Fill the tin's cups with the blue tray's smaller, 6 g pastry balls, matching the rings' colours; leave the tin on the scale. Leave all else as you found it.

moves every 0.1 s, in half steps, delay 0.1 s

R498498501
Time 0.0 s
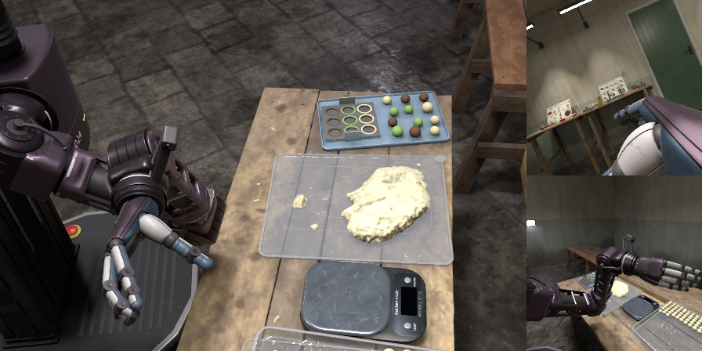C544 R469629347568527432439470427081t513490603i518589604m503590605r489590602l476588586e458686422

R498494501
R498484501e500486500
R498468501e498470501
R498454501e500456500
R500442503e506446498
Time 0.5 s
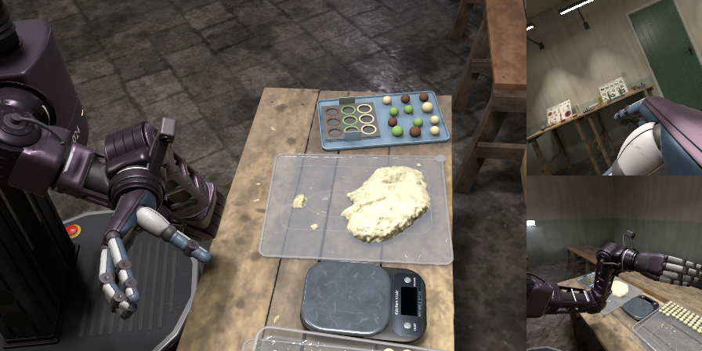C544 R469625346568528432439470427081t513490603i518589604m503590605r489590602l476588586e458683422

R500442503e506446498
R498448501e502450499
R498452501e499454498
R498450501e500454500
R497450503e500454500
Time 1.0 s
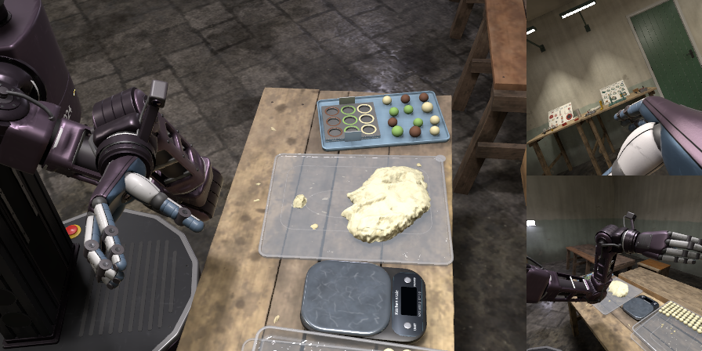C544 R469612347568528432439470427081t513490603i518589604m503590605r489590602l476588586e459671422

R497452503e500454500
R498456501e498456501
R498458501e496460501
R500466503e491468502
Re493482501
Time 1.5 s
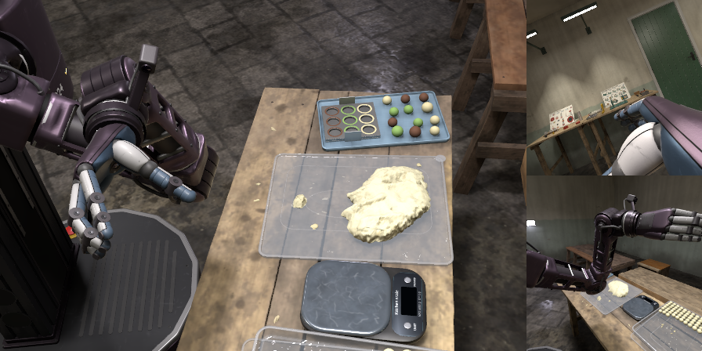C544 R469601347568528432439470427081t513490603i518589604m503590605r489590602l476588586e459659422

hold
hold
R498496501
R498496501
hold
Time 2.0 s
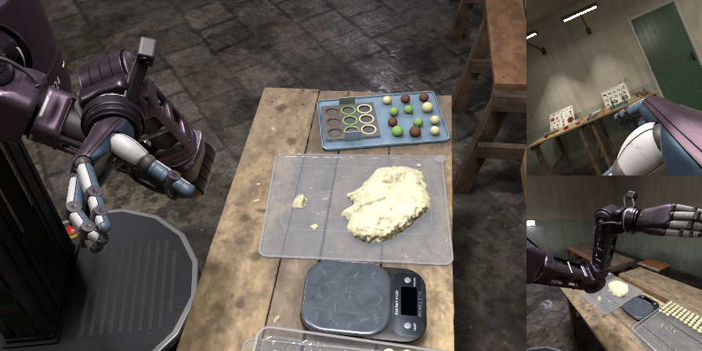C544 R469600347568528432439470427081t513490603i518589604m503590605r489590602l476588586e458657422

hold
Ri499500500m500489500r500496501
Ri497500500m500467492r500476499l501487505
Ri496500500m501453473r501450481l504461502
Ri496500500m502461461r502451459l506447481
Rm502481467r502472457l505461461
Rr501493473l502484465
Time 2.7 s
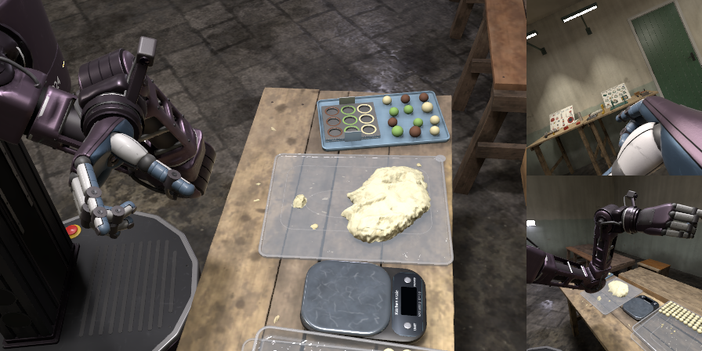C544 R469600347568528432439470427063t513490603i514589604m504542580r490541584l480548587e458657422

Rm500499494l500499483
Rr500500497l500501494
R501500504494498502500t500501500i500499500
R505504509482494507500
R513508515467488514500t500504501i500496501
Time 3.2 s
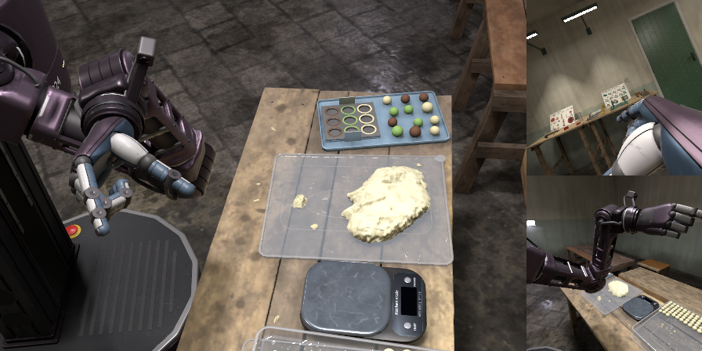C544 R469600347568527432440469427060t513490603i513588604m505537563r491534556l482533551e458658422

R522512523452482524500i500497501e415592448
R530518533445478530500t500505501i500494501e380606405
R535528539443474534500t500509502i500491502m500500499r500500499l500500499e363592398
R538536546444470539500t500506500i500495500m501500500l501500500e366570414
R539544551446468542500t500502500i500497500m501500500
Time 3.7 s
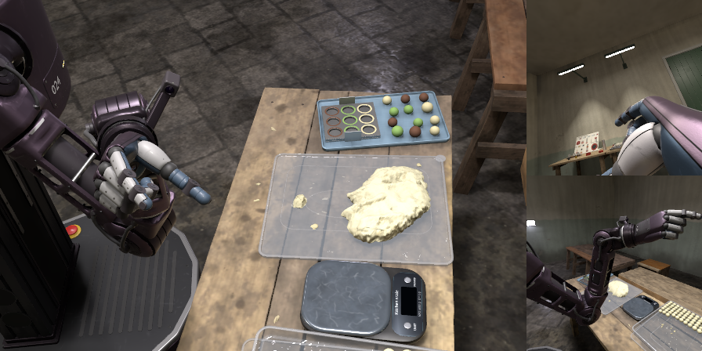C544 R475604352573517434460432438050t513496605i513581606m505537562r491534556l482533550e436677408

R541552552447468546500i500501499m500500501
R539560551451468548500t500503500i500497500m499500500
R538568549454468548500i500496500
R536578550457468551500t500501500i500497500
R532586548459468554500t500508500i500495500e407462406
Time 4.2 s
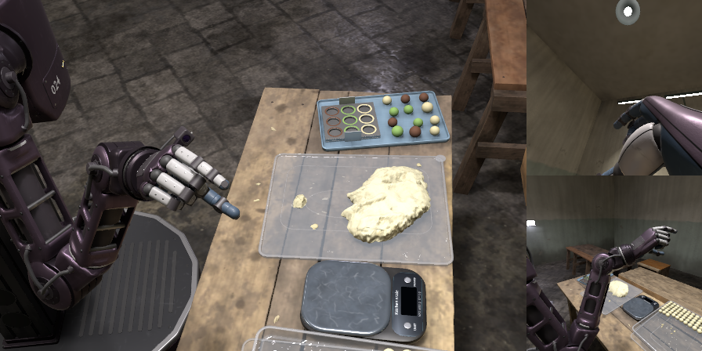C544 R486617364582522447505405468042t513501605i513576605m505536562r491534555l482533550e408684392

R528594547462468558500t500503500i500495500
R522600542463470559500t500510500i500495500
R515604540466470559500i500495500
R508608538469470562500t500509500i500495500
R501612533471472565500t500501500i500495500
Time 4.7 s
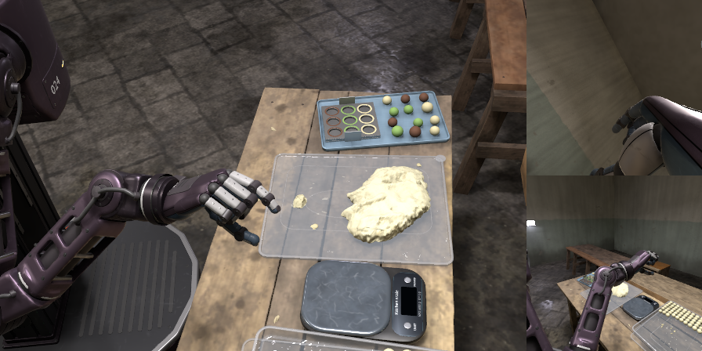C544 R492641375578546457553415506030t513510605i513569605m505536562r491534555l482533550e390673371

R493616526472476567500t500502500i500495500e501406423
R485616523475478567500t500503500i500495500e516406432
R477616516477478569500i500495500
R469610513478480568500t500505500
R464602507480484563500t500505499i500495499l500500499
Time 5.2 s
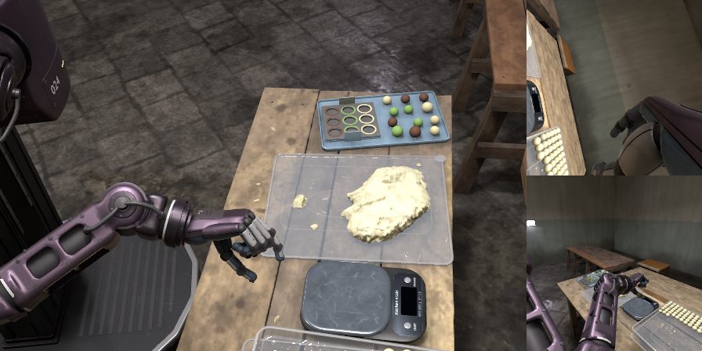C544 R489670381553574458585459535021t513515605i513562605m505536562r491534555l482533550e390652354

R466582502483488555500t500503500i500499500l500501500
R473556499489492540500l500501500
R484528500495496522500r500500501l500500501
hold
hold
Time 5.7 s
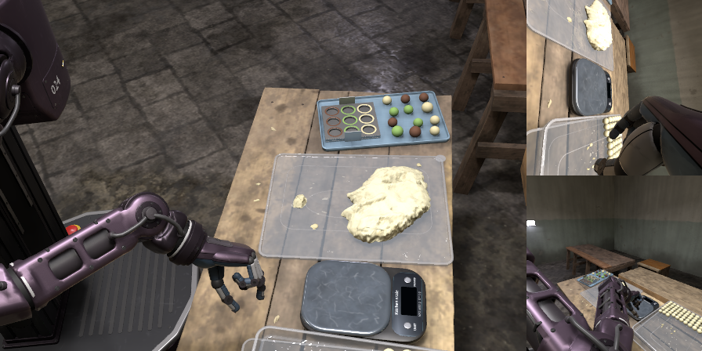C544 R481689381525584452589500545016t513519605i513560605m505536562r491534555l482533550e398642350

hold
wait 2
R503498503
hold
R503498503
hold
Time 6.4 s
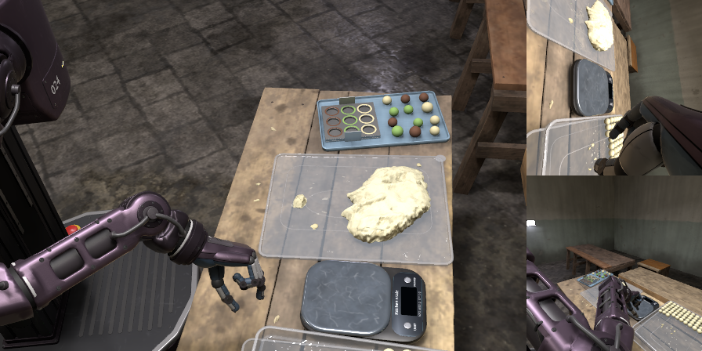C544 R481689382525584452589500545016t513519605i513560605m505536562r491534556l482533551e398642350

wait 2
B501501501
B505507507
R500500503 B510517515
B516528524
B522537532
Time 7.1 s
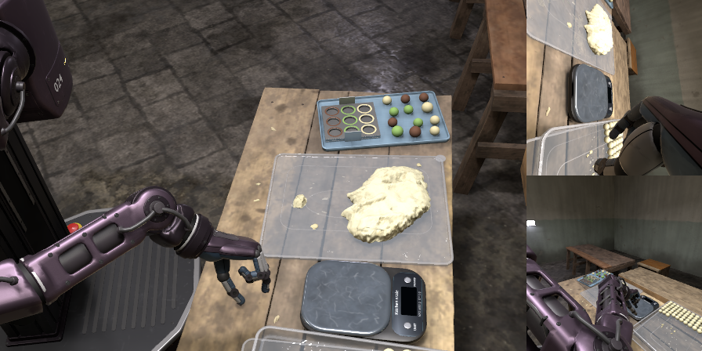C544 R484689387526584453588500547016t513519605i513560605m505536562r491534556l482533551e402642354

B527545540
B530552546
B532556550
B534560552
B534560552
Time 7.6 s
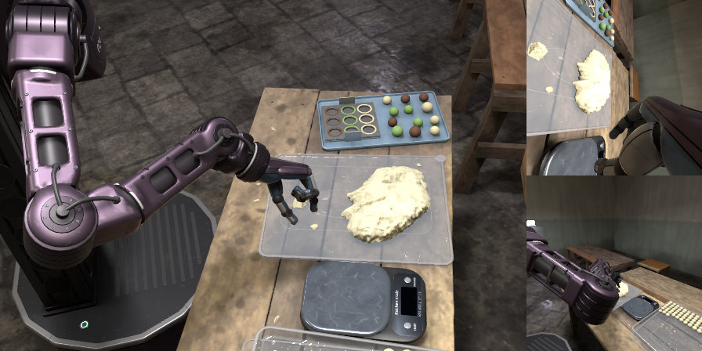C544 R505689430532584457580500560016t513519605i513560605m505536562r491534556l482533551e429642384

B533559552
B531555549
B529550545
B525544539
B521536532
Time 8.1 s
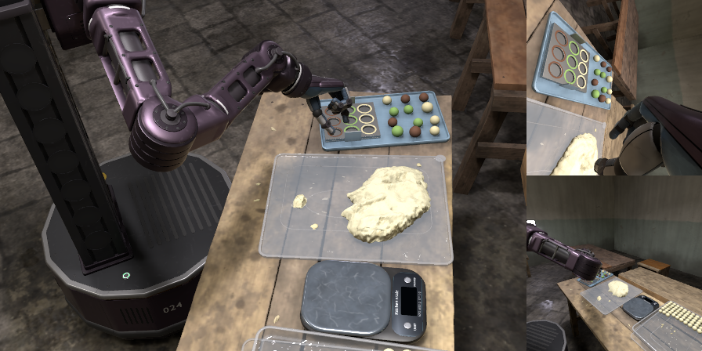C544 R522689485539584463568500573016t513519605i513560605m505536562r491534556l482533551e455642427

B516526523
B510515514
hold
hold
hold
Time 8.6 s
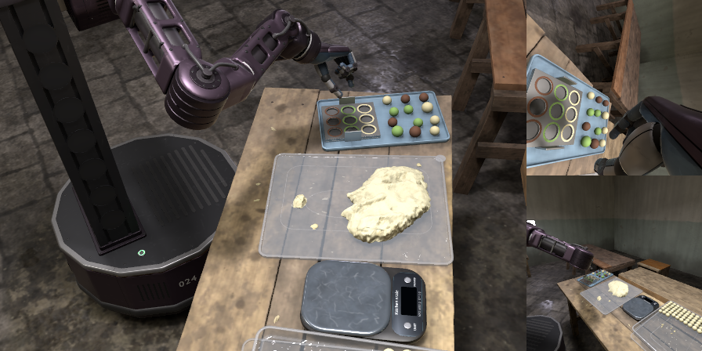C544 R526689509542584466563500578016t513519605i513560605m505536562r491534556l482533551e464642446

hold
hold
hold
hold
R513512515499504498500t499501500i499499500
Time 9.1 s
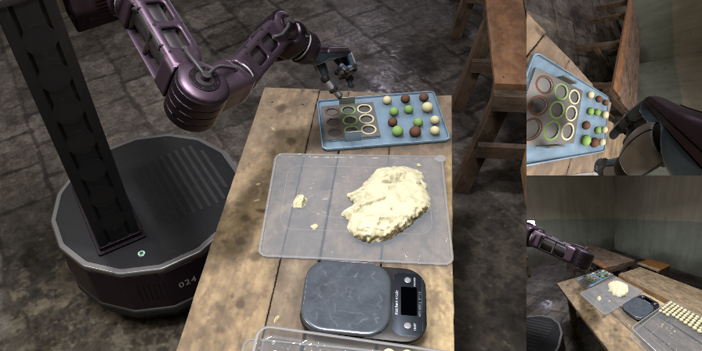C544 R526689508542584466563500578016t513519605i513560605m505536562r491534556l482533551e464642445

R530526533499510498500
R549544556499516498500
R560554570497520497500i500499500
R568558579496520495500
R568558579495520497500
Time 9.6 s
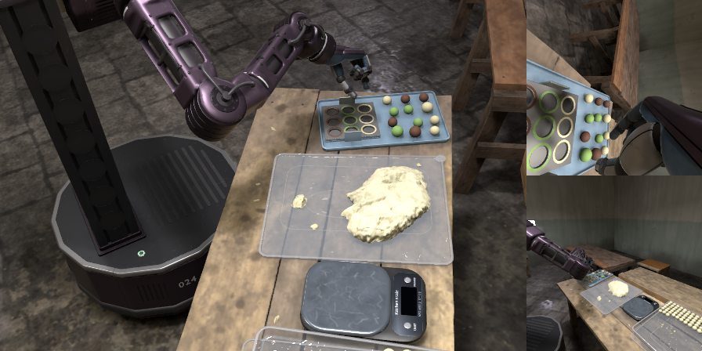C544 R536698519539583460571500570015t512520605i513559606m505536562r491534556l482533551e467659459

R567558577496520498500
R564558574497520497500
R554550565499518496500
R542538551499514496500
R523520528
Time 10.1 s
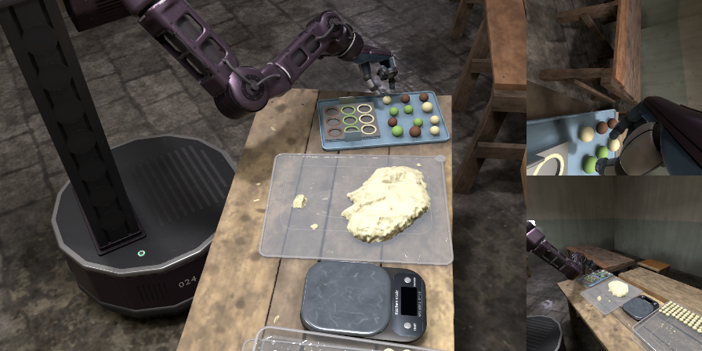C544 R551711536533581452582501558015t512520605i513559606m505536562r491534556l482533551e475673489

R508508509499502498500
hold
hold
hold
hold
hold
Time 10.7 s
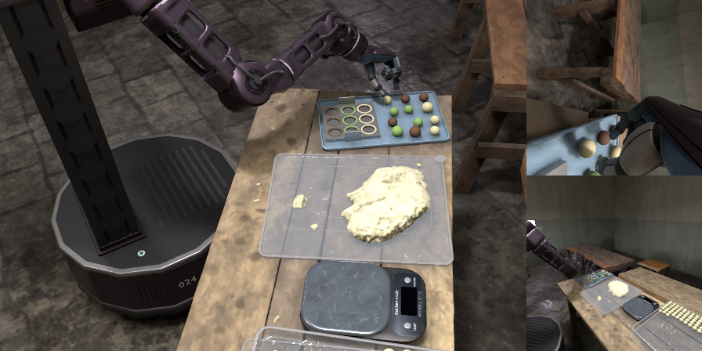C544 R553713538533581451583501556015t512520605i513559606m505536562r491534556l482533551e477674495

R499500498
R497500497
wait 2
R500498500
hold
R498510501
R491530502
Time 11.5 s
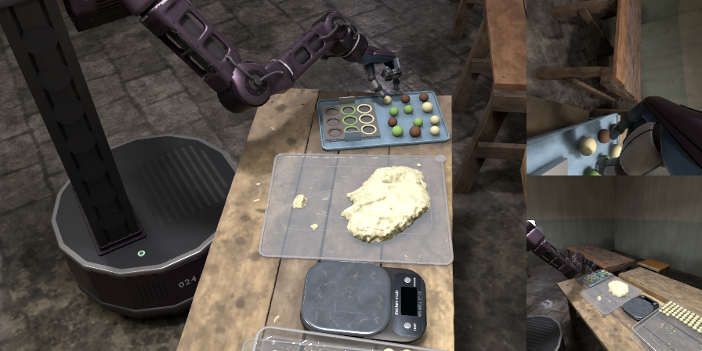C544 R553713537533581451583501556015t512520605i513559606m505536562r491534556l482533551e476674494

R490540503502500499500t500504499i500497499r500500499l500500499
R493530501i500496499m500500499r500500498l500500498
R498514501i500498499m501500500r500500499l500500499
R498504501i500498500m500500499
R498500501i500499500m500500499r500501499l501500499
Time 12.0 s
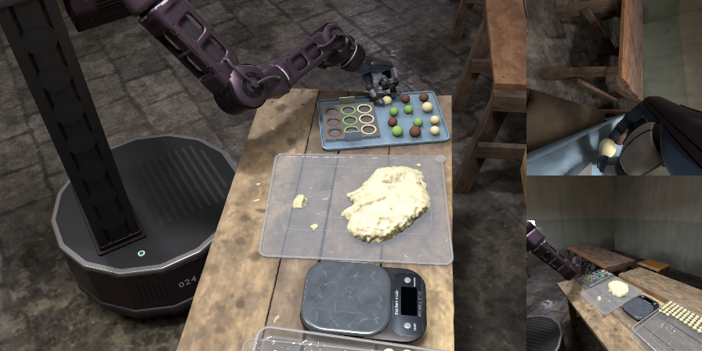C544 R552719537533581452583500556010t512523604i513556605m505536562r491534554l482533549e474676495

Rm500500498
Rt500501500
Rr500500499
R498496501i500499500
R498490501
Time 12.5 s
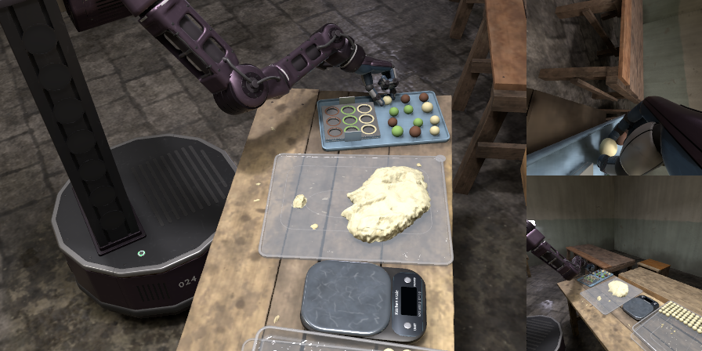C544 R552719537533581452583500556009t512524604i513556605m505536560r492534553l482533548e474676495

R496476498t500501500
R488460495
R471454487500496500500
R451462478501488502500i500499500
R442478470503484503500t500501500
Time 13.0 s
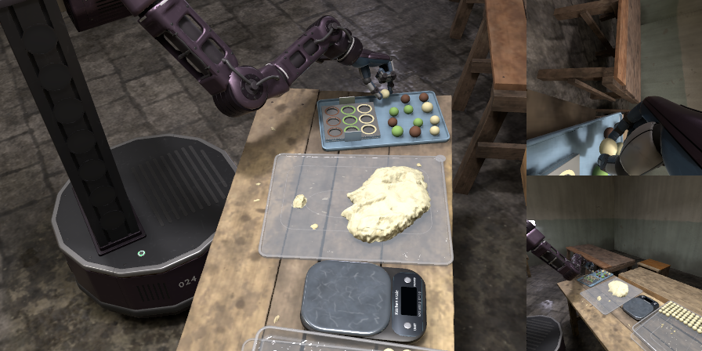C544 R550713537534581452582499557008t512525604i513555605m505536560r492534553l482533548e474675491

R442494470504482505500
R458502480503486503500i500499500
R478504492t500501500
Ri500498500
Rt500501500
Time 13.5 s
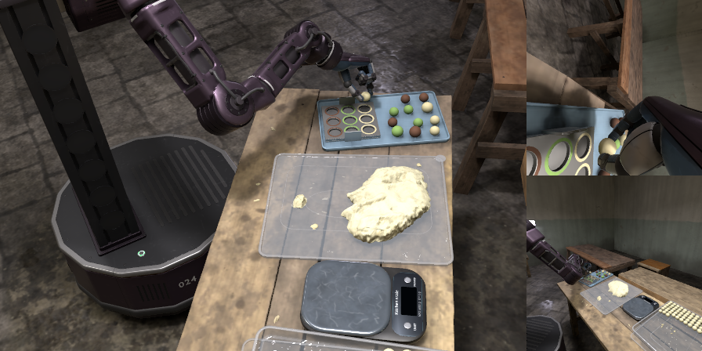C544 R539711531538583458575500566007t513526604i513555605m505536560r492534553l482533548e468674478

Rt500502500
R499502498i500498500
R499518498501500502500
R499532498
R500532500e497502503
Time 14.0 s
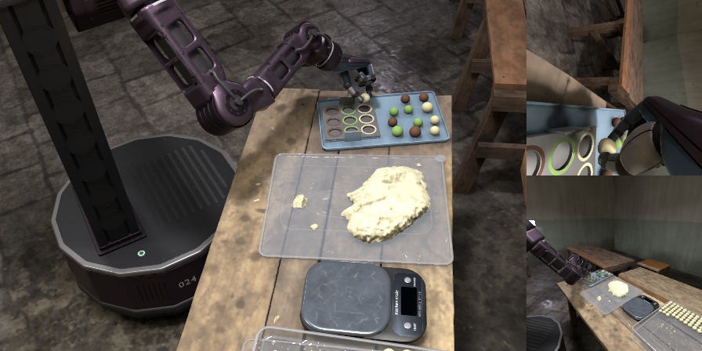C544 R539712531537583458575500566005t513527604i513553605m505536560r492534553l482533548e468674478

R498520501
R498510501500500500500t500499500i500501500m500500501r500500501
R498504501t500495500i500504500m500500502r500500502l500500501
R500494500t500492500i500506500
R500484500m500500502l500500501
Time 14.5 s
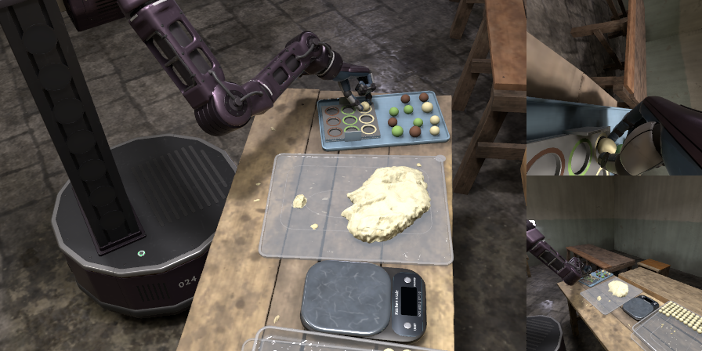C544 R539717531536583459575500566007t513526604i513554605m505536560r492534554l482533548e467675479

R509476498i499503500r500500501l500500501
R520472496
R542470488499492498500i500501500
R560478481496484495500
R569494479496480495500
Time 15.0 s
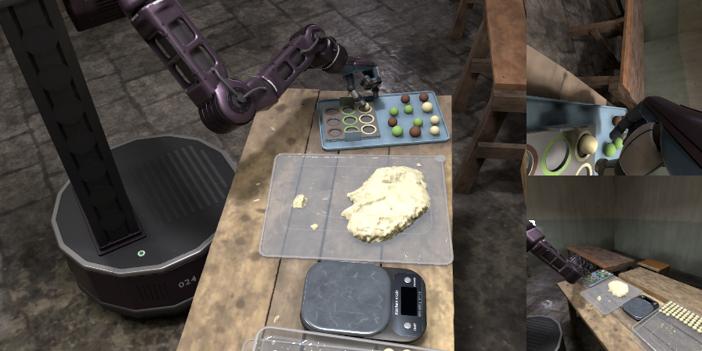C544 R543712530537583459574500567016t513519604i513559605m506536562r492534555l482533550e470672478

R558512483497482497500
R534514490499490498500
R513506497499496498500
hold
R498498501
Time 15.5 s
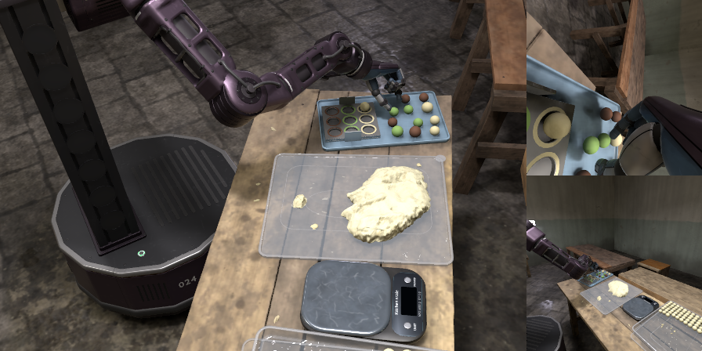C544 R554713526544581461566500575016t513519604i513560605m505536562r492534555l482533550e475668477

hold
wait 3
R500500503
hold
hold
R498498501
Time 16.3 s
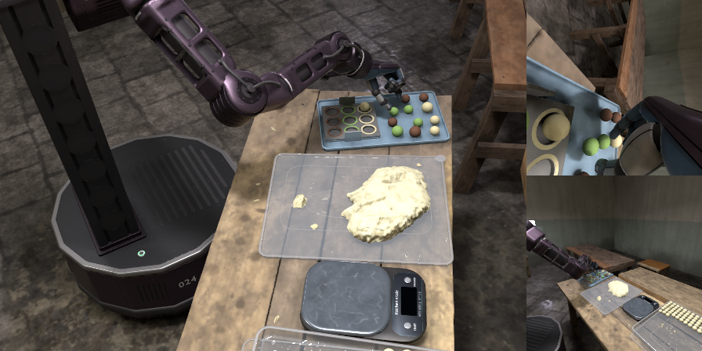C544 R554713527544581461566500575016t513519604i513560605m505536562r492534555l482533550e475668477

hold
R497510500
R499530498
R499538498499498498500t500505500i500495500
R500528500
R498514501i500495500
Ri500497499m500501499r500500499
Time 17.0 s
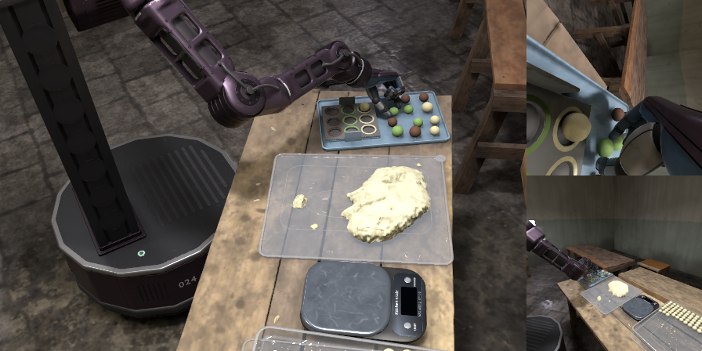C544 R554719527545581462565500576011t513522604i513556605m505536562r492534555l482533550e474670479

Rt500502499m500501498l500500499
Ri500498500r500500498l500500498
Rt500502500i500499500
Rm500500499
R500496500r500500499
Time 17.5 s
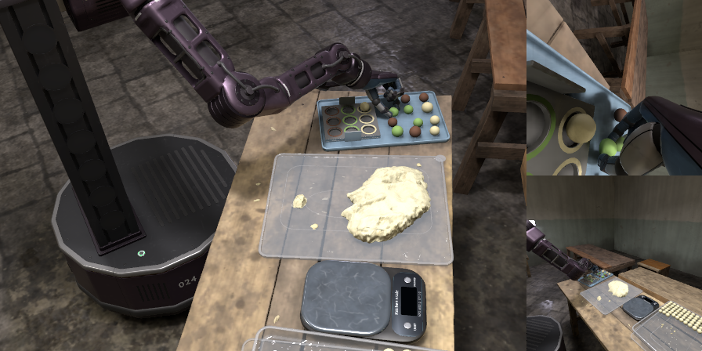C544 R554719527545581462565500576008t513525604i513553605m506537560r492534554l482533548e474670479

R500490500i500499500
R494476499t500501500
R486460499i500498500
R466454497501502502500t500502500
R441462489503504503500
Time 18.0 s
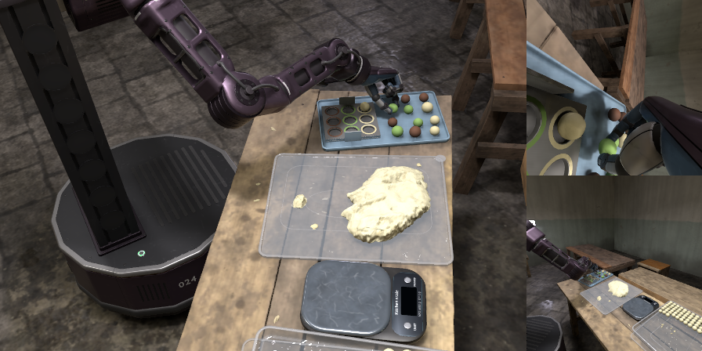C544 R553715526545581461565500576007t513526604i513553605m506537560r492534553l482533548e474669477

R422476484504504505500
R415488482504504505500
R419498484504504505500r500500501
R429506486504504505500m500500501
R448508491l501500501
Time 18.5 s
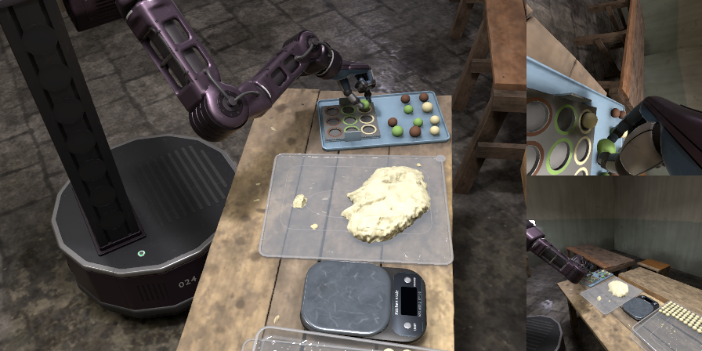C544 R536710523541583463567499574005t513527604i513552605m506537560r492534553l482533548e466667466

R473504496500502503500
hold
hold
hold
hold
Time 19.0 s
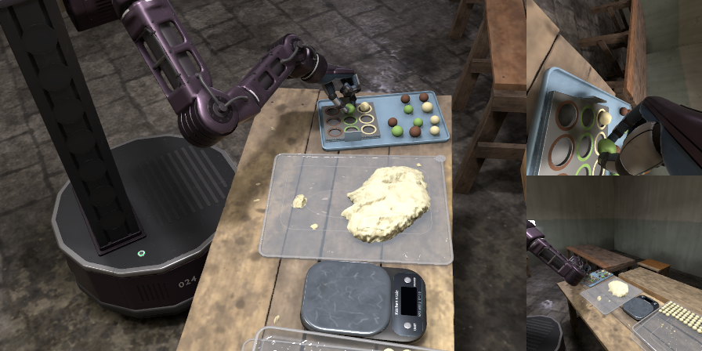C544 R529711522539584463568500573005t513527604i513552605m506537561r492534554l483533549e462667463

R500518500
R500536500502502499500
R500536500
R500522500r500500501
R498510501t500498500i500502500m500500501
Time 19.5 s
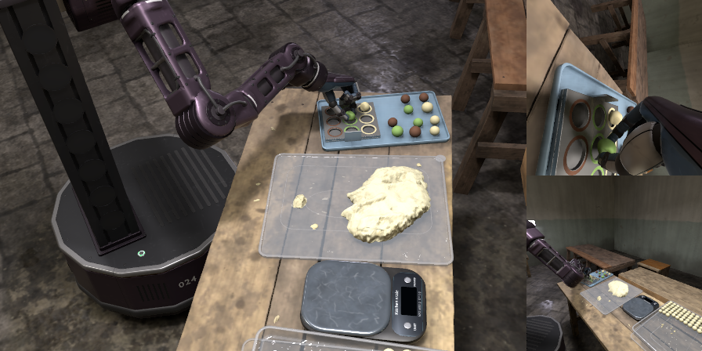C544 R530716522539584463569500572005t513527604i513552605m506537561r492534554l483533549e461669465

R498504501t500495500i500505500l500500501
Rt500493500i500507500m500500501r500500501
Rt500494500i499506500m500500501
hold
hold
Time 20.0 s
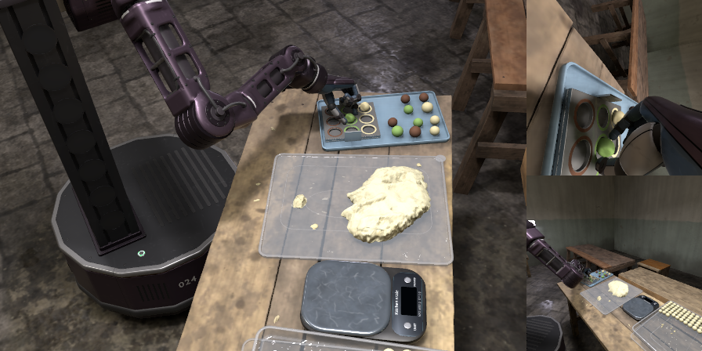C544 R530717522539584463569499572015t513520604i513559605m506537562r492534555l482533550e460670465

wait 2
R498494501
R501486502
R507476502
R522470505
R557470512499502498500
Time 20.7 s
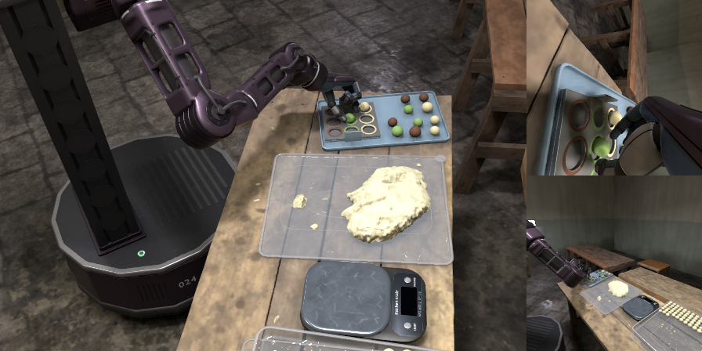C544 R530715522539584463569500572016t513519604i512559605m506537562r492534555l482533550e461669465

R592476520495506497500
R614486525493508495500
R614496525494508492500
R604508523494508492500
R585518521495506494500
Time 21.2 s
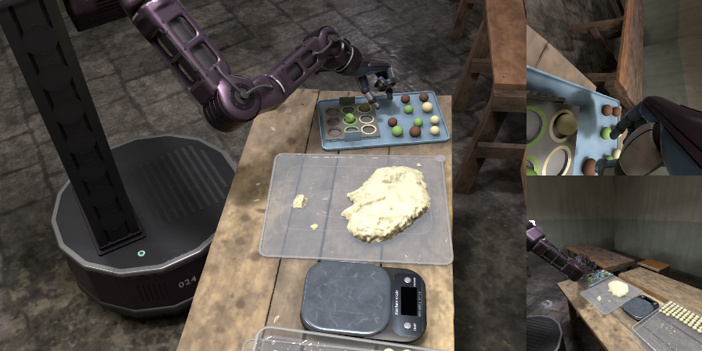C544 R551711525539582458572500569016t513519604i512559605m506537562r492534555l482533550e473669477

R550514513
R519506505
hold
R498500501
hold
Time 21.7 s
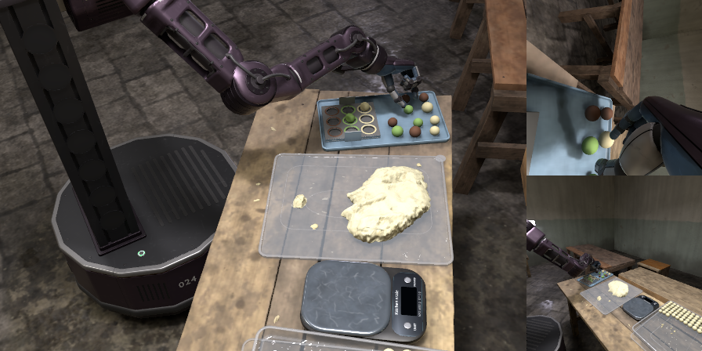C544 R563713528540580455574500567016t513519604i512559605m506537562r492534555l482533550e479669487

R498510501
R498530501499500498500
R497538500t500505500i500496500
R498530501
R498514501i500496500
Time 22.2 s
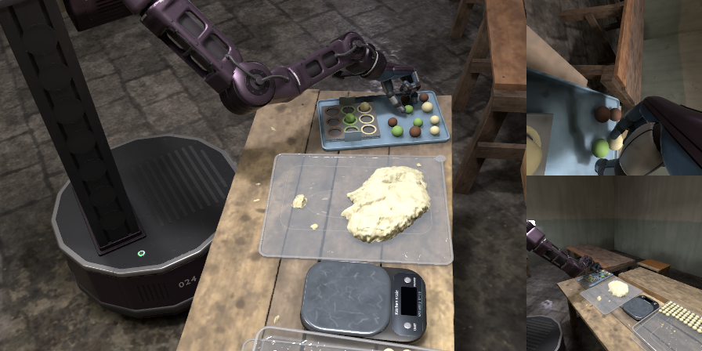C544 R563718528541580455574500567015t513520604i512559605m506537562r492534555l482533550e478671489

R498506501
Rt500502500i500498500m500500499r500500499l500500499
Rl500501500
Rt500502499i500498499l500500499
Rt500503499i500497499m500500499r500500499
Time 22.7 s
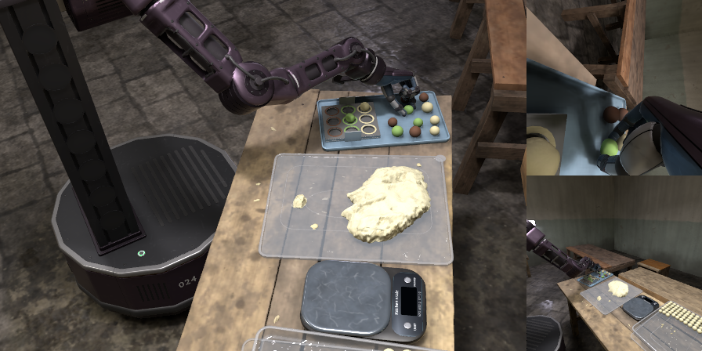C544 R563720528541579455574500567009t512524605i513555605m506537561r492534555l482533549e478671489

R500494500l500500499
R498488501m500500498r500500499l500500499
R493474501i500499500r500500499e504492483
R486460501
R467454501504504502500
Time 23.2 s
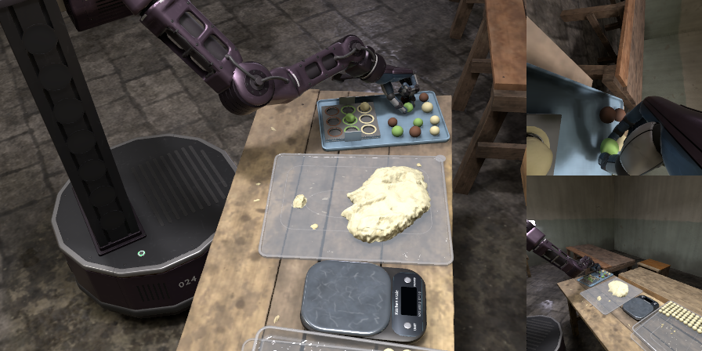C544 R562718528541580455574500567006t512526604i513553604m506537560r492534553l482533548e478671488

R443462506512512508500
R424474506517518512500
R417486506520522515500
R416494505521522516500
R416498505521522516500
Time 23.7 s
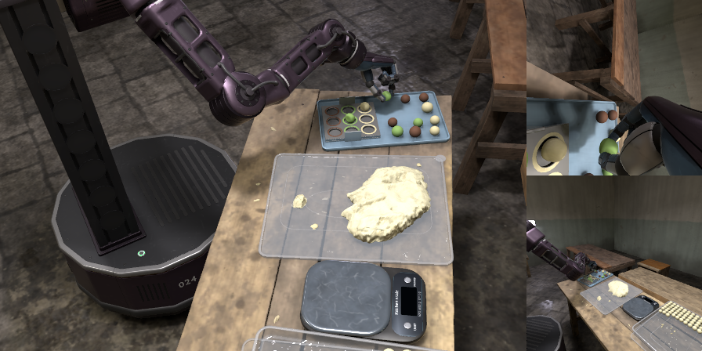C544 R549710529531586460581498559005t512527604i513552605m506537559r492534553l482533548e473672481

R421502505520522515500
R431506505516520513500
R449506504512514511500
hold
hold
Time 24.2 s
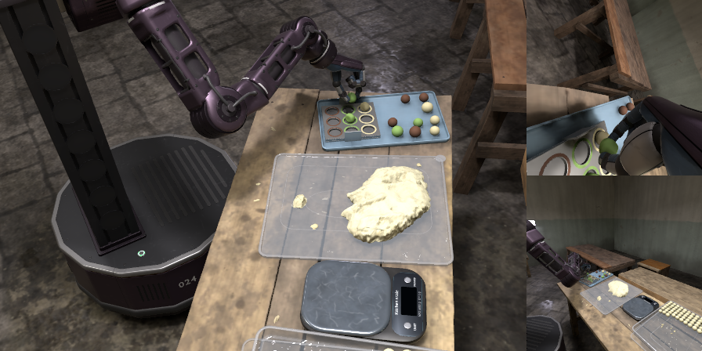C544 R531711531516594470589499545005t512527604i513552605m506537559r492534553l482533548e464676478

hold
hold
hold
R497518503
R497534503502500499500
R498534501
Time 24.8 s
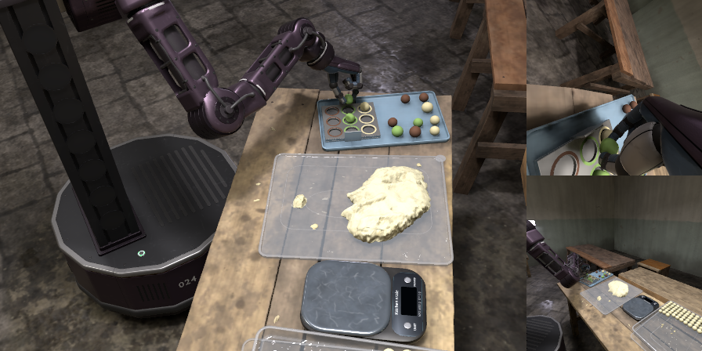C544 R530713531514595471589500545005t512527604i513552605m506537559r492534553l482533548e463677478

R500520500
R500510500500500500500t500499500i500501500m499500501
Rt500496501i500504501m499500502r500500501l500500501
R498494501t500494501i499505501r500500502
R500484500m500500502l500500501
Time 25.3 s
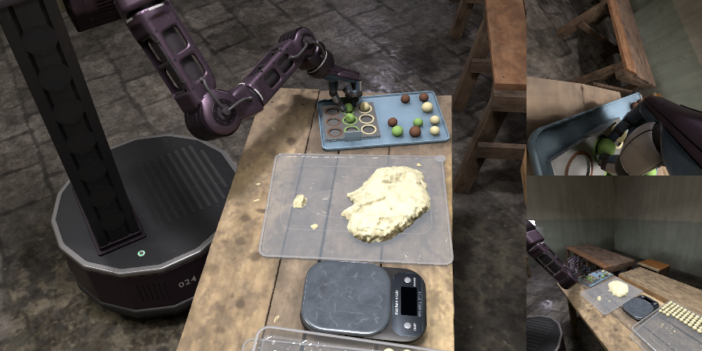C544 R530717531515595472590500545008t512525604i513555605m505537561r492534554l482533549e462678479

R507476496i500502500l501500501
R516472492499498498500t500497500i500503500
R532472482493488495500
R546476475487476490500
R553486469481470487500
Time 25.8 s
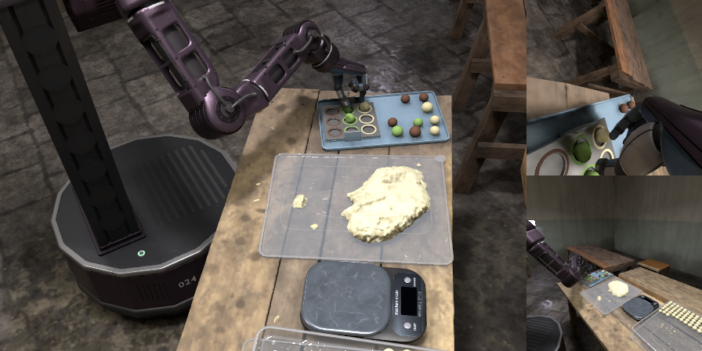C544 R534711528518594470587499549016t512520605i513559606m505537562r492534555l483533550e464676477

R554494468482468484500
R556498467482468484500
R554502468483470486500
R548512470484472487500
R539520475487478487500
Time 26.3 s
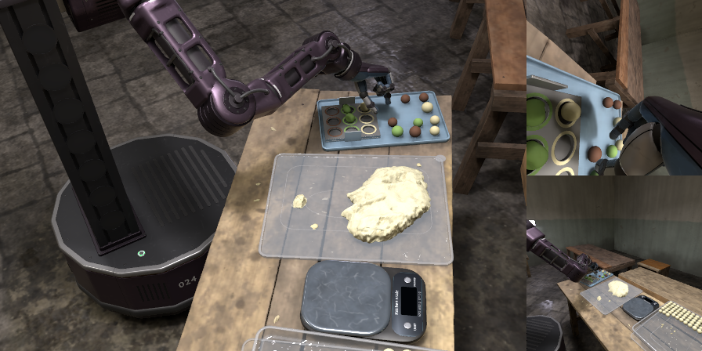C544 R548711520537585463571499570016t512519605i513559606m505537562r492534555l483533550e470668471

R524516485491486492500
hold
hold
hold
R498520501
R498538501t500505500i500494500
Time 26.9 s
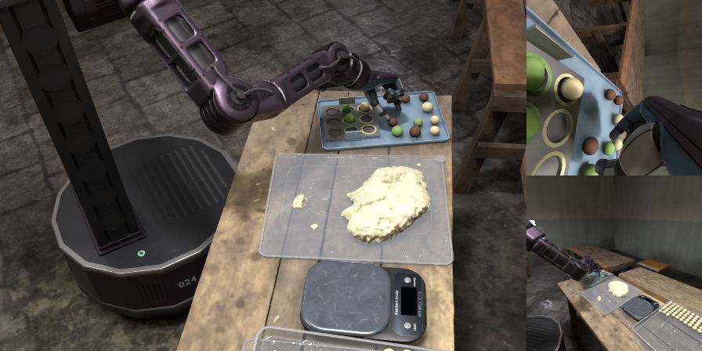C544 R553713517544581462565500576016t512519605i513559606m505537562r492534555l483533550e472666470

R498538501t500504499i500496499m500500499
R498522501t500505500i500496500m500499500
Ri500497499
Ri500499500m500500501
Ri500497499m500500499
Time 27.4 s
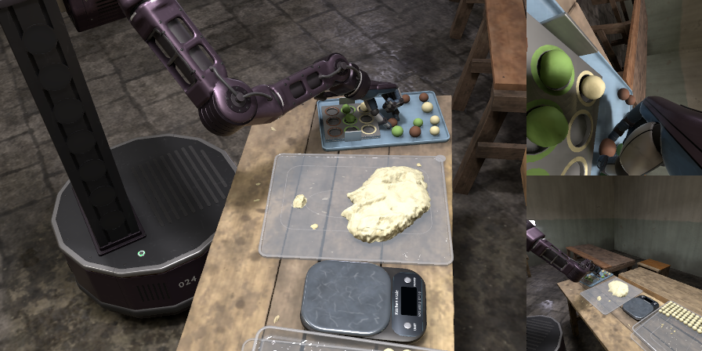C544 R552719517544581462565500576009t512524604i513555605m505536562r492534555l483533550e470669472

Rt500502500r500500499l500500499
Rm500500498r500500498
Ri500498500l500500498
R500494500
R498484501i500498500m500500499
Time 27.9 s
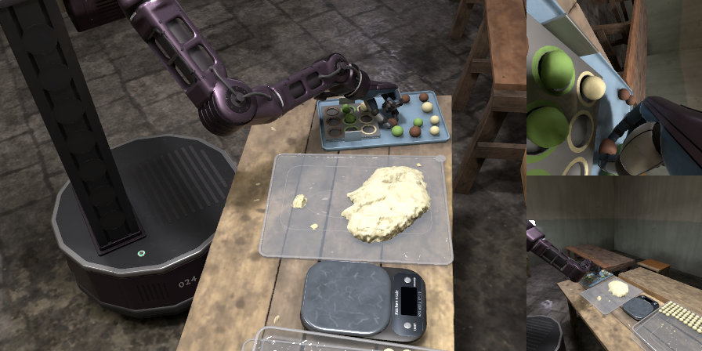C544 R552719517544581462565500576006t512525605i513552605m505536560r492534554l482533548e470669472

R492466499
R477456498
R445458491503502503500i500499500m500500501l500500501e483474452
R410470486505504506500
R391482481505504506500
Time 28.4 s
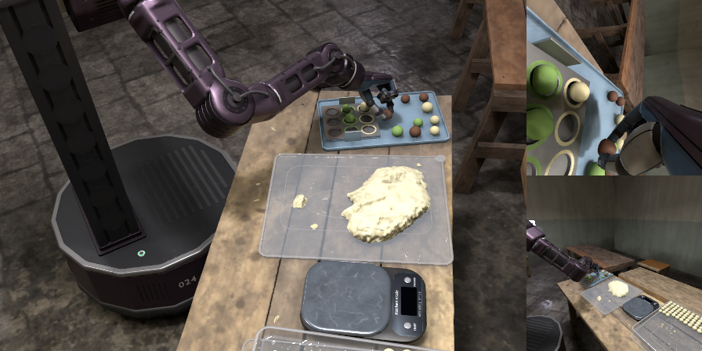C544 R548712517544582462566500575006t512526605i513551605m505536559r492534553l482533548e469665467

R389494483505504506500r500500501
R401502484505506506500
R416506486
R448506491501504504500
Rm500500501
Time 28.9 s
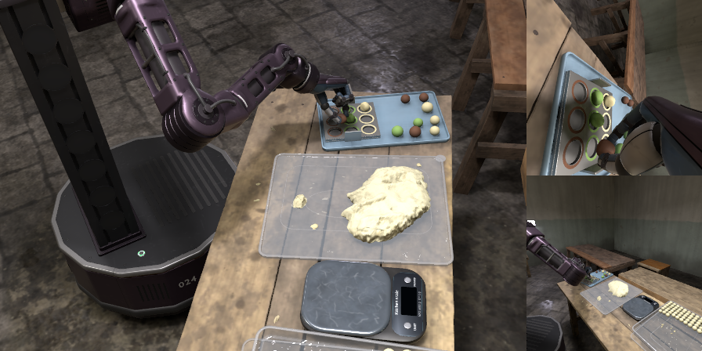C544 R523711513539585465568499573005t512526605i513551605m505536560r492534554l482533549e457662454

hold
R501500502500500500500
R498500501
hold
hold
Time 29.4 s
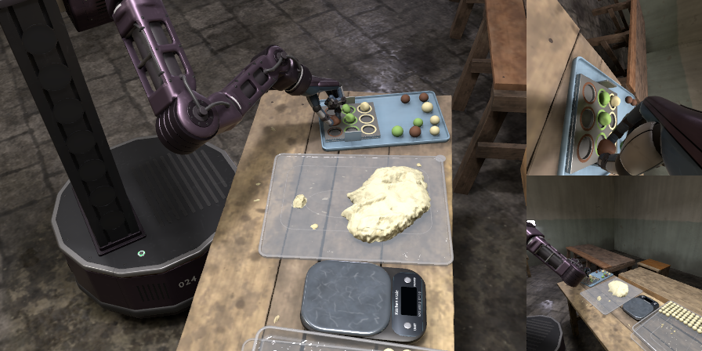C544 R520711512537586465569500573005t512526605i513551605m505536561r492534554l482533549e455661453

hold
R500518500
R500534500
R500536500
R498522501
R498510501t501499500i500502501l500500501
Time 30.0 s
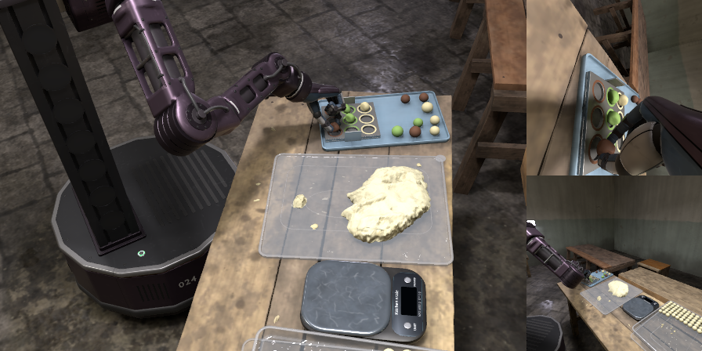C544 R520716512537586465569500572005t512526605i513551605m505536561r492534554l482533549e454664455

Rt501497500i500505501m500500501r500500501
R500494500t500495500i499507500l500500501
R501486502
R510476502t500497500i500503500
R522472505i500501500
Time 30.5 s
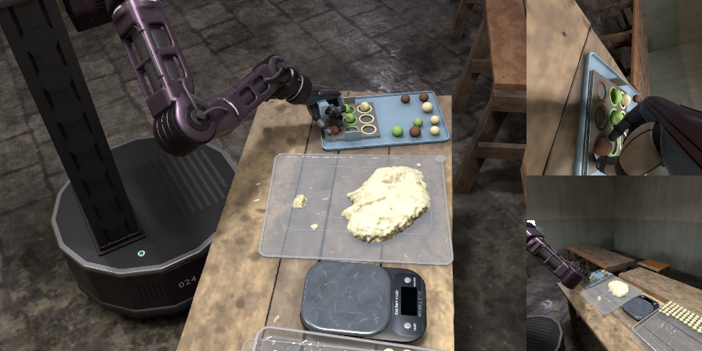C544 R520716512537586465569500573012t513522605i512557605m505536562r492534555l482533550e454664455

R559472506500508500500
R596476509501518502500
R617484512501524502500
R621492514501526502500
R621496514501526502500
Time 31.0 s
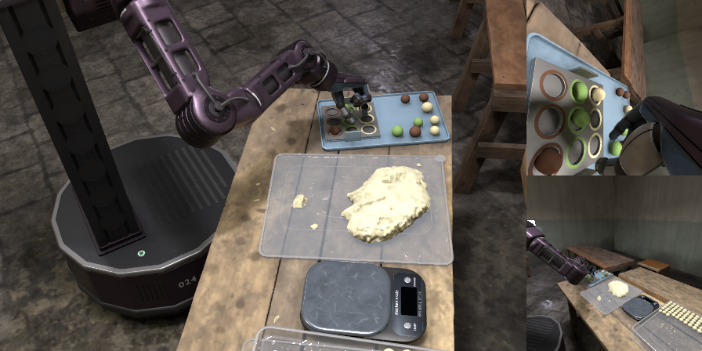C544 R537711513533586462576500566014t513520605i513558605m505536562r492534555l482533550e464665462

R620498513500524500500
R608508512502522499500
R589518510502518499500
R554516505502512499500
R521506503
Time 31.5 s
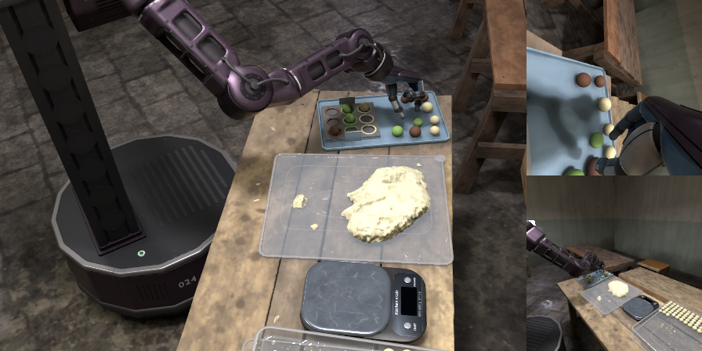C544 R564712515524587457587500550014t513520605i513558605m505536562r492534555l482533550e479668483

hold
hold
hold
R498520501
R500538500497500500500t500504500i500496500
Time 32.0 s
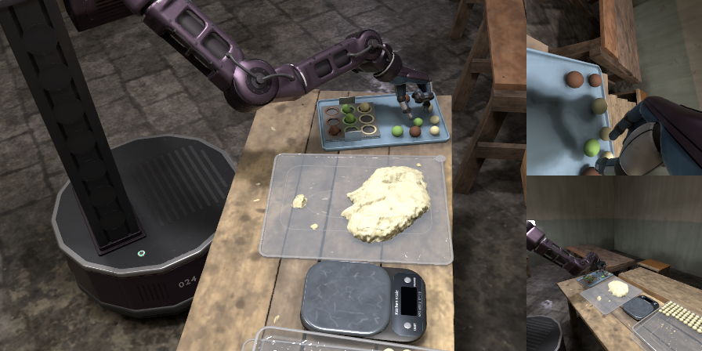C544 R566713516523587457588500548014t513520605i513558605m505536562r492534555l482533550e480668486

R498538501t500504499i500497499
R500520500t500504500i500497500
R497508500t500503499i500498499
Ri500498500m500500499r500500499l500500499
Rm500500498
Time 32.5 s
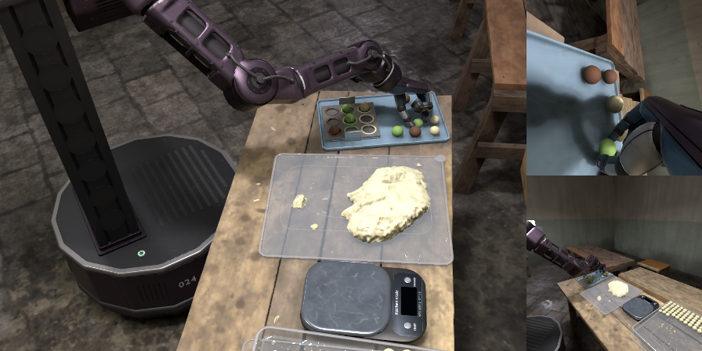C544 R566720516523587456588501548008t513524604i513555605m505536562r492534555l482533550e480669488

Rr500500498l500500498
hold
hold
R500492500
R498482501i500499500m500501499
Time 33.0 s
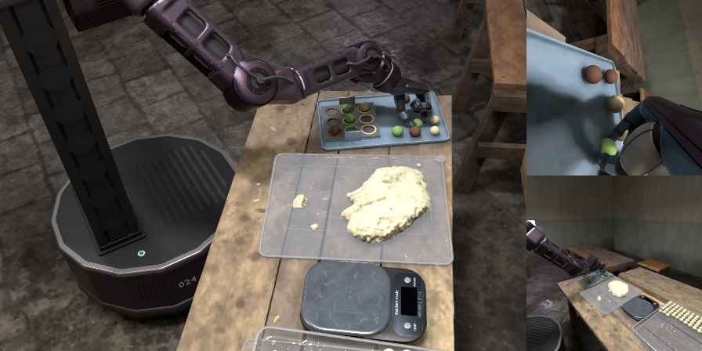C544 R566720516523587456588500548007t513526604i513554605m506536560r492534553l482533548e480669488

R490466500
R477456498500498500500
R449458495499490498500t500501500
R421470493497482497500
R404484491497476497500
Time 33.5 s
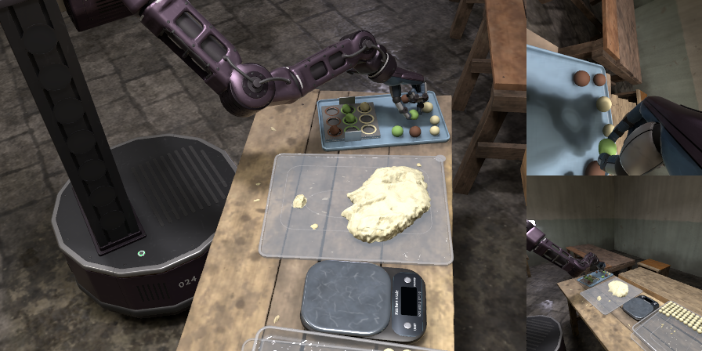C544 R562712515525587457587500550007t513526604i513553605m506537559r492534553l482533548e478668482

R401494491497474500500e450484414
R403500492497474500500e453478422
R403502492497476500500
R413504492497478500500
R427508493497482500500
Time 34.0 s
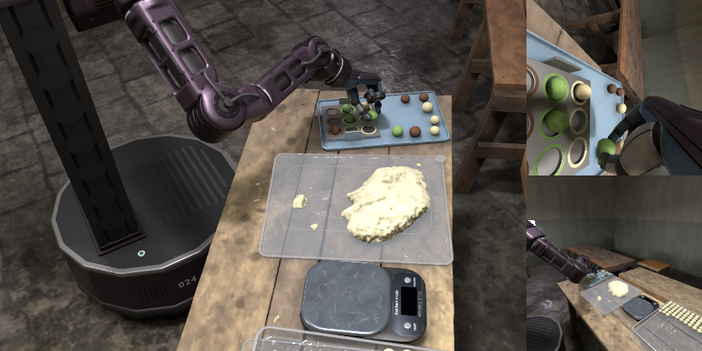C544 R539710514535585461575500567006t513526604i513553605m506537559r492534553l482533548e465665463

R456506497499488498500
R482504500
hold
hold
hold
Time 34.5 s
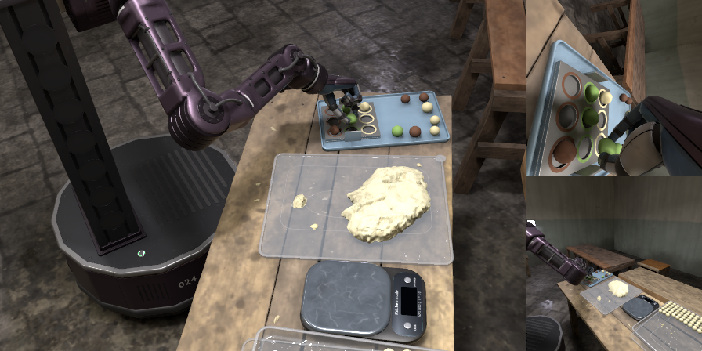C544 R530711513540584463568499573006t513526604i513553605m506537559r492534553l482533548e460663457

R500518500498502501500
R500534500500502503500
R500534503
R500520503r500501500
R500510500t500499501m500500501
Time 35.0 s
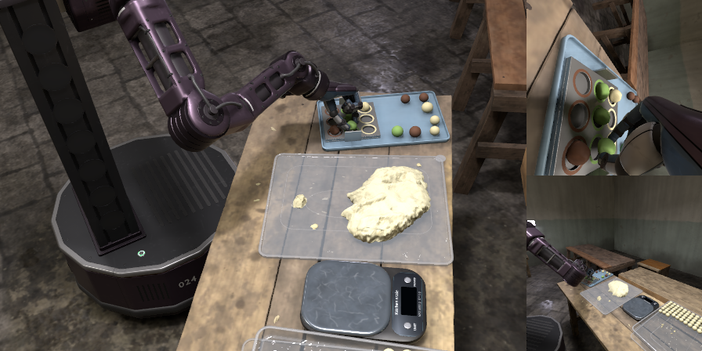C544 R530716513538585463569501572006t513526604i513553605m506537559r492534553l482533548e459665458

R500504500t500496501i500503500m500500502r500500502l501500501
R498494501t500495500i500504500
R500484503t500496500i500504500m500500502l500500501
R508476506r500500501l500500501
R519472513499502498500t500497500i500503500l500500501
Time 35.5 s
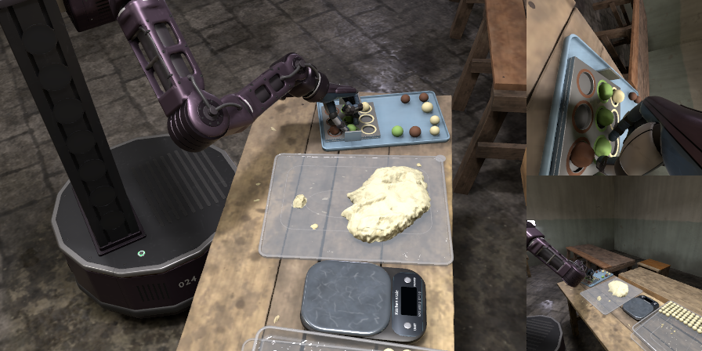C544 R530716513538585463569500573012t513522604i513557605m506537561r492534555l482533549e459665458

R544472534497510497500l500500501
R567476556495518497500
R583484569495524497500
R586492572495524497500
R586498569493524495500
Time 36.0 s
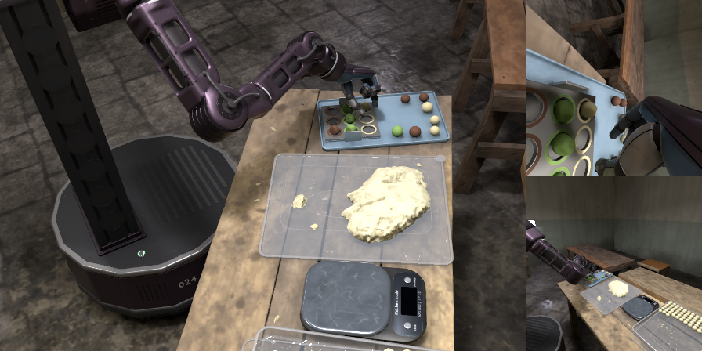C544 R542711522536583457576501565016t513519604i513560605m506537562r492534555l482533550e468670472

R583502569493524495500
R575510562495522494500
R562518553496518495500
R537516532497512497500
R513506513
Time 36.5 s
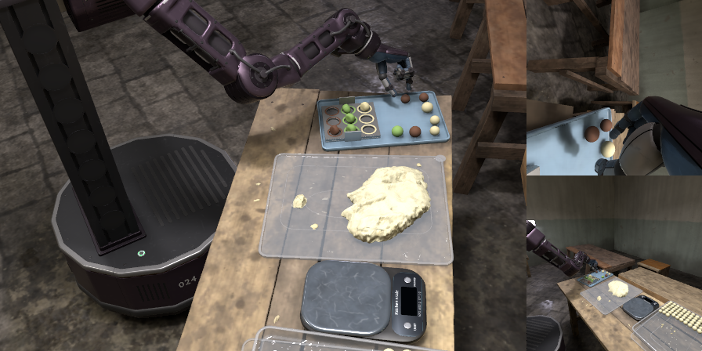C544 R561712536529580447587501549017t513519604i513560605m506537562r492534555l482533550e480672501

R500500500500500497500
hold
hold
R499520498
R499538496500500497500t500505500i500496500
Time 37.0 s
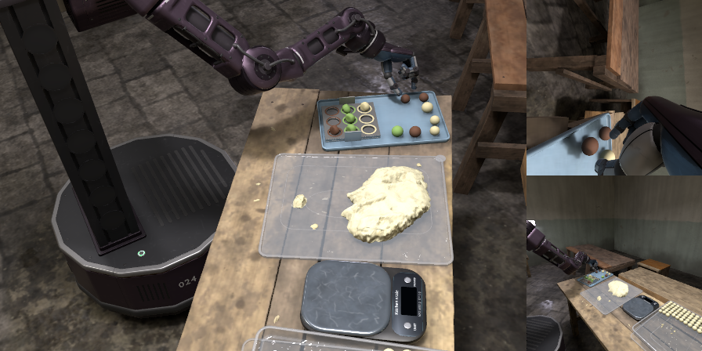C544 R563713538528579446588501548017t513519604i513560605m506537562r492534555l482533550e481672504

R499538498
R498522501i500496500
R498508501t500501500i500499500
Rt500501500i500498500m500500499r500500499l500500499
Rm499500500r499500500l501500500
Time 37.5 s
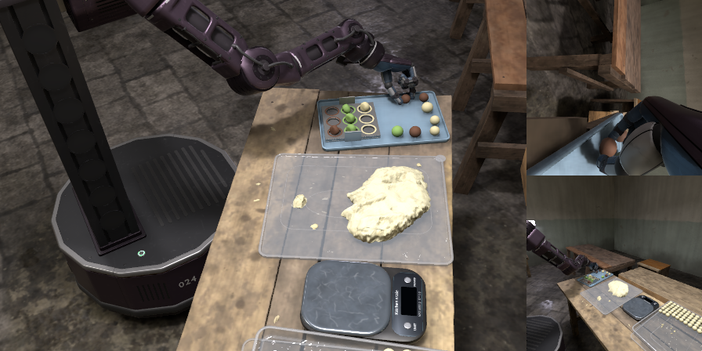C544 R563720538529579446588500548010t513524604i513556605m506537562r492534555l482533550e480673506

Rm500500499r500500499l500500499
Rt500502500i500498500r500500499
R498498501m500500499r500500498l500500499
R498492501m500500499
R497482500t500502499i500498499m500500499l500500499
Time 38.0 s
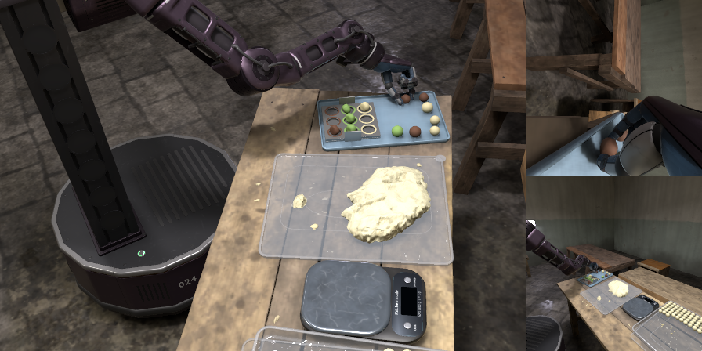C544 R563720537529579446588500548008t513525604i513554605m506537561r492534554l482533549e480673506

R490466498i500497499
R478456492500498500500t500502500
R445458478503490503500i500499500e480506426
R411470465505480503500
R388482455507476505500
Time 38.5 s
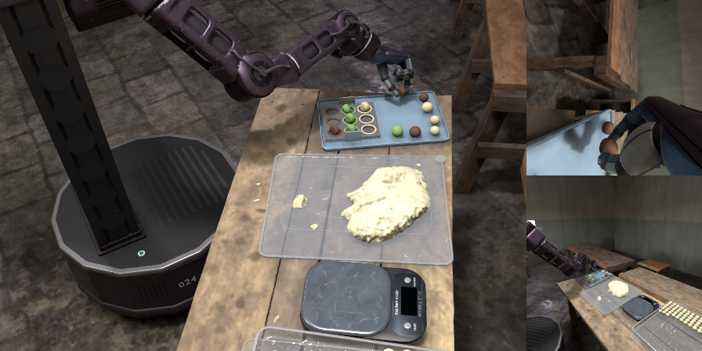C544 R559712536530580448587500550005t513526604i513552605m506537560r492534553l482533548e478673499

R385492455505476506500
R386498454506476508500
R388500455506474508500
R399504459507478505500r500500501
R415508466504482505500m500500501l501500501
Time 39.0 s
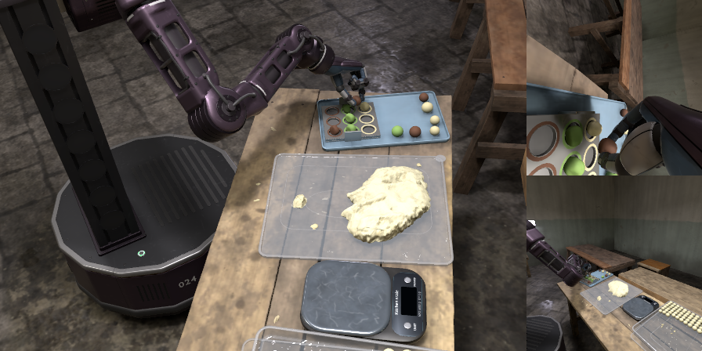C544 R532710526537584460575499567005t513527604i513552605m506537560r492534553l482533548e463672470

R448506481503488503500
R479502494t500499500
hold
hold
hold
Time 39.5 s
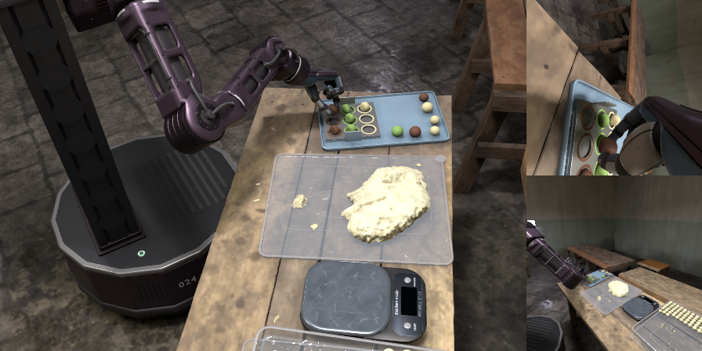C544 R520711521539585465568499573006t513526604i513552605m506537561r492534554l482533549e457668460

hold
R500500500t500501500
hold
R500502500
hold
hold
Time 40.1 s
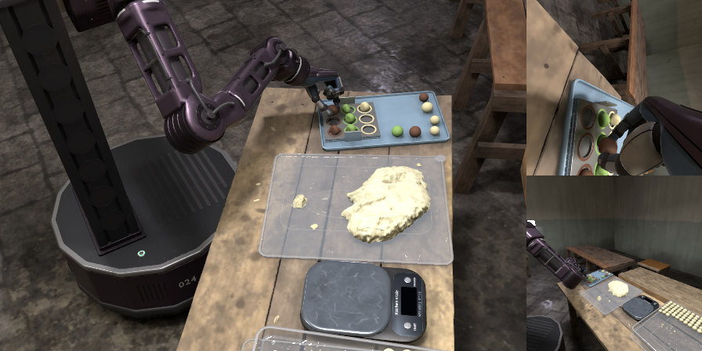C544 R520711521538585465568499573006t513526604i513552605m506537561r492534554l482533549e457668460

hold
R498516501500502503500
R498530501m500500501
R500532503
R501520502i500501500
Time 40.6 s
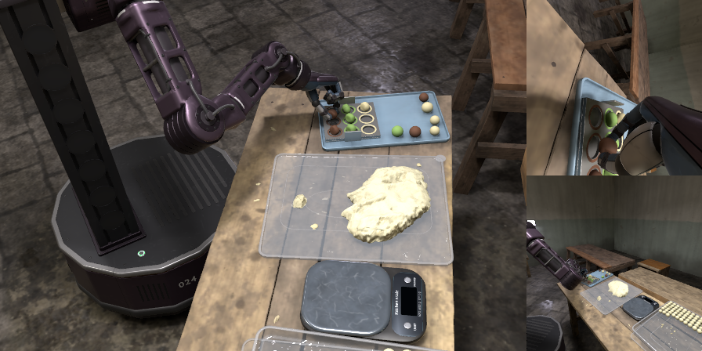C544 R520715521537586465569500572005t513526604i513552605m506537561r492534554l482533549e456669461

Rt500499500i500502500r500500501l500500501
Rt500496500i500504500
R498494501t500494500i500505500m500500501r500500501l500500501
R500486500r500500501e509490495
R508478504e517488496
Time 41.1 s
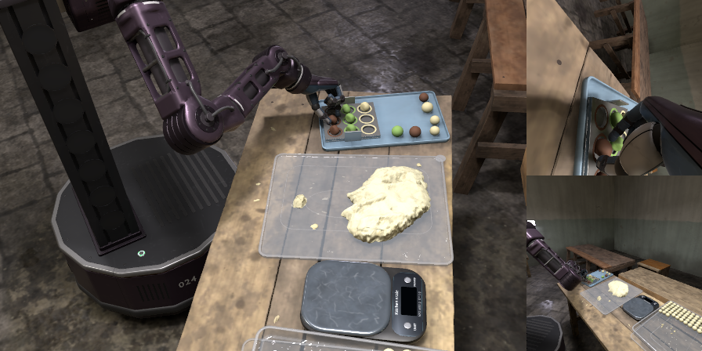C544 R520716521537586465569500572012t513522604i513556605m506537562r492534555l482533550e456670462

R522472508
R555472519500502500500
R587474529500504500500
R606484537500504500500
R609492537500504500500
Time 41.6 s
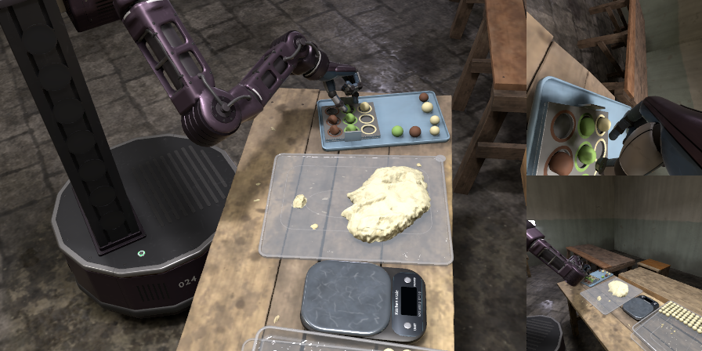C544 R533711525536586464570500571014t513520604i513558605m506537562r492534556l482533550e464669466

R609498537500504500500
R610498539500504500500
R610498539500504497500
R607500538500506497500
R595510533
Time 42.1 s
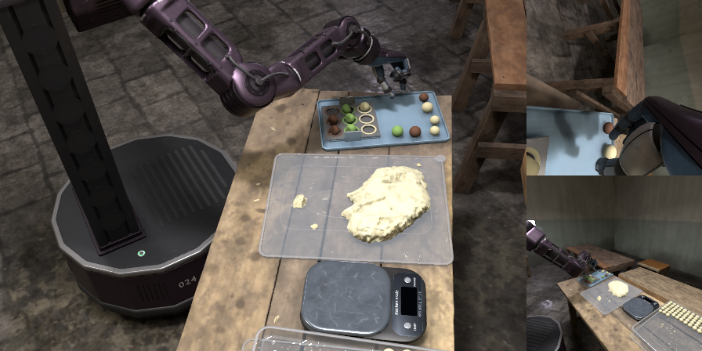C544 R560710534535586462573501569014t513520604i513558605m506537562r492534556l482533550e479669485

R580518527500504500500
R548516517
hold
R500500500
hold
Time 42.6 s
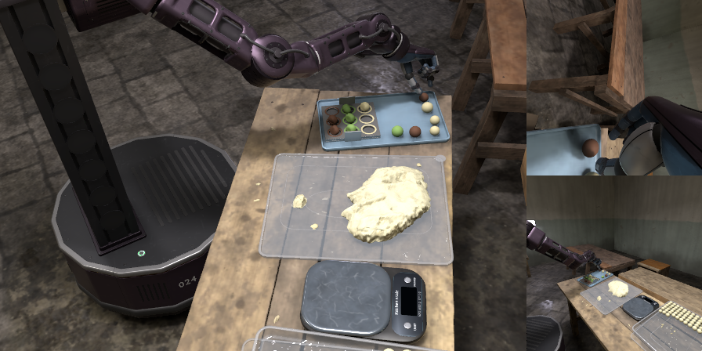C544 R573713538533586461574501567014t513520604i513558605m506537562r492534556l482533550e488665501

hold
hold
hold
R497498500
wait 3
R497518500500500497500
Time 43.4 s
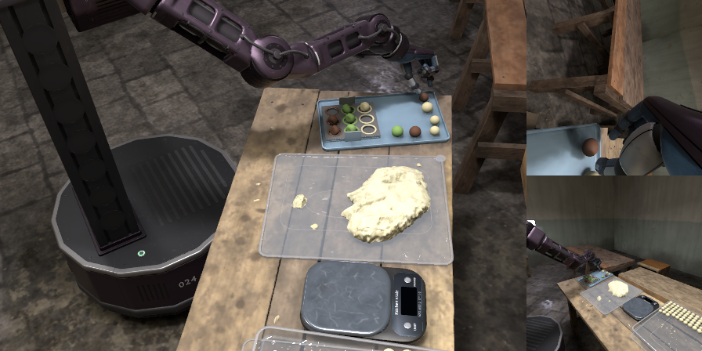C544 R573713538534586462574501567014t513520604i513558605m506537562r492534556l482533550e488665501

R497536500t500504500i499497500
R496538501
R497522500
R497508500t500503500i500499500m500500499r500500499
Rm500500498l500500499
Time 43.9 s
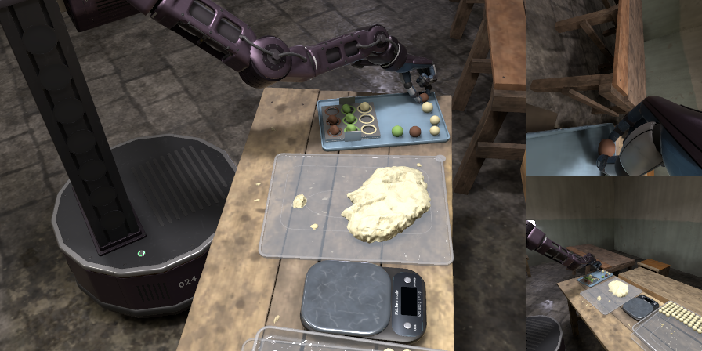C544 R573719538535586462574500567009t513524604i513555605m506537562r492534556l482533550e487666503

Ri500499500r500500498l500500498
Rt500502500i500498500
Rt500502499m500500499
Ri500498500
R500492500t500502500r500501499
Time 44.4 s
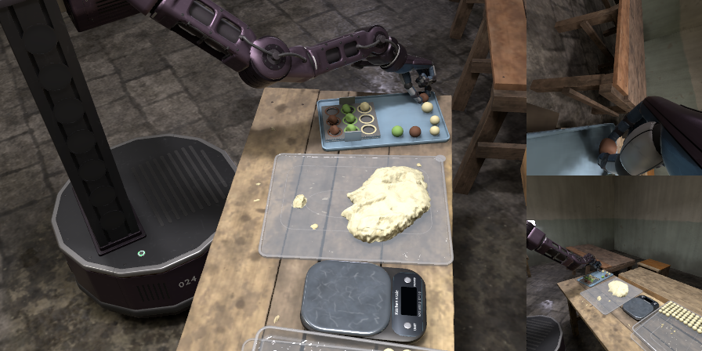C544 R573719538535586462574500567006t513526604i513554605m506537560r492534554l482533548e486666503

R497482500t500502500
R492466499
R476456496500498500500i500498500
R444458492500492500500i500499500
R409468484500484500500r500500501
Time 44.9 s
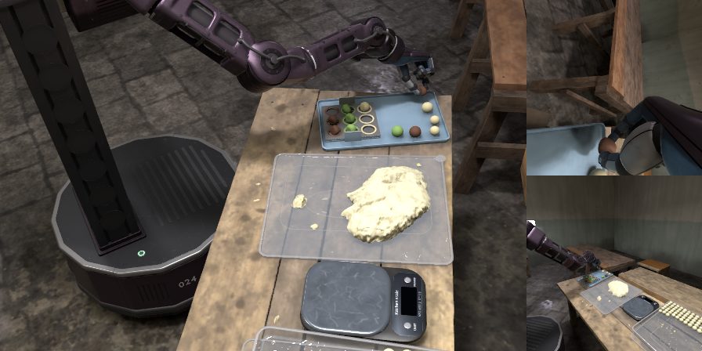C544 R570713538535586462574499568005t513528604i513553605m506537560r492535553l482533548e486666499

R389484483500478500500
R385494481500478500500m499500501l500500501
R387500482498478501500e450496412
R387500482498478501500e452488417
R387500482498478501500e452484420
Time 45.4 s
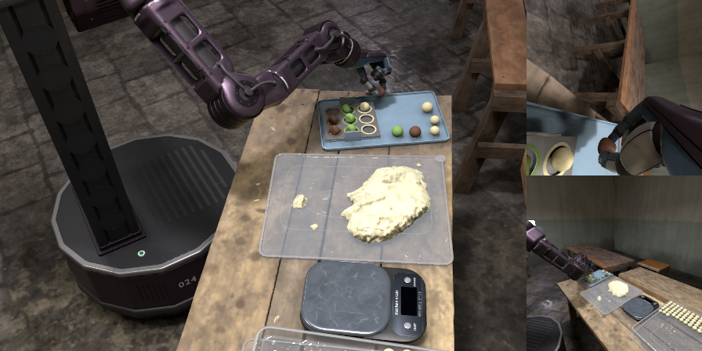C544 R545710534542585469561499579004t513528604i513553605m505537560r492535554l482533549e474669477

R389502483500480500500e451484429
R399506485500482500500
R417508488500484503500r500499501
R448508494500490503500
hold
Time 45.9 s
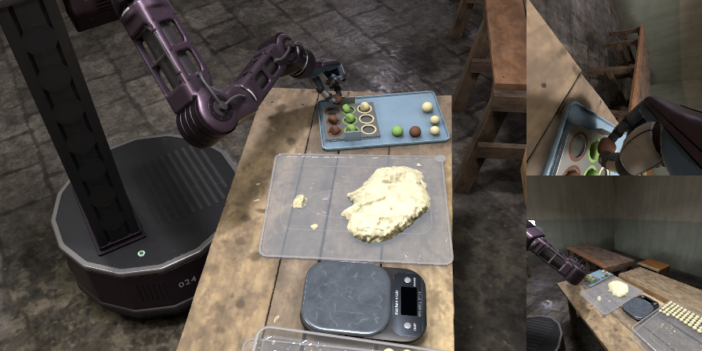C544 R521711531546585475548499588004t513528604i513553605m505537561r492534554l482533549e463666461

hold
R500500500
hold
R500510500
R500528500
R498536501498498501500
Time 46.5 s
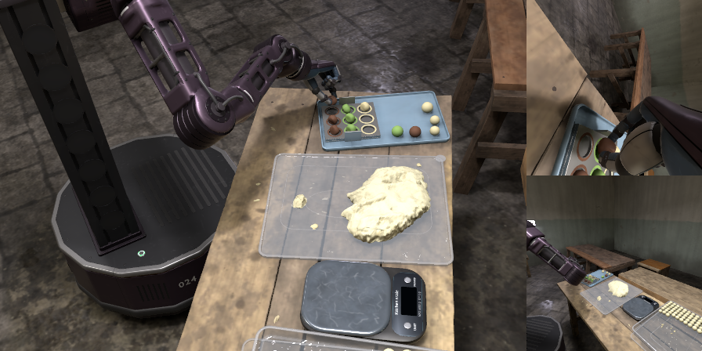C544 R520711530546586476547499588004t513528604i513553605m505537561r492534555l482533549e461665460

R498528501
R498516501t500499500m500500501
Rt500496500i500502500
R498498501t500494500i500505500m500500501r500500501l500500501
R500490500t500493500i500505500m500500501
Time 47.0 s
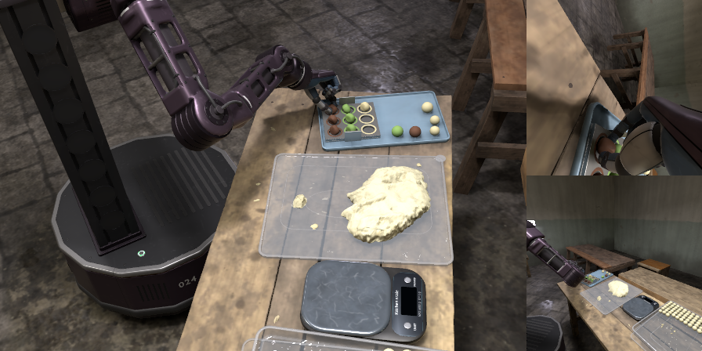C544 R520717530546586476547500588005t513527604i513553605m505537561r492534555l482533549e460667461

R506482501
R513474497
R538470492499502498500
R575472484500504500500
R604480478500506500500
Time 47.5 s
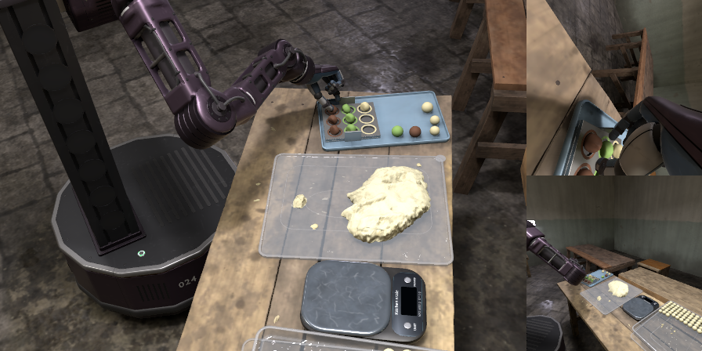C544 R523713530546585475547500588015t513520604i513558605m505537562r492534555l482533550e463665461

R617488475500506500500
R616496474500506500500
R615498472500506500500
R615498472502506499500
R615498475502506499500
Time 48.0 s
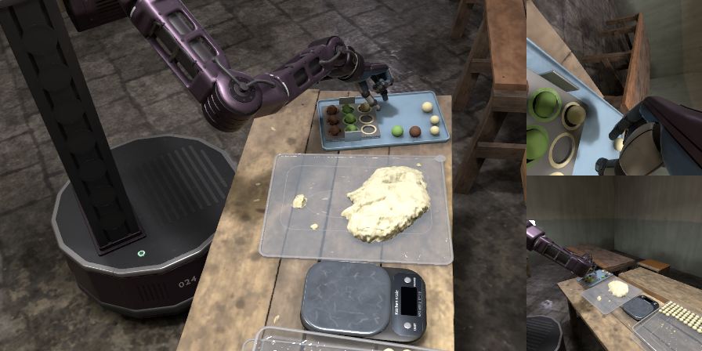C544 R550710523544586473551501586015t513520604i513558605m505537562r492534555l482533550e475660466

R606504477500506500500
R594514479500506500500
R568518485
R533512493
hold
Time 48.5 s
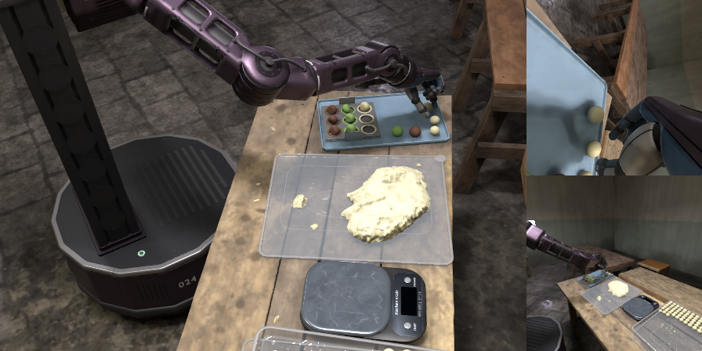C544 R574712517542586472556500583015t513520604i513558605m505537562r492534555l482533550e487657480

hold
R498498501
R498502501499498498500
R497520503499486498500
R496536501500478500500t500504500i500496500
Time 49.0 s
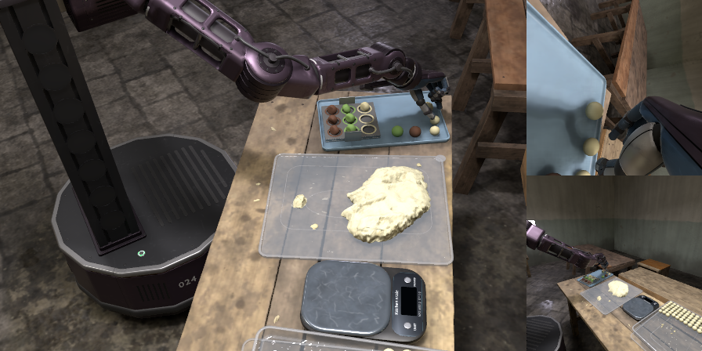C544 R576713517543586472555500583015t513520604i513558605m505537562r492534555l482533550e488657481

R497534500502482499500
R500520500t500504500
Ri500497499r500500499
Rm500500499l501500499
Rm500500498r500500498
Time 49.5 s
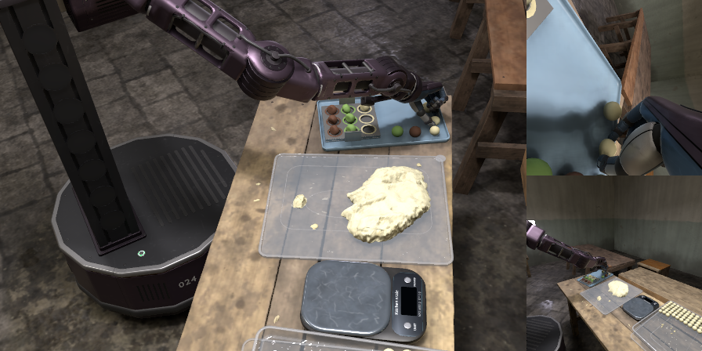C544 R575720517546586477546500589009t513524604i513554605m505537562r492534555l482533550e488658483

Rl500500498
Rm500500498
Rr500501499
R497492500
R497482500t500501500
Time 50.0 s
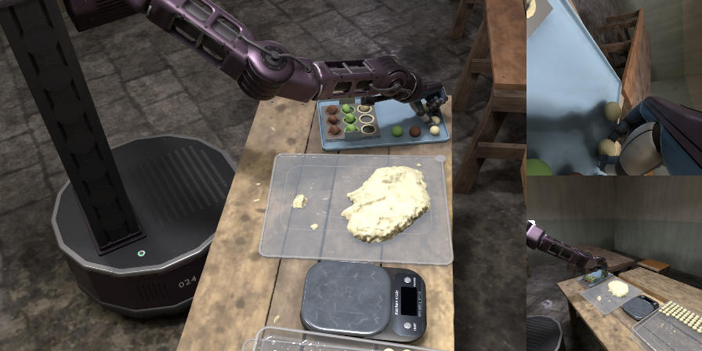C544 R575720517546586477546500589008t513524604i513553604m505537560r492534553l482533548e488658483

R490466500
R477456504i500499500
R448458509497506500500
R422470513496516498500
R406484515497522497500t500501500
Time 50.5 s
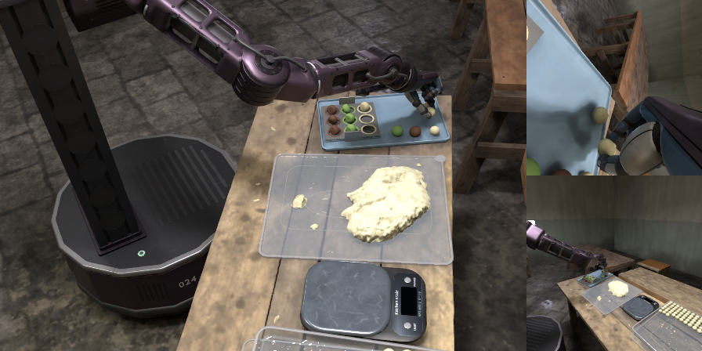C544 R571712517546586476547500588007t513525604i513552605m505537559r492534553l482533548e486656476

R403492515499524496500
R403498515497522497500i500499500
R406500515497522497500
R415506513497522497500t500501500
R429508512499518498500i500499500
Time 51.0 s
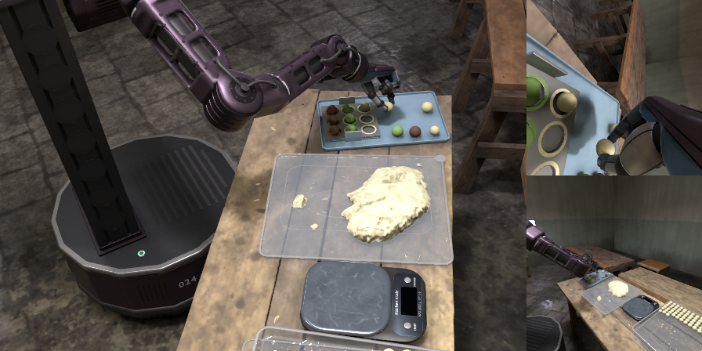C544 R548710521543584466562500578006t513525604i513552605m505537559r492534553l482533548e473662467

R457508507499510498500
hold
hold
R498500501m500500501
Rr500500501l501500501
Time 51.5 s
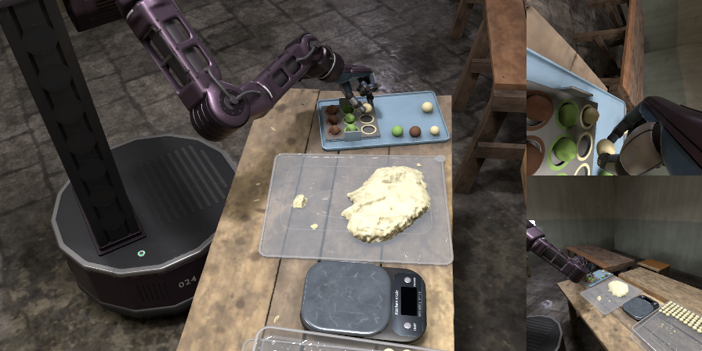C544 R539711522541583462568499573006t513526604i513552605m505536559r492534553l482533548e468666466

R498510501500500503500
R498528501m500500501
R498536501
R498528501
R500514500t500499500i500501500
R498506501t500498500i500503500m500500501r500499501l500500501
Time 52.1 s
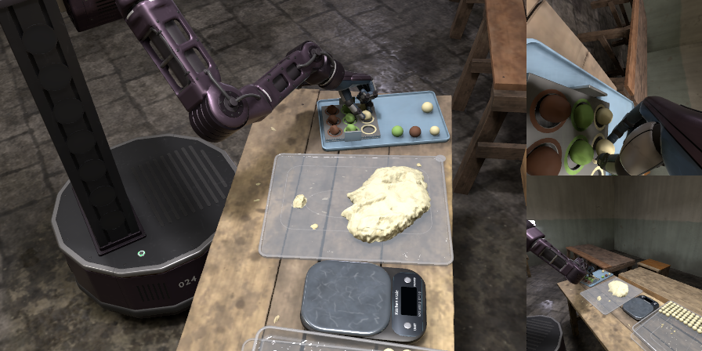C544 R539717522540583462568500573006t513526604i513551605m505536561r492534554l483533549e467668468

R498498501t500496500i499506500m500500502
R498490501t500495500i499506500r500500501l500500501
R504480499
R512474495t500498500
R534470488501502502500
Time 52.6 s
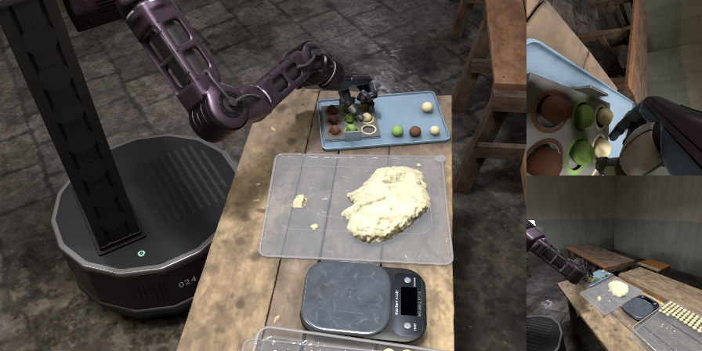C544 R539716522540583462568500573014t513521604i513558605m505536562r492534555l482533550e467668468

R562470477501506502500
R581478469503508503500
R590490467503506503500
R593496465503506503500
R591498466503506503500
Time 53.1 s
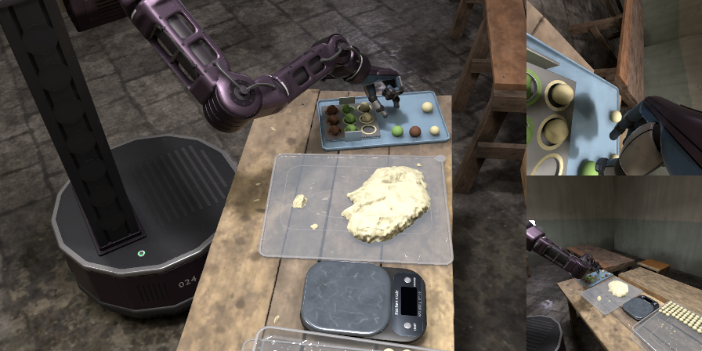C544 R554710516537585462571501570015t513520604i513558605m505536562r492534555l482533550e474663470

R585502468504508502500
R575514472503506500500
R552518481
R524510491500502500500
R506502498
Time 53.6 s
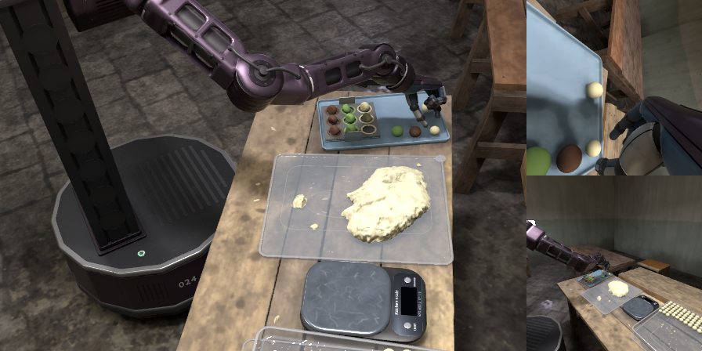C544 R573713508533586462575501567015t513520604i513558605m505536562r492534555l482533550e484660479

hold
hold
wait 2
R498520501500486500500
R497538500502474499500t500505500i500497500
R499536498500478497500
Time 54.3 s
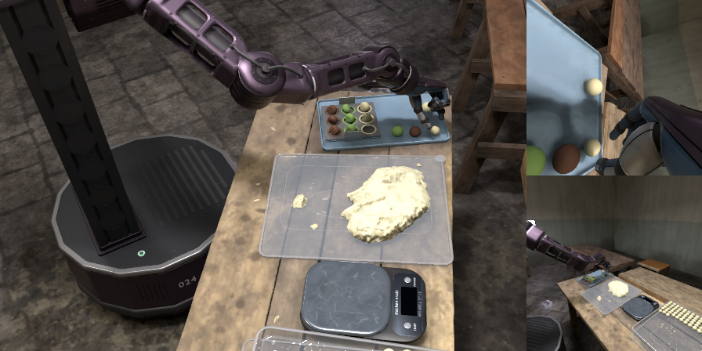C544 R574714508534586463573501568015t513520604i513558605m505536562r492534555l482533550e484660480

R499520498500490497500i500497500
Ri500499500
Rt500502500i500499500m500500498r500500499l500500499
Ri500499500
Ri500498500m500500498r500500498l500500498
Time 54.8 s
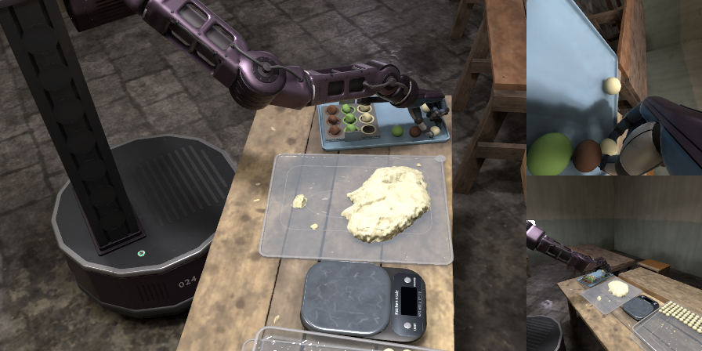C544 R574720508539586466566500575009t513525604i513556605m505536562r492534555l482533550e484660480

Rt500502500
Ri500498500m500500499
R498492501t500502499
R496484501i500498500
R490466500
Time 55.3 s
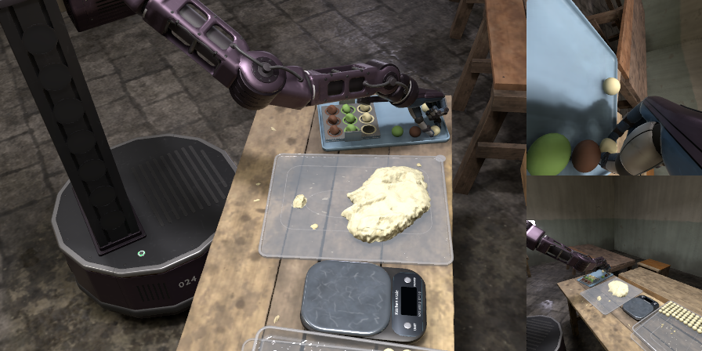C544 R574719508539586466566500575005t513527604i513554605m505536560r492534553l482533548e484660480

R478456502t500501500
R451458507499504498500m500500501
R426470512499508498500r500500501l500500501
R412484513497510497500
R409492513496510498500
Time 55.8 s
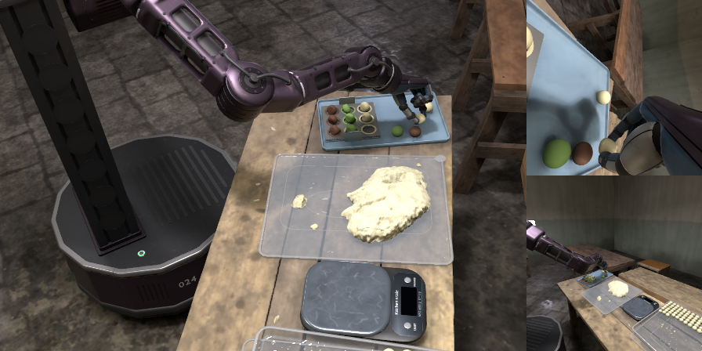C544 R563711510538585465568500573004t513528604i513553605m505536560r492534553l482533548e479659471

R409498513496510498500
R409500513497510497500
R421504511497508497500
R434508508497506497500m500500501
R458508506497504500500
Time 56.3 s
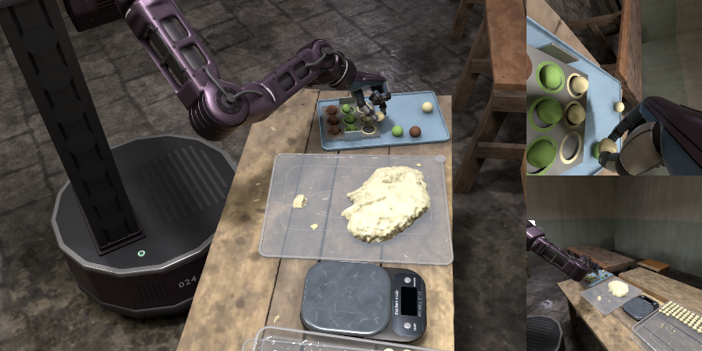C544 R543710512538583460574499568004t513528604i513553605m505536560r492534554l482533549e468663463

hold
hold
hold
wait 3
R500500503
hold
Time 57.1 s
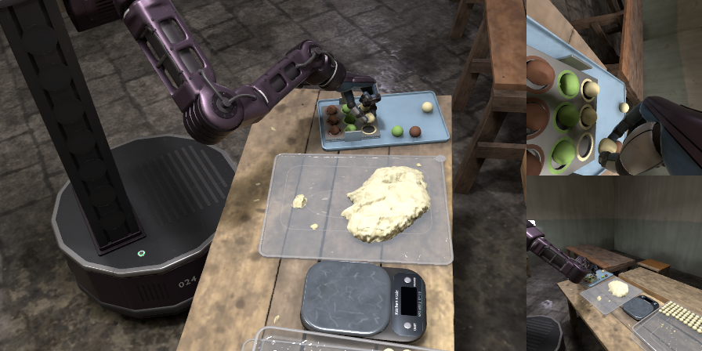C544 R539711513537583459574500567004t513528604i513553605m505536561r492534554l482533549e465665462

hold
hold
R498518501
R499534498
R499534498
R500520500
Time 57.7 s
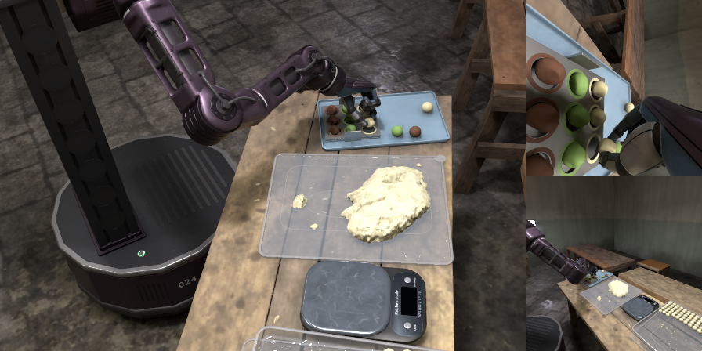C544 R539715513537583459574500567004t513528604i513553605m505536561r492534554l482533549e465666464

R498510501t500498500i500501500r500500501l500500501
R498502501t500495500i500503500m500500501
R498494501t500493500i500505500
R500482500t500493500i500506500r500500501
R500460500
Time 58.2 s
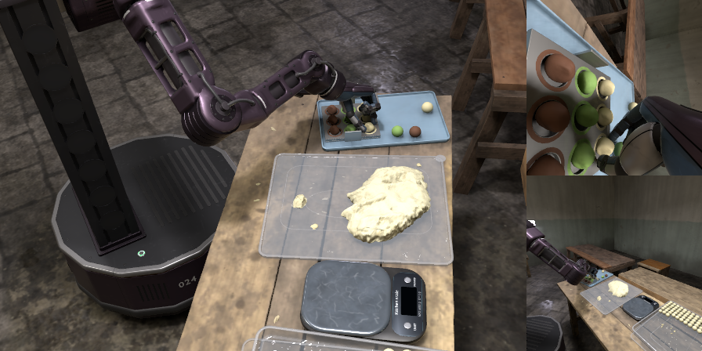C544 R539717513537583459574500567011t513522604i513556605m505536562r492534555l482533550e464667464

R500444500
R498456501
R498480501
hold
hold
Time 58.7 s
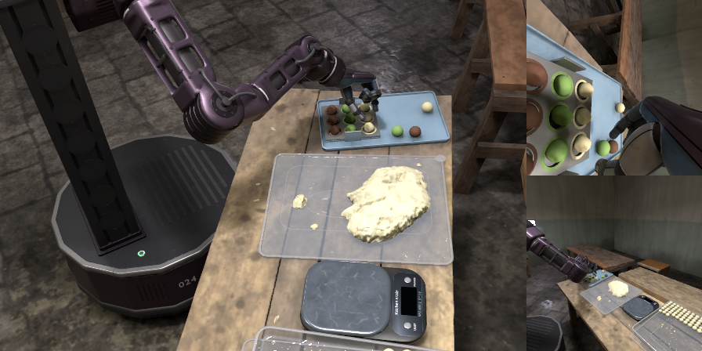C544 R539708513537583459574500567016t512519604i513560605m505536562r492534555l482533550e466664462

hold
Rt500499501i500501501m500500501
Rt500493501i500509501m499501508r499499504l501500501
Rt500483501i501518501m498511528r499501521l501498512
Rt500476499i502522499m498537540r497522542l499509533
Rt500477498i502520497m498549532r498546541l494535539
Ri504512498m500537514r498553523l493552524
Rm501520501r500531506l495543505
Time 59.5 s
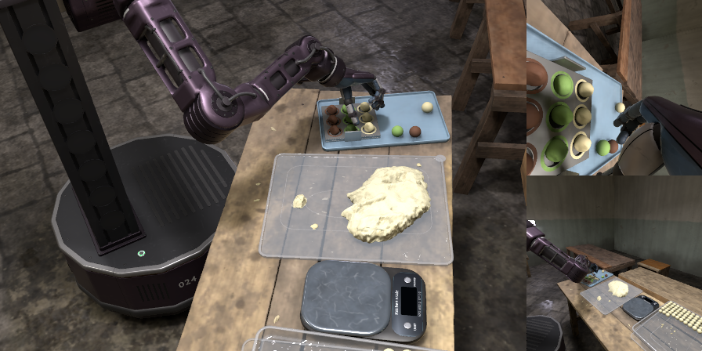C544 R539709513537583459574500567067t512496605i515583605m503567604r489553598l481541583e466664462

Rm500509500r501514499l499523494
Rm500506500r500507499l500509495
R498498501503496500500t500512501i500488501m500488500r500491499l501489503
R496498498507490502500m500489500r500490499l500488504
R491498492513480503500t500514501i500487500m500489500r500490499l500488502
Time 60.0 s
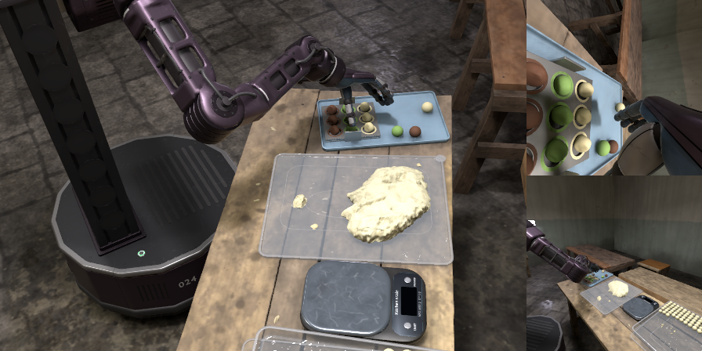C544 R539709513537583459574500567081t512492604i518586605m503586606r489586603l477581589e466663461

R488498489517472504500t500512500i500489500m500488500r500489500l499491499
R487500487519466505500t500513500i500488500m500488500r500488500
R487502487519464505500t500512500i500488500m500488500r500488500l500491499
R484502487521464506500t500511500i500488500m500488500r500488500l500492500
R484502487521464506500t500510500i500488500m500487500r500488500l500494500
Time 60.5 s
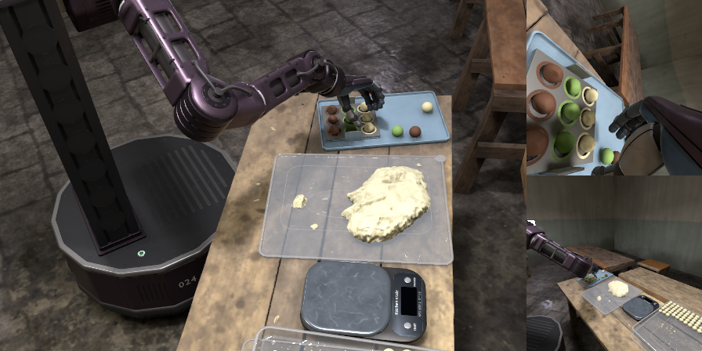C544 R537709511542589480557492582040t512513605i518565605m503566606r490566602l477563591e465652451

R488500489518470506500t500510500i500495500m500494500r500492500l500495500
R494500492511480504500t500504500i500494500m500494500r500495500
R496498495507486502500t500504500r500497500
R494500499507488502500t501504499i500496499m500497499
R496500495507490502500t502518495i500491497m500494498
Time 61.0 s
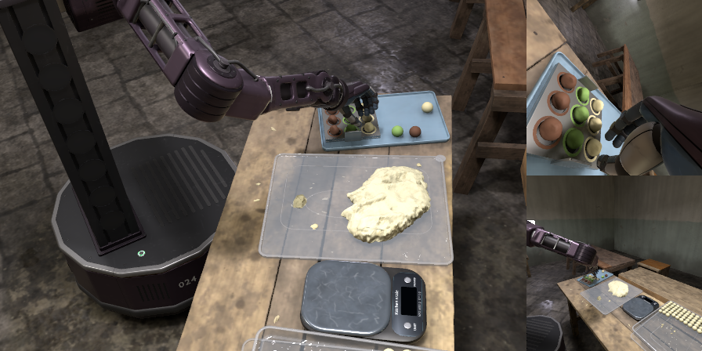C544 R534709509541591501538483591016t512524605i518553606m503553606r490553602l477554591e469638447

R496500498507490502500t500502500i501500500m500500499
R496500501504490502500i500502501m500501500
R495498497506490501500
R494500492507488502500t500496501
R491500489508484504500
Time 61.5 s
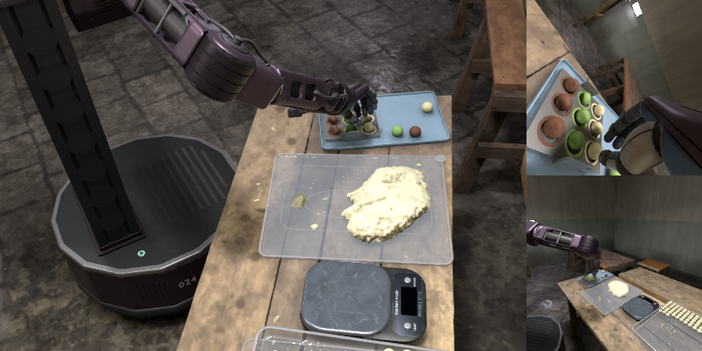C544 R534709509540591509530478593010t513529604i518551605m503552605r490552602l477554591e475630448

R489502493509482505500t500499500
R489504493512478505500
R490504490517472504500
R488504489518466506500
R489504486518464506500
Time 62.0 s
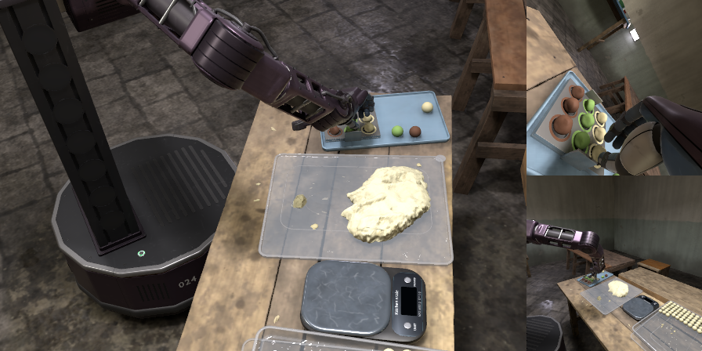C544 R532709507534591524514469594012t513527605i518551605m503552605r490552602l477554591e478627450

R490502490518466506500
R491502492517472504500
R493500495511482504500
hold
R497500500500498500500
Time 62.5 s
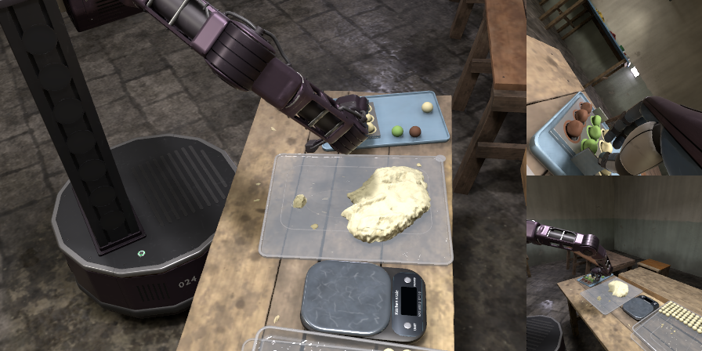C544 R529710505522587544492456590012t513527605i518551605m503552605r490552602l477554591e482631455

R498500501
hold
R500500500
R498516501
R498536501500498497500
R500540503
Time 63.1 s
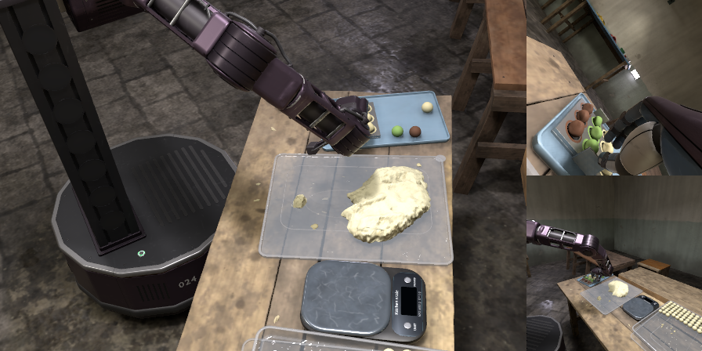C544 R529711505521587545492456590012t513527605i518551605m503552605r490552602l477554591e483632456

R501530502t500505500i500495500m500496500r500495500l500496500
R500514500
R500506500t500505500i500494500m500496500r500495500l500495500
Rt500505500i500494500m500496500r500499500l500495500
Rt500505500m500496500l500495500
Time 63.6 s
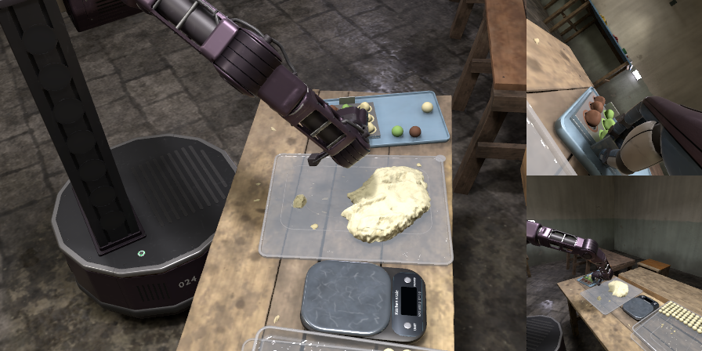C544 R529717505522587545490456589004t513531605i518547606m503548605r489549603l477550592e484637459

Rt500501500i500497499m500499500r500498499l500495500
Rt502516493i499487495m500497498r500497499l500495500
R498498501t504532482i498479490m501493496r501495498
R498492501t508543469i497474485m501489494r501494498
R498476501
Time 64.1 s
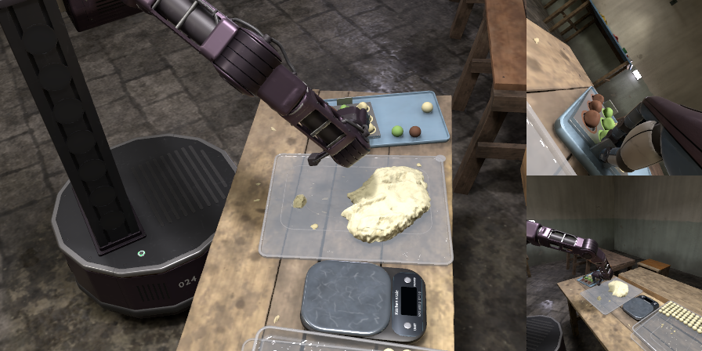C544 R529717505522587545491456590000t512532605i518543606m504545604r489547602l476543592e484637459

R500456500i498478487m500489494r501494497l501499500
R501442494t507540472i498476487r501493497
R498436488i497475486m499488493
R498454488
R498478494
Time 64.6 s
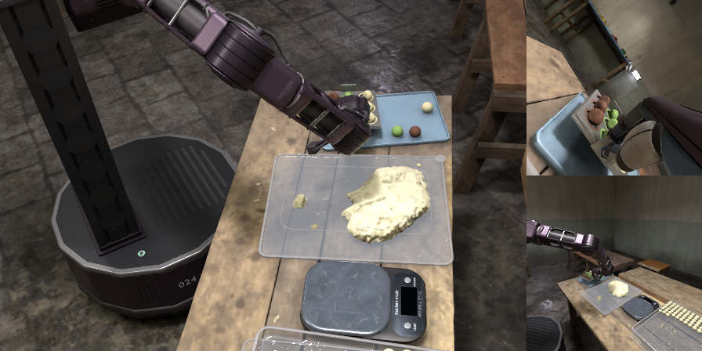C544 R529708504522587544490457590000t513535604i518544606m505545605r490546602l477541592e481630454

R500494500501500502500i497474485m503490494r500496498
hold
hold
hold
R493486488499506498500
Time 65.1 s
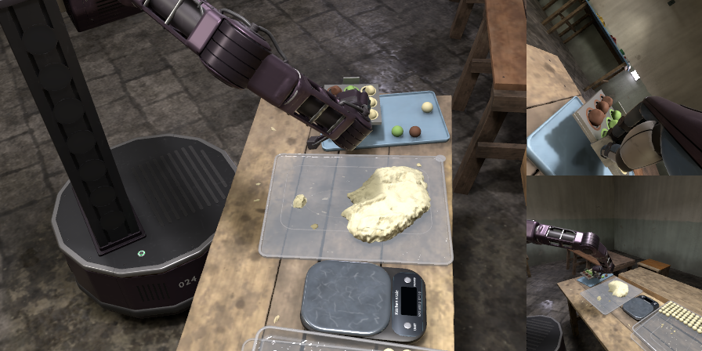C544 R529705503521587544491457590000t514535604i518544606m505544604r490545601l477541592e481628453

R486474470496514498500
R476466449493522498500
R472468435490528498500
R469472425492534499500
R468478420492538499500
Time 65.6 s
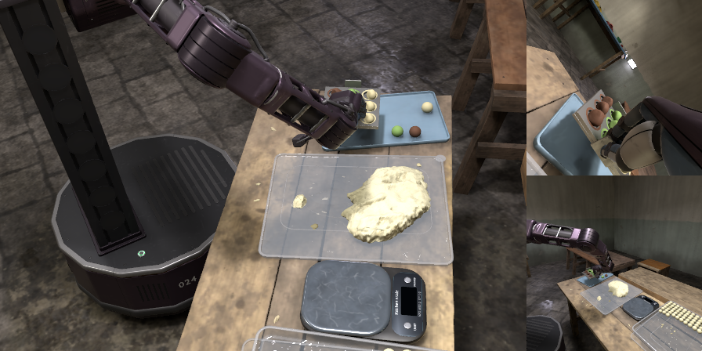C544 R526700494528589537502461592000t514535604i518544606m505544604r490545601l477541592e472621445

R467486416496538501500
R467494416497538500500
R468498417500538500500e440484472
R469498419500538500500
R472498422502540499500
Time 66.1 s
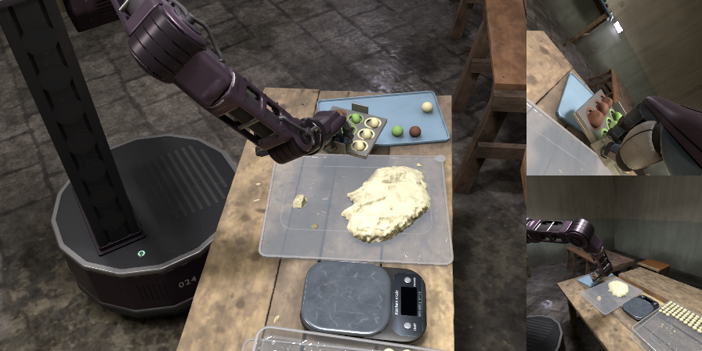C544 R518698473537590522532466588000t514535604i518544606m505544604r490545601l477541592e457612437

R472498422500540500500
R475498422500540500500
R473498424500538500500
R476498424500538500500
R477498425502538499500
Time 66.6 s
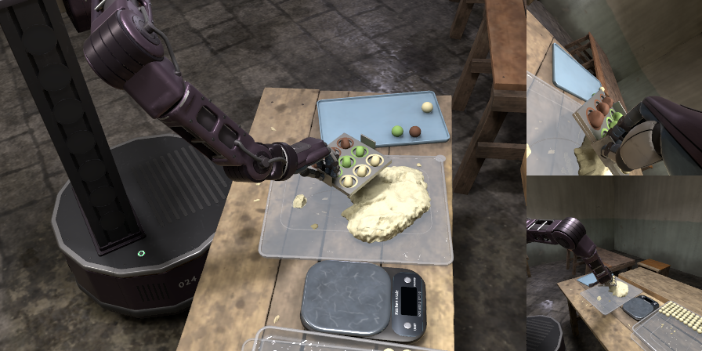C544 R511698453542590508559466573000t514535604i518544606m505544604r490545601l477541592e444611433

R478496427502540499500
R480498429500540500500
R483496429499540498500
R484498427499538498500t505539472m499489493r501497499
R485498429500538500500
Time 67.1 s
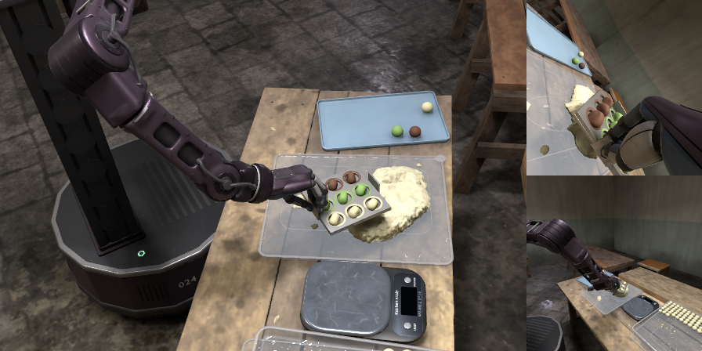C544 R506698434542590495580465549000t514535604i518544606m505544604r490545601l477541592e431612432

R485498429500540500500
R488500429499540498500
R489506431499538498500e451548507
R492514434500536500500e462560508
R494520440500534500500e466564512
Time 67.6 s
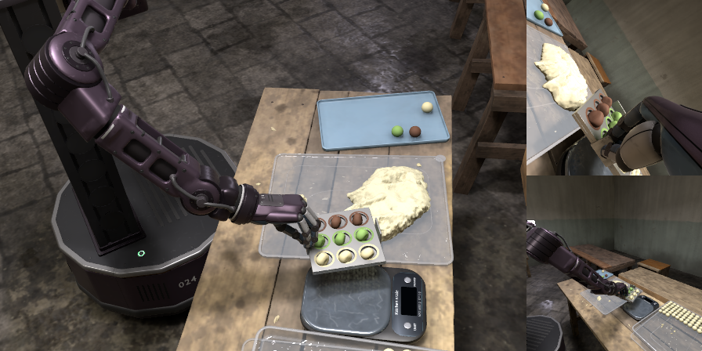C544 R503698416538590481592465521000t514535604i518544606m506545604r490546602l477541592e420619432

R497522453499528498500e479560512
R499518467499520498500
R499512483
hold
hold
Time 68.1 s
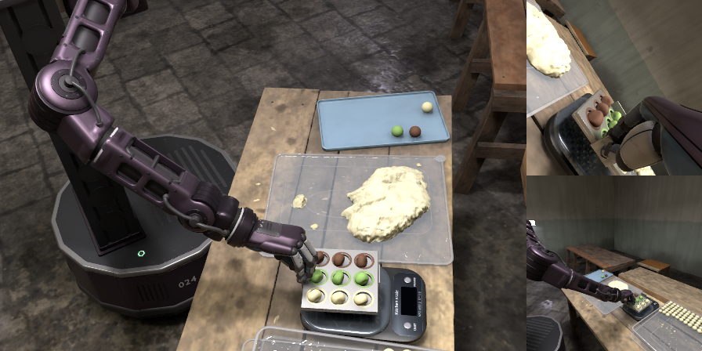C544 R501704405534591474594466501000t514535604i518544606m506545604r490546602l477541592e416631434

R500496503499502498500
hold
hold
hold
hold
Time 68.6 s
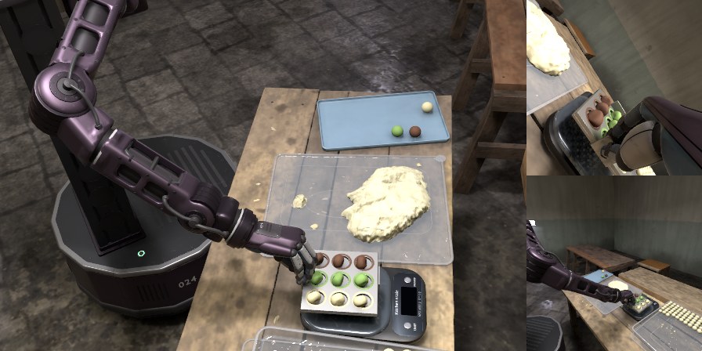C544 R501704405534590473594465501000t514535604i518544606m506545604r490546602l477541592e415632435

hold
R501494504
hold
hold
hold
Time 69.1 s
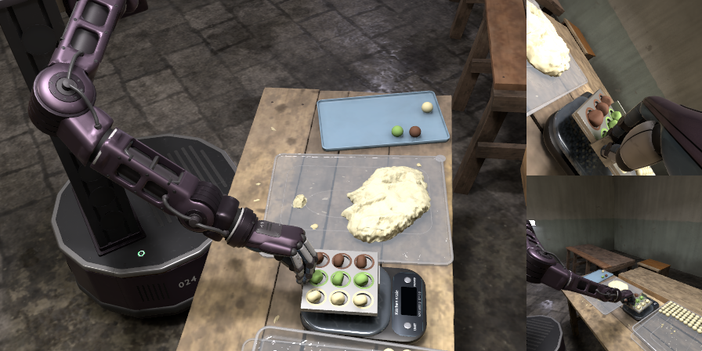C544 R501703405534590473594465501000t514535604i518544606m506545604r490546602l477541592e415632435

hold
R508516501497500500500
R513532500497502503500
R513536500
R506526501
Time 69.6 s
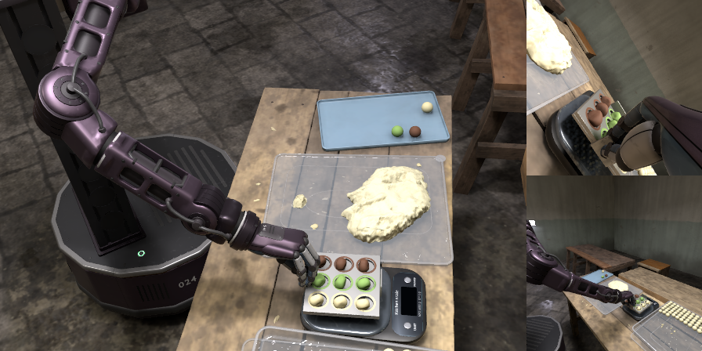C544 R503707404533590473594466501000t514535604i518544606m506545604r490546602l477541592e417635435

R500516503
R500510503
R500504503t505539473m499488493
hold
Ri497473484m500489494
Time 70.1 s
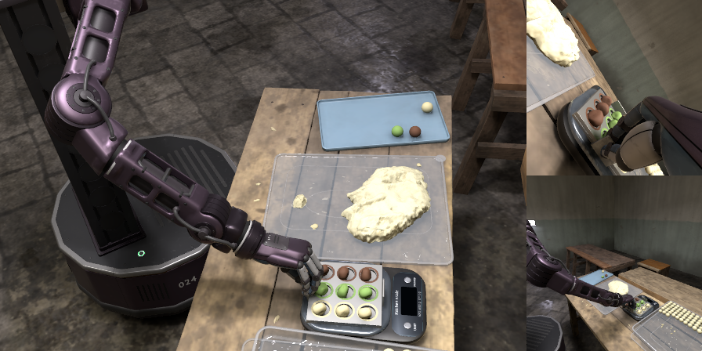C544 R503711404532591472594467500000t514535604i518544606m504545604r490546602l477541592e419638436

Rm503494497
hold
R500500503t502522489i499485493m501496498r500498499
Rt500499500i500499500m499499499r500499500
Rt500498500i501502500m498501500r500502500l500502500
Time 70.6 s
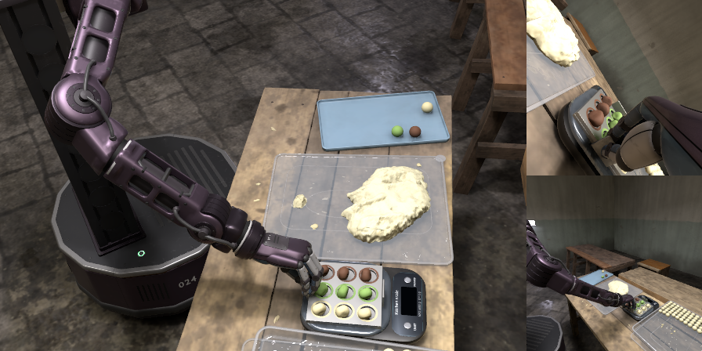C544 R503711404532591472594467500000t513535604i517544606m503545605r490546602l477541592e419638436

Rt501496500i503504500m499503500r500504500l500505500
Rt501494500i501510500m499507500r500505500l499512501
R501500502t500493500i500508499m500507500r500506500l500511500
Rt500496500i500504499m502504500r500504500l500507500
Ri500499499l500503500
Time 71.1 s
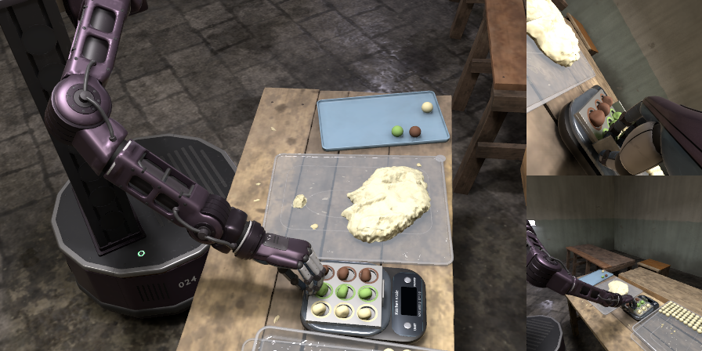C544 R503712404532590472594466500012t513528604i518553606m501551605r490551602l477551592e419638436

hold
Ri500499500l500501500
R500492503
R500482503498500501500
R497468503
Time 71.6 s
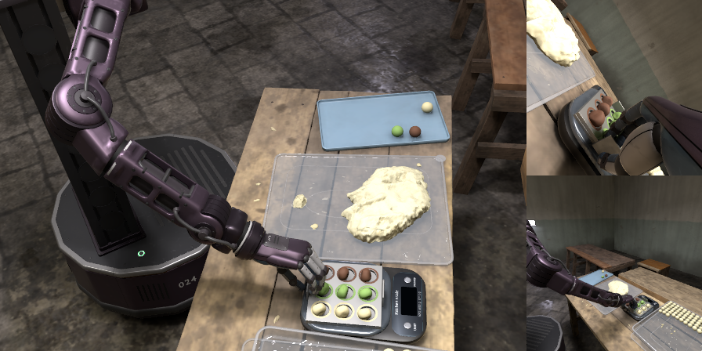C544 R503711404532590472594466500014t513526604i518552605m503553605r490553602l477554592e419638436

R494452502
R484438503t499489500i500511500m501510500r500511500l500510500
R470426501
R453424503t500489500i500511500m500511500r500511500l500511500
R436426501t500488500i500512500m500512500r500511500l500512500
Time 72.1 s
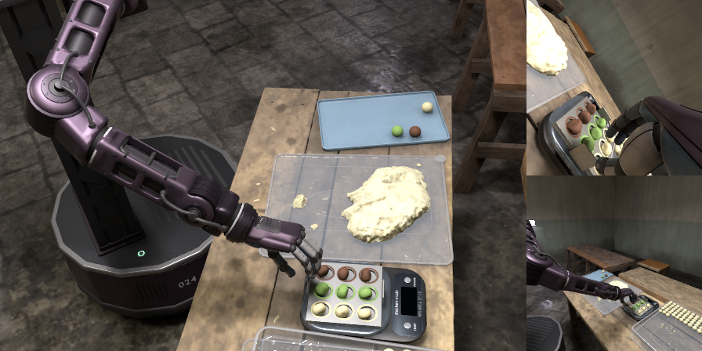C544 R500699404532590471594467500029t512519604i518560605m503560605r490561602l477562592e411631436

R432440502
R439456501
R457474502r500502500
R478488502
R494498502
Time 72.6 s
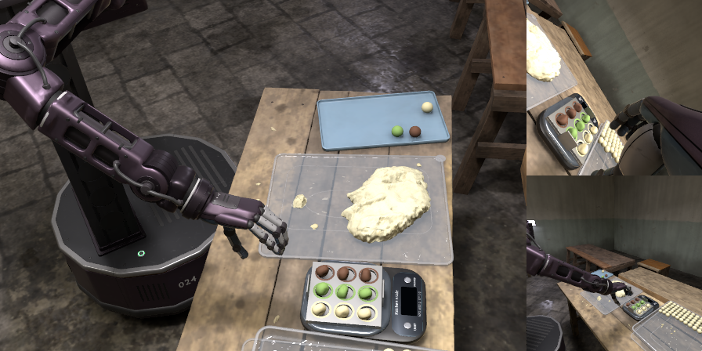C544 R485686404532590471594467500052t512507604i518572605m503572605r490572602l476574592e401614437

hold
hold
hold
hold
hold
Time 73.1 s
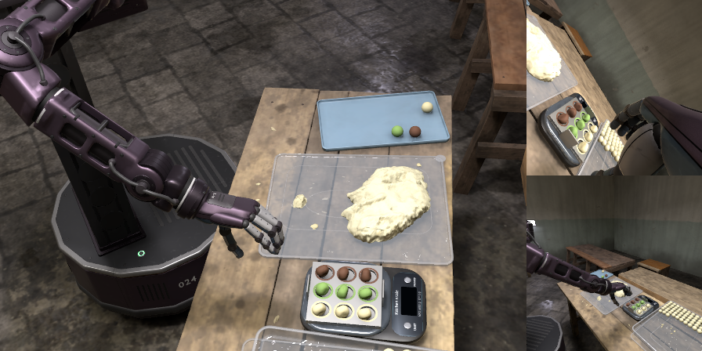C544 R485686404532590472594467500053t512507604i518572605m503572605r490572602l477574592e401613437

hold
hold
hold
hold
hold
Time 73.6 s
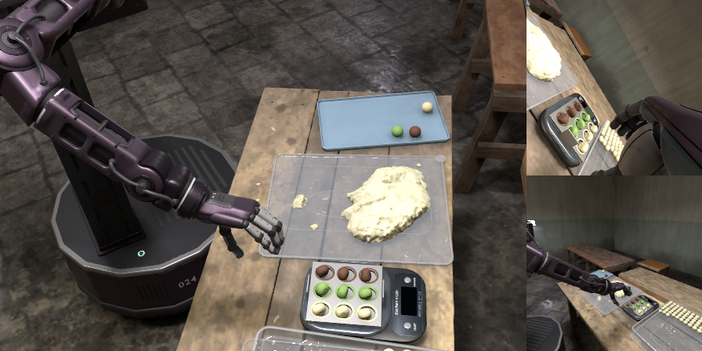C544 R485686404532590472594467500053t512507604i518572605m503572605r490572602l477574592e401613437

done
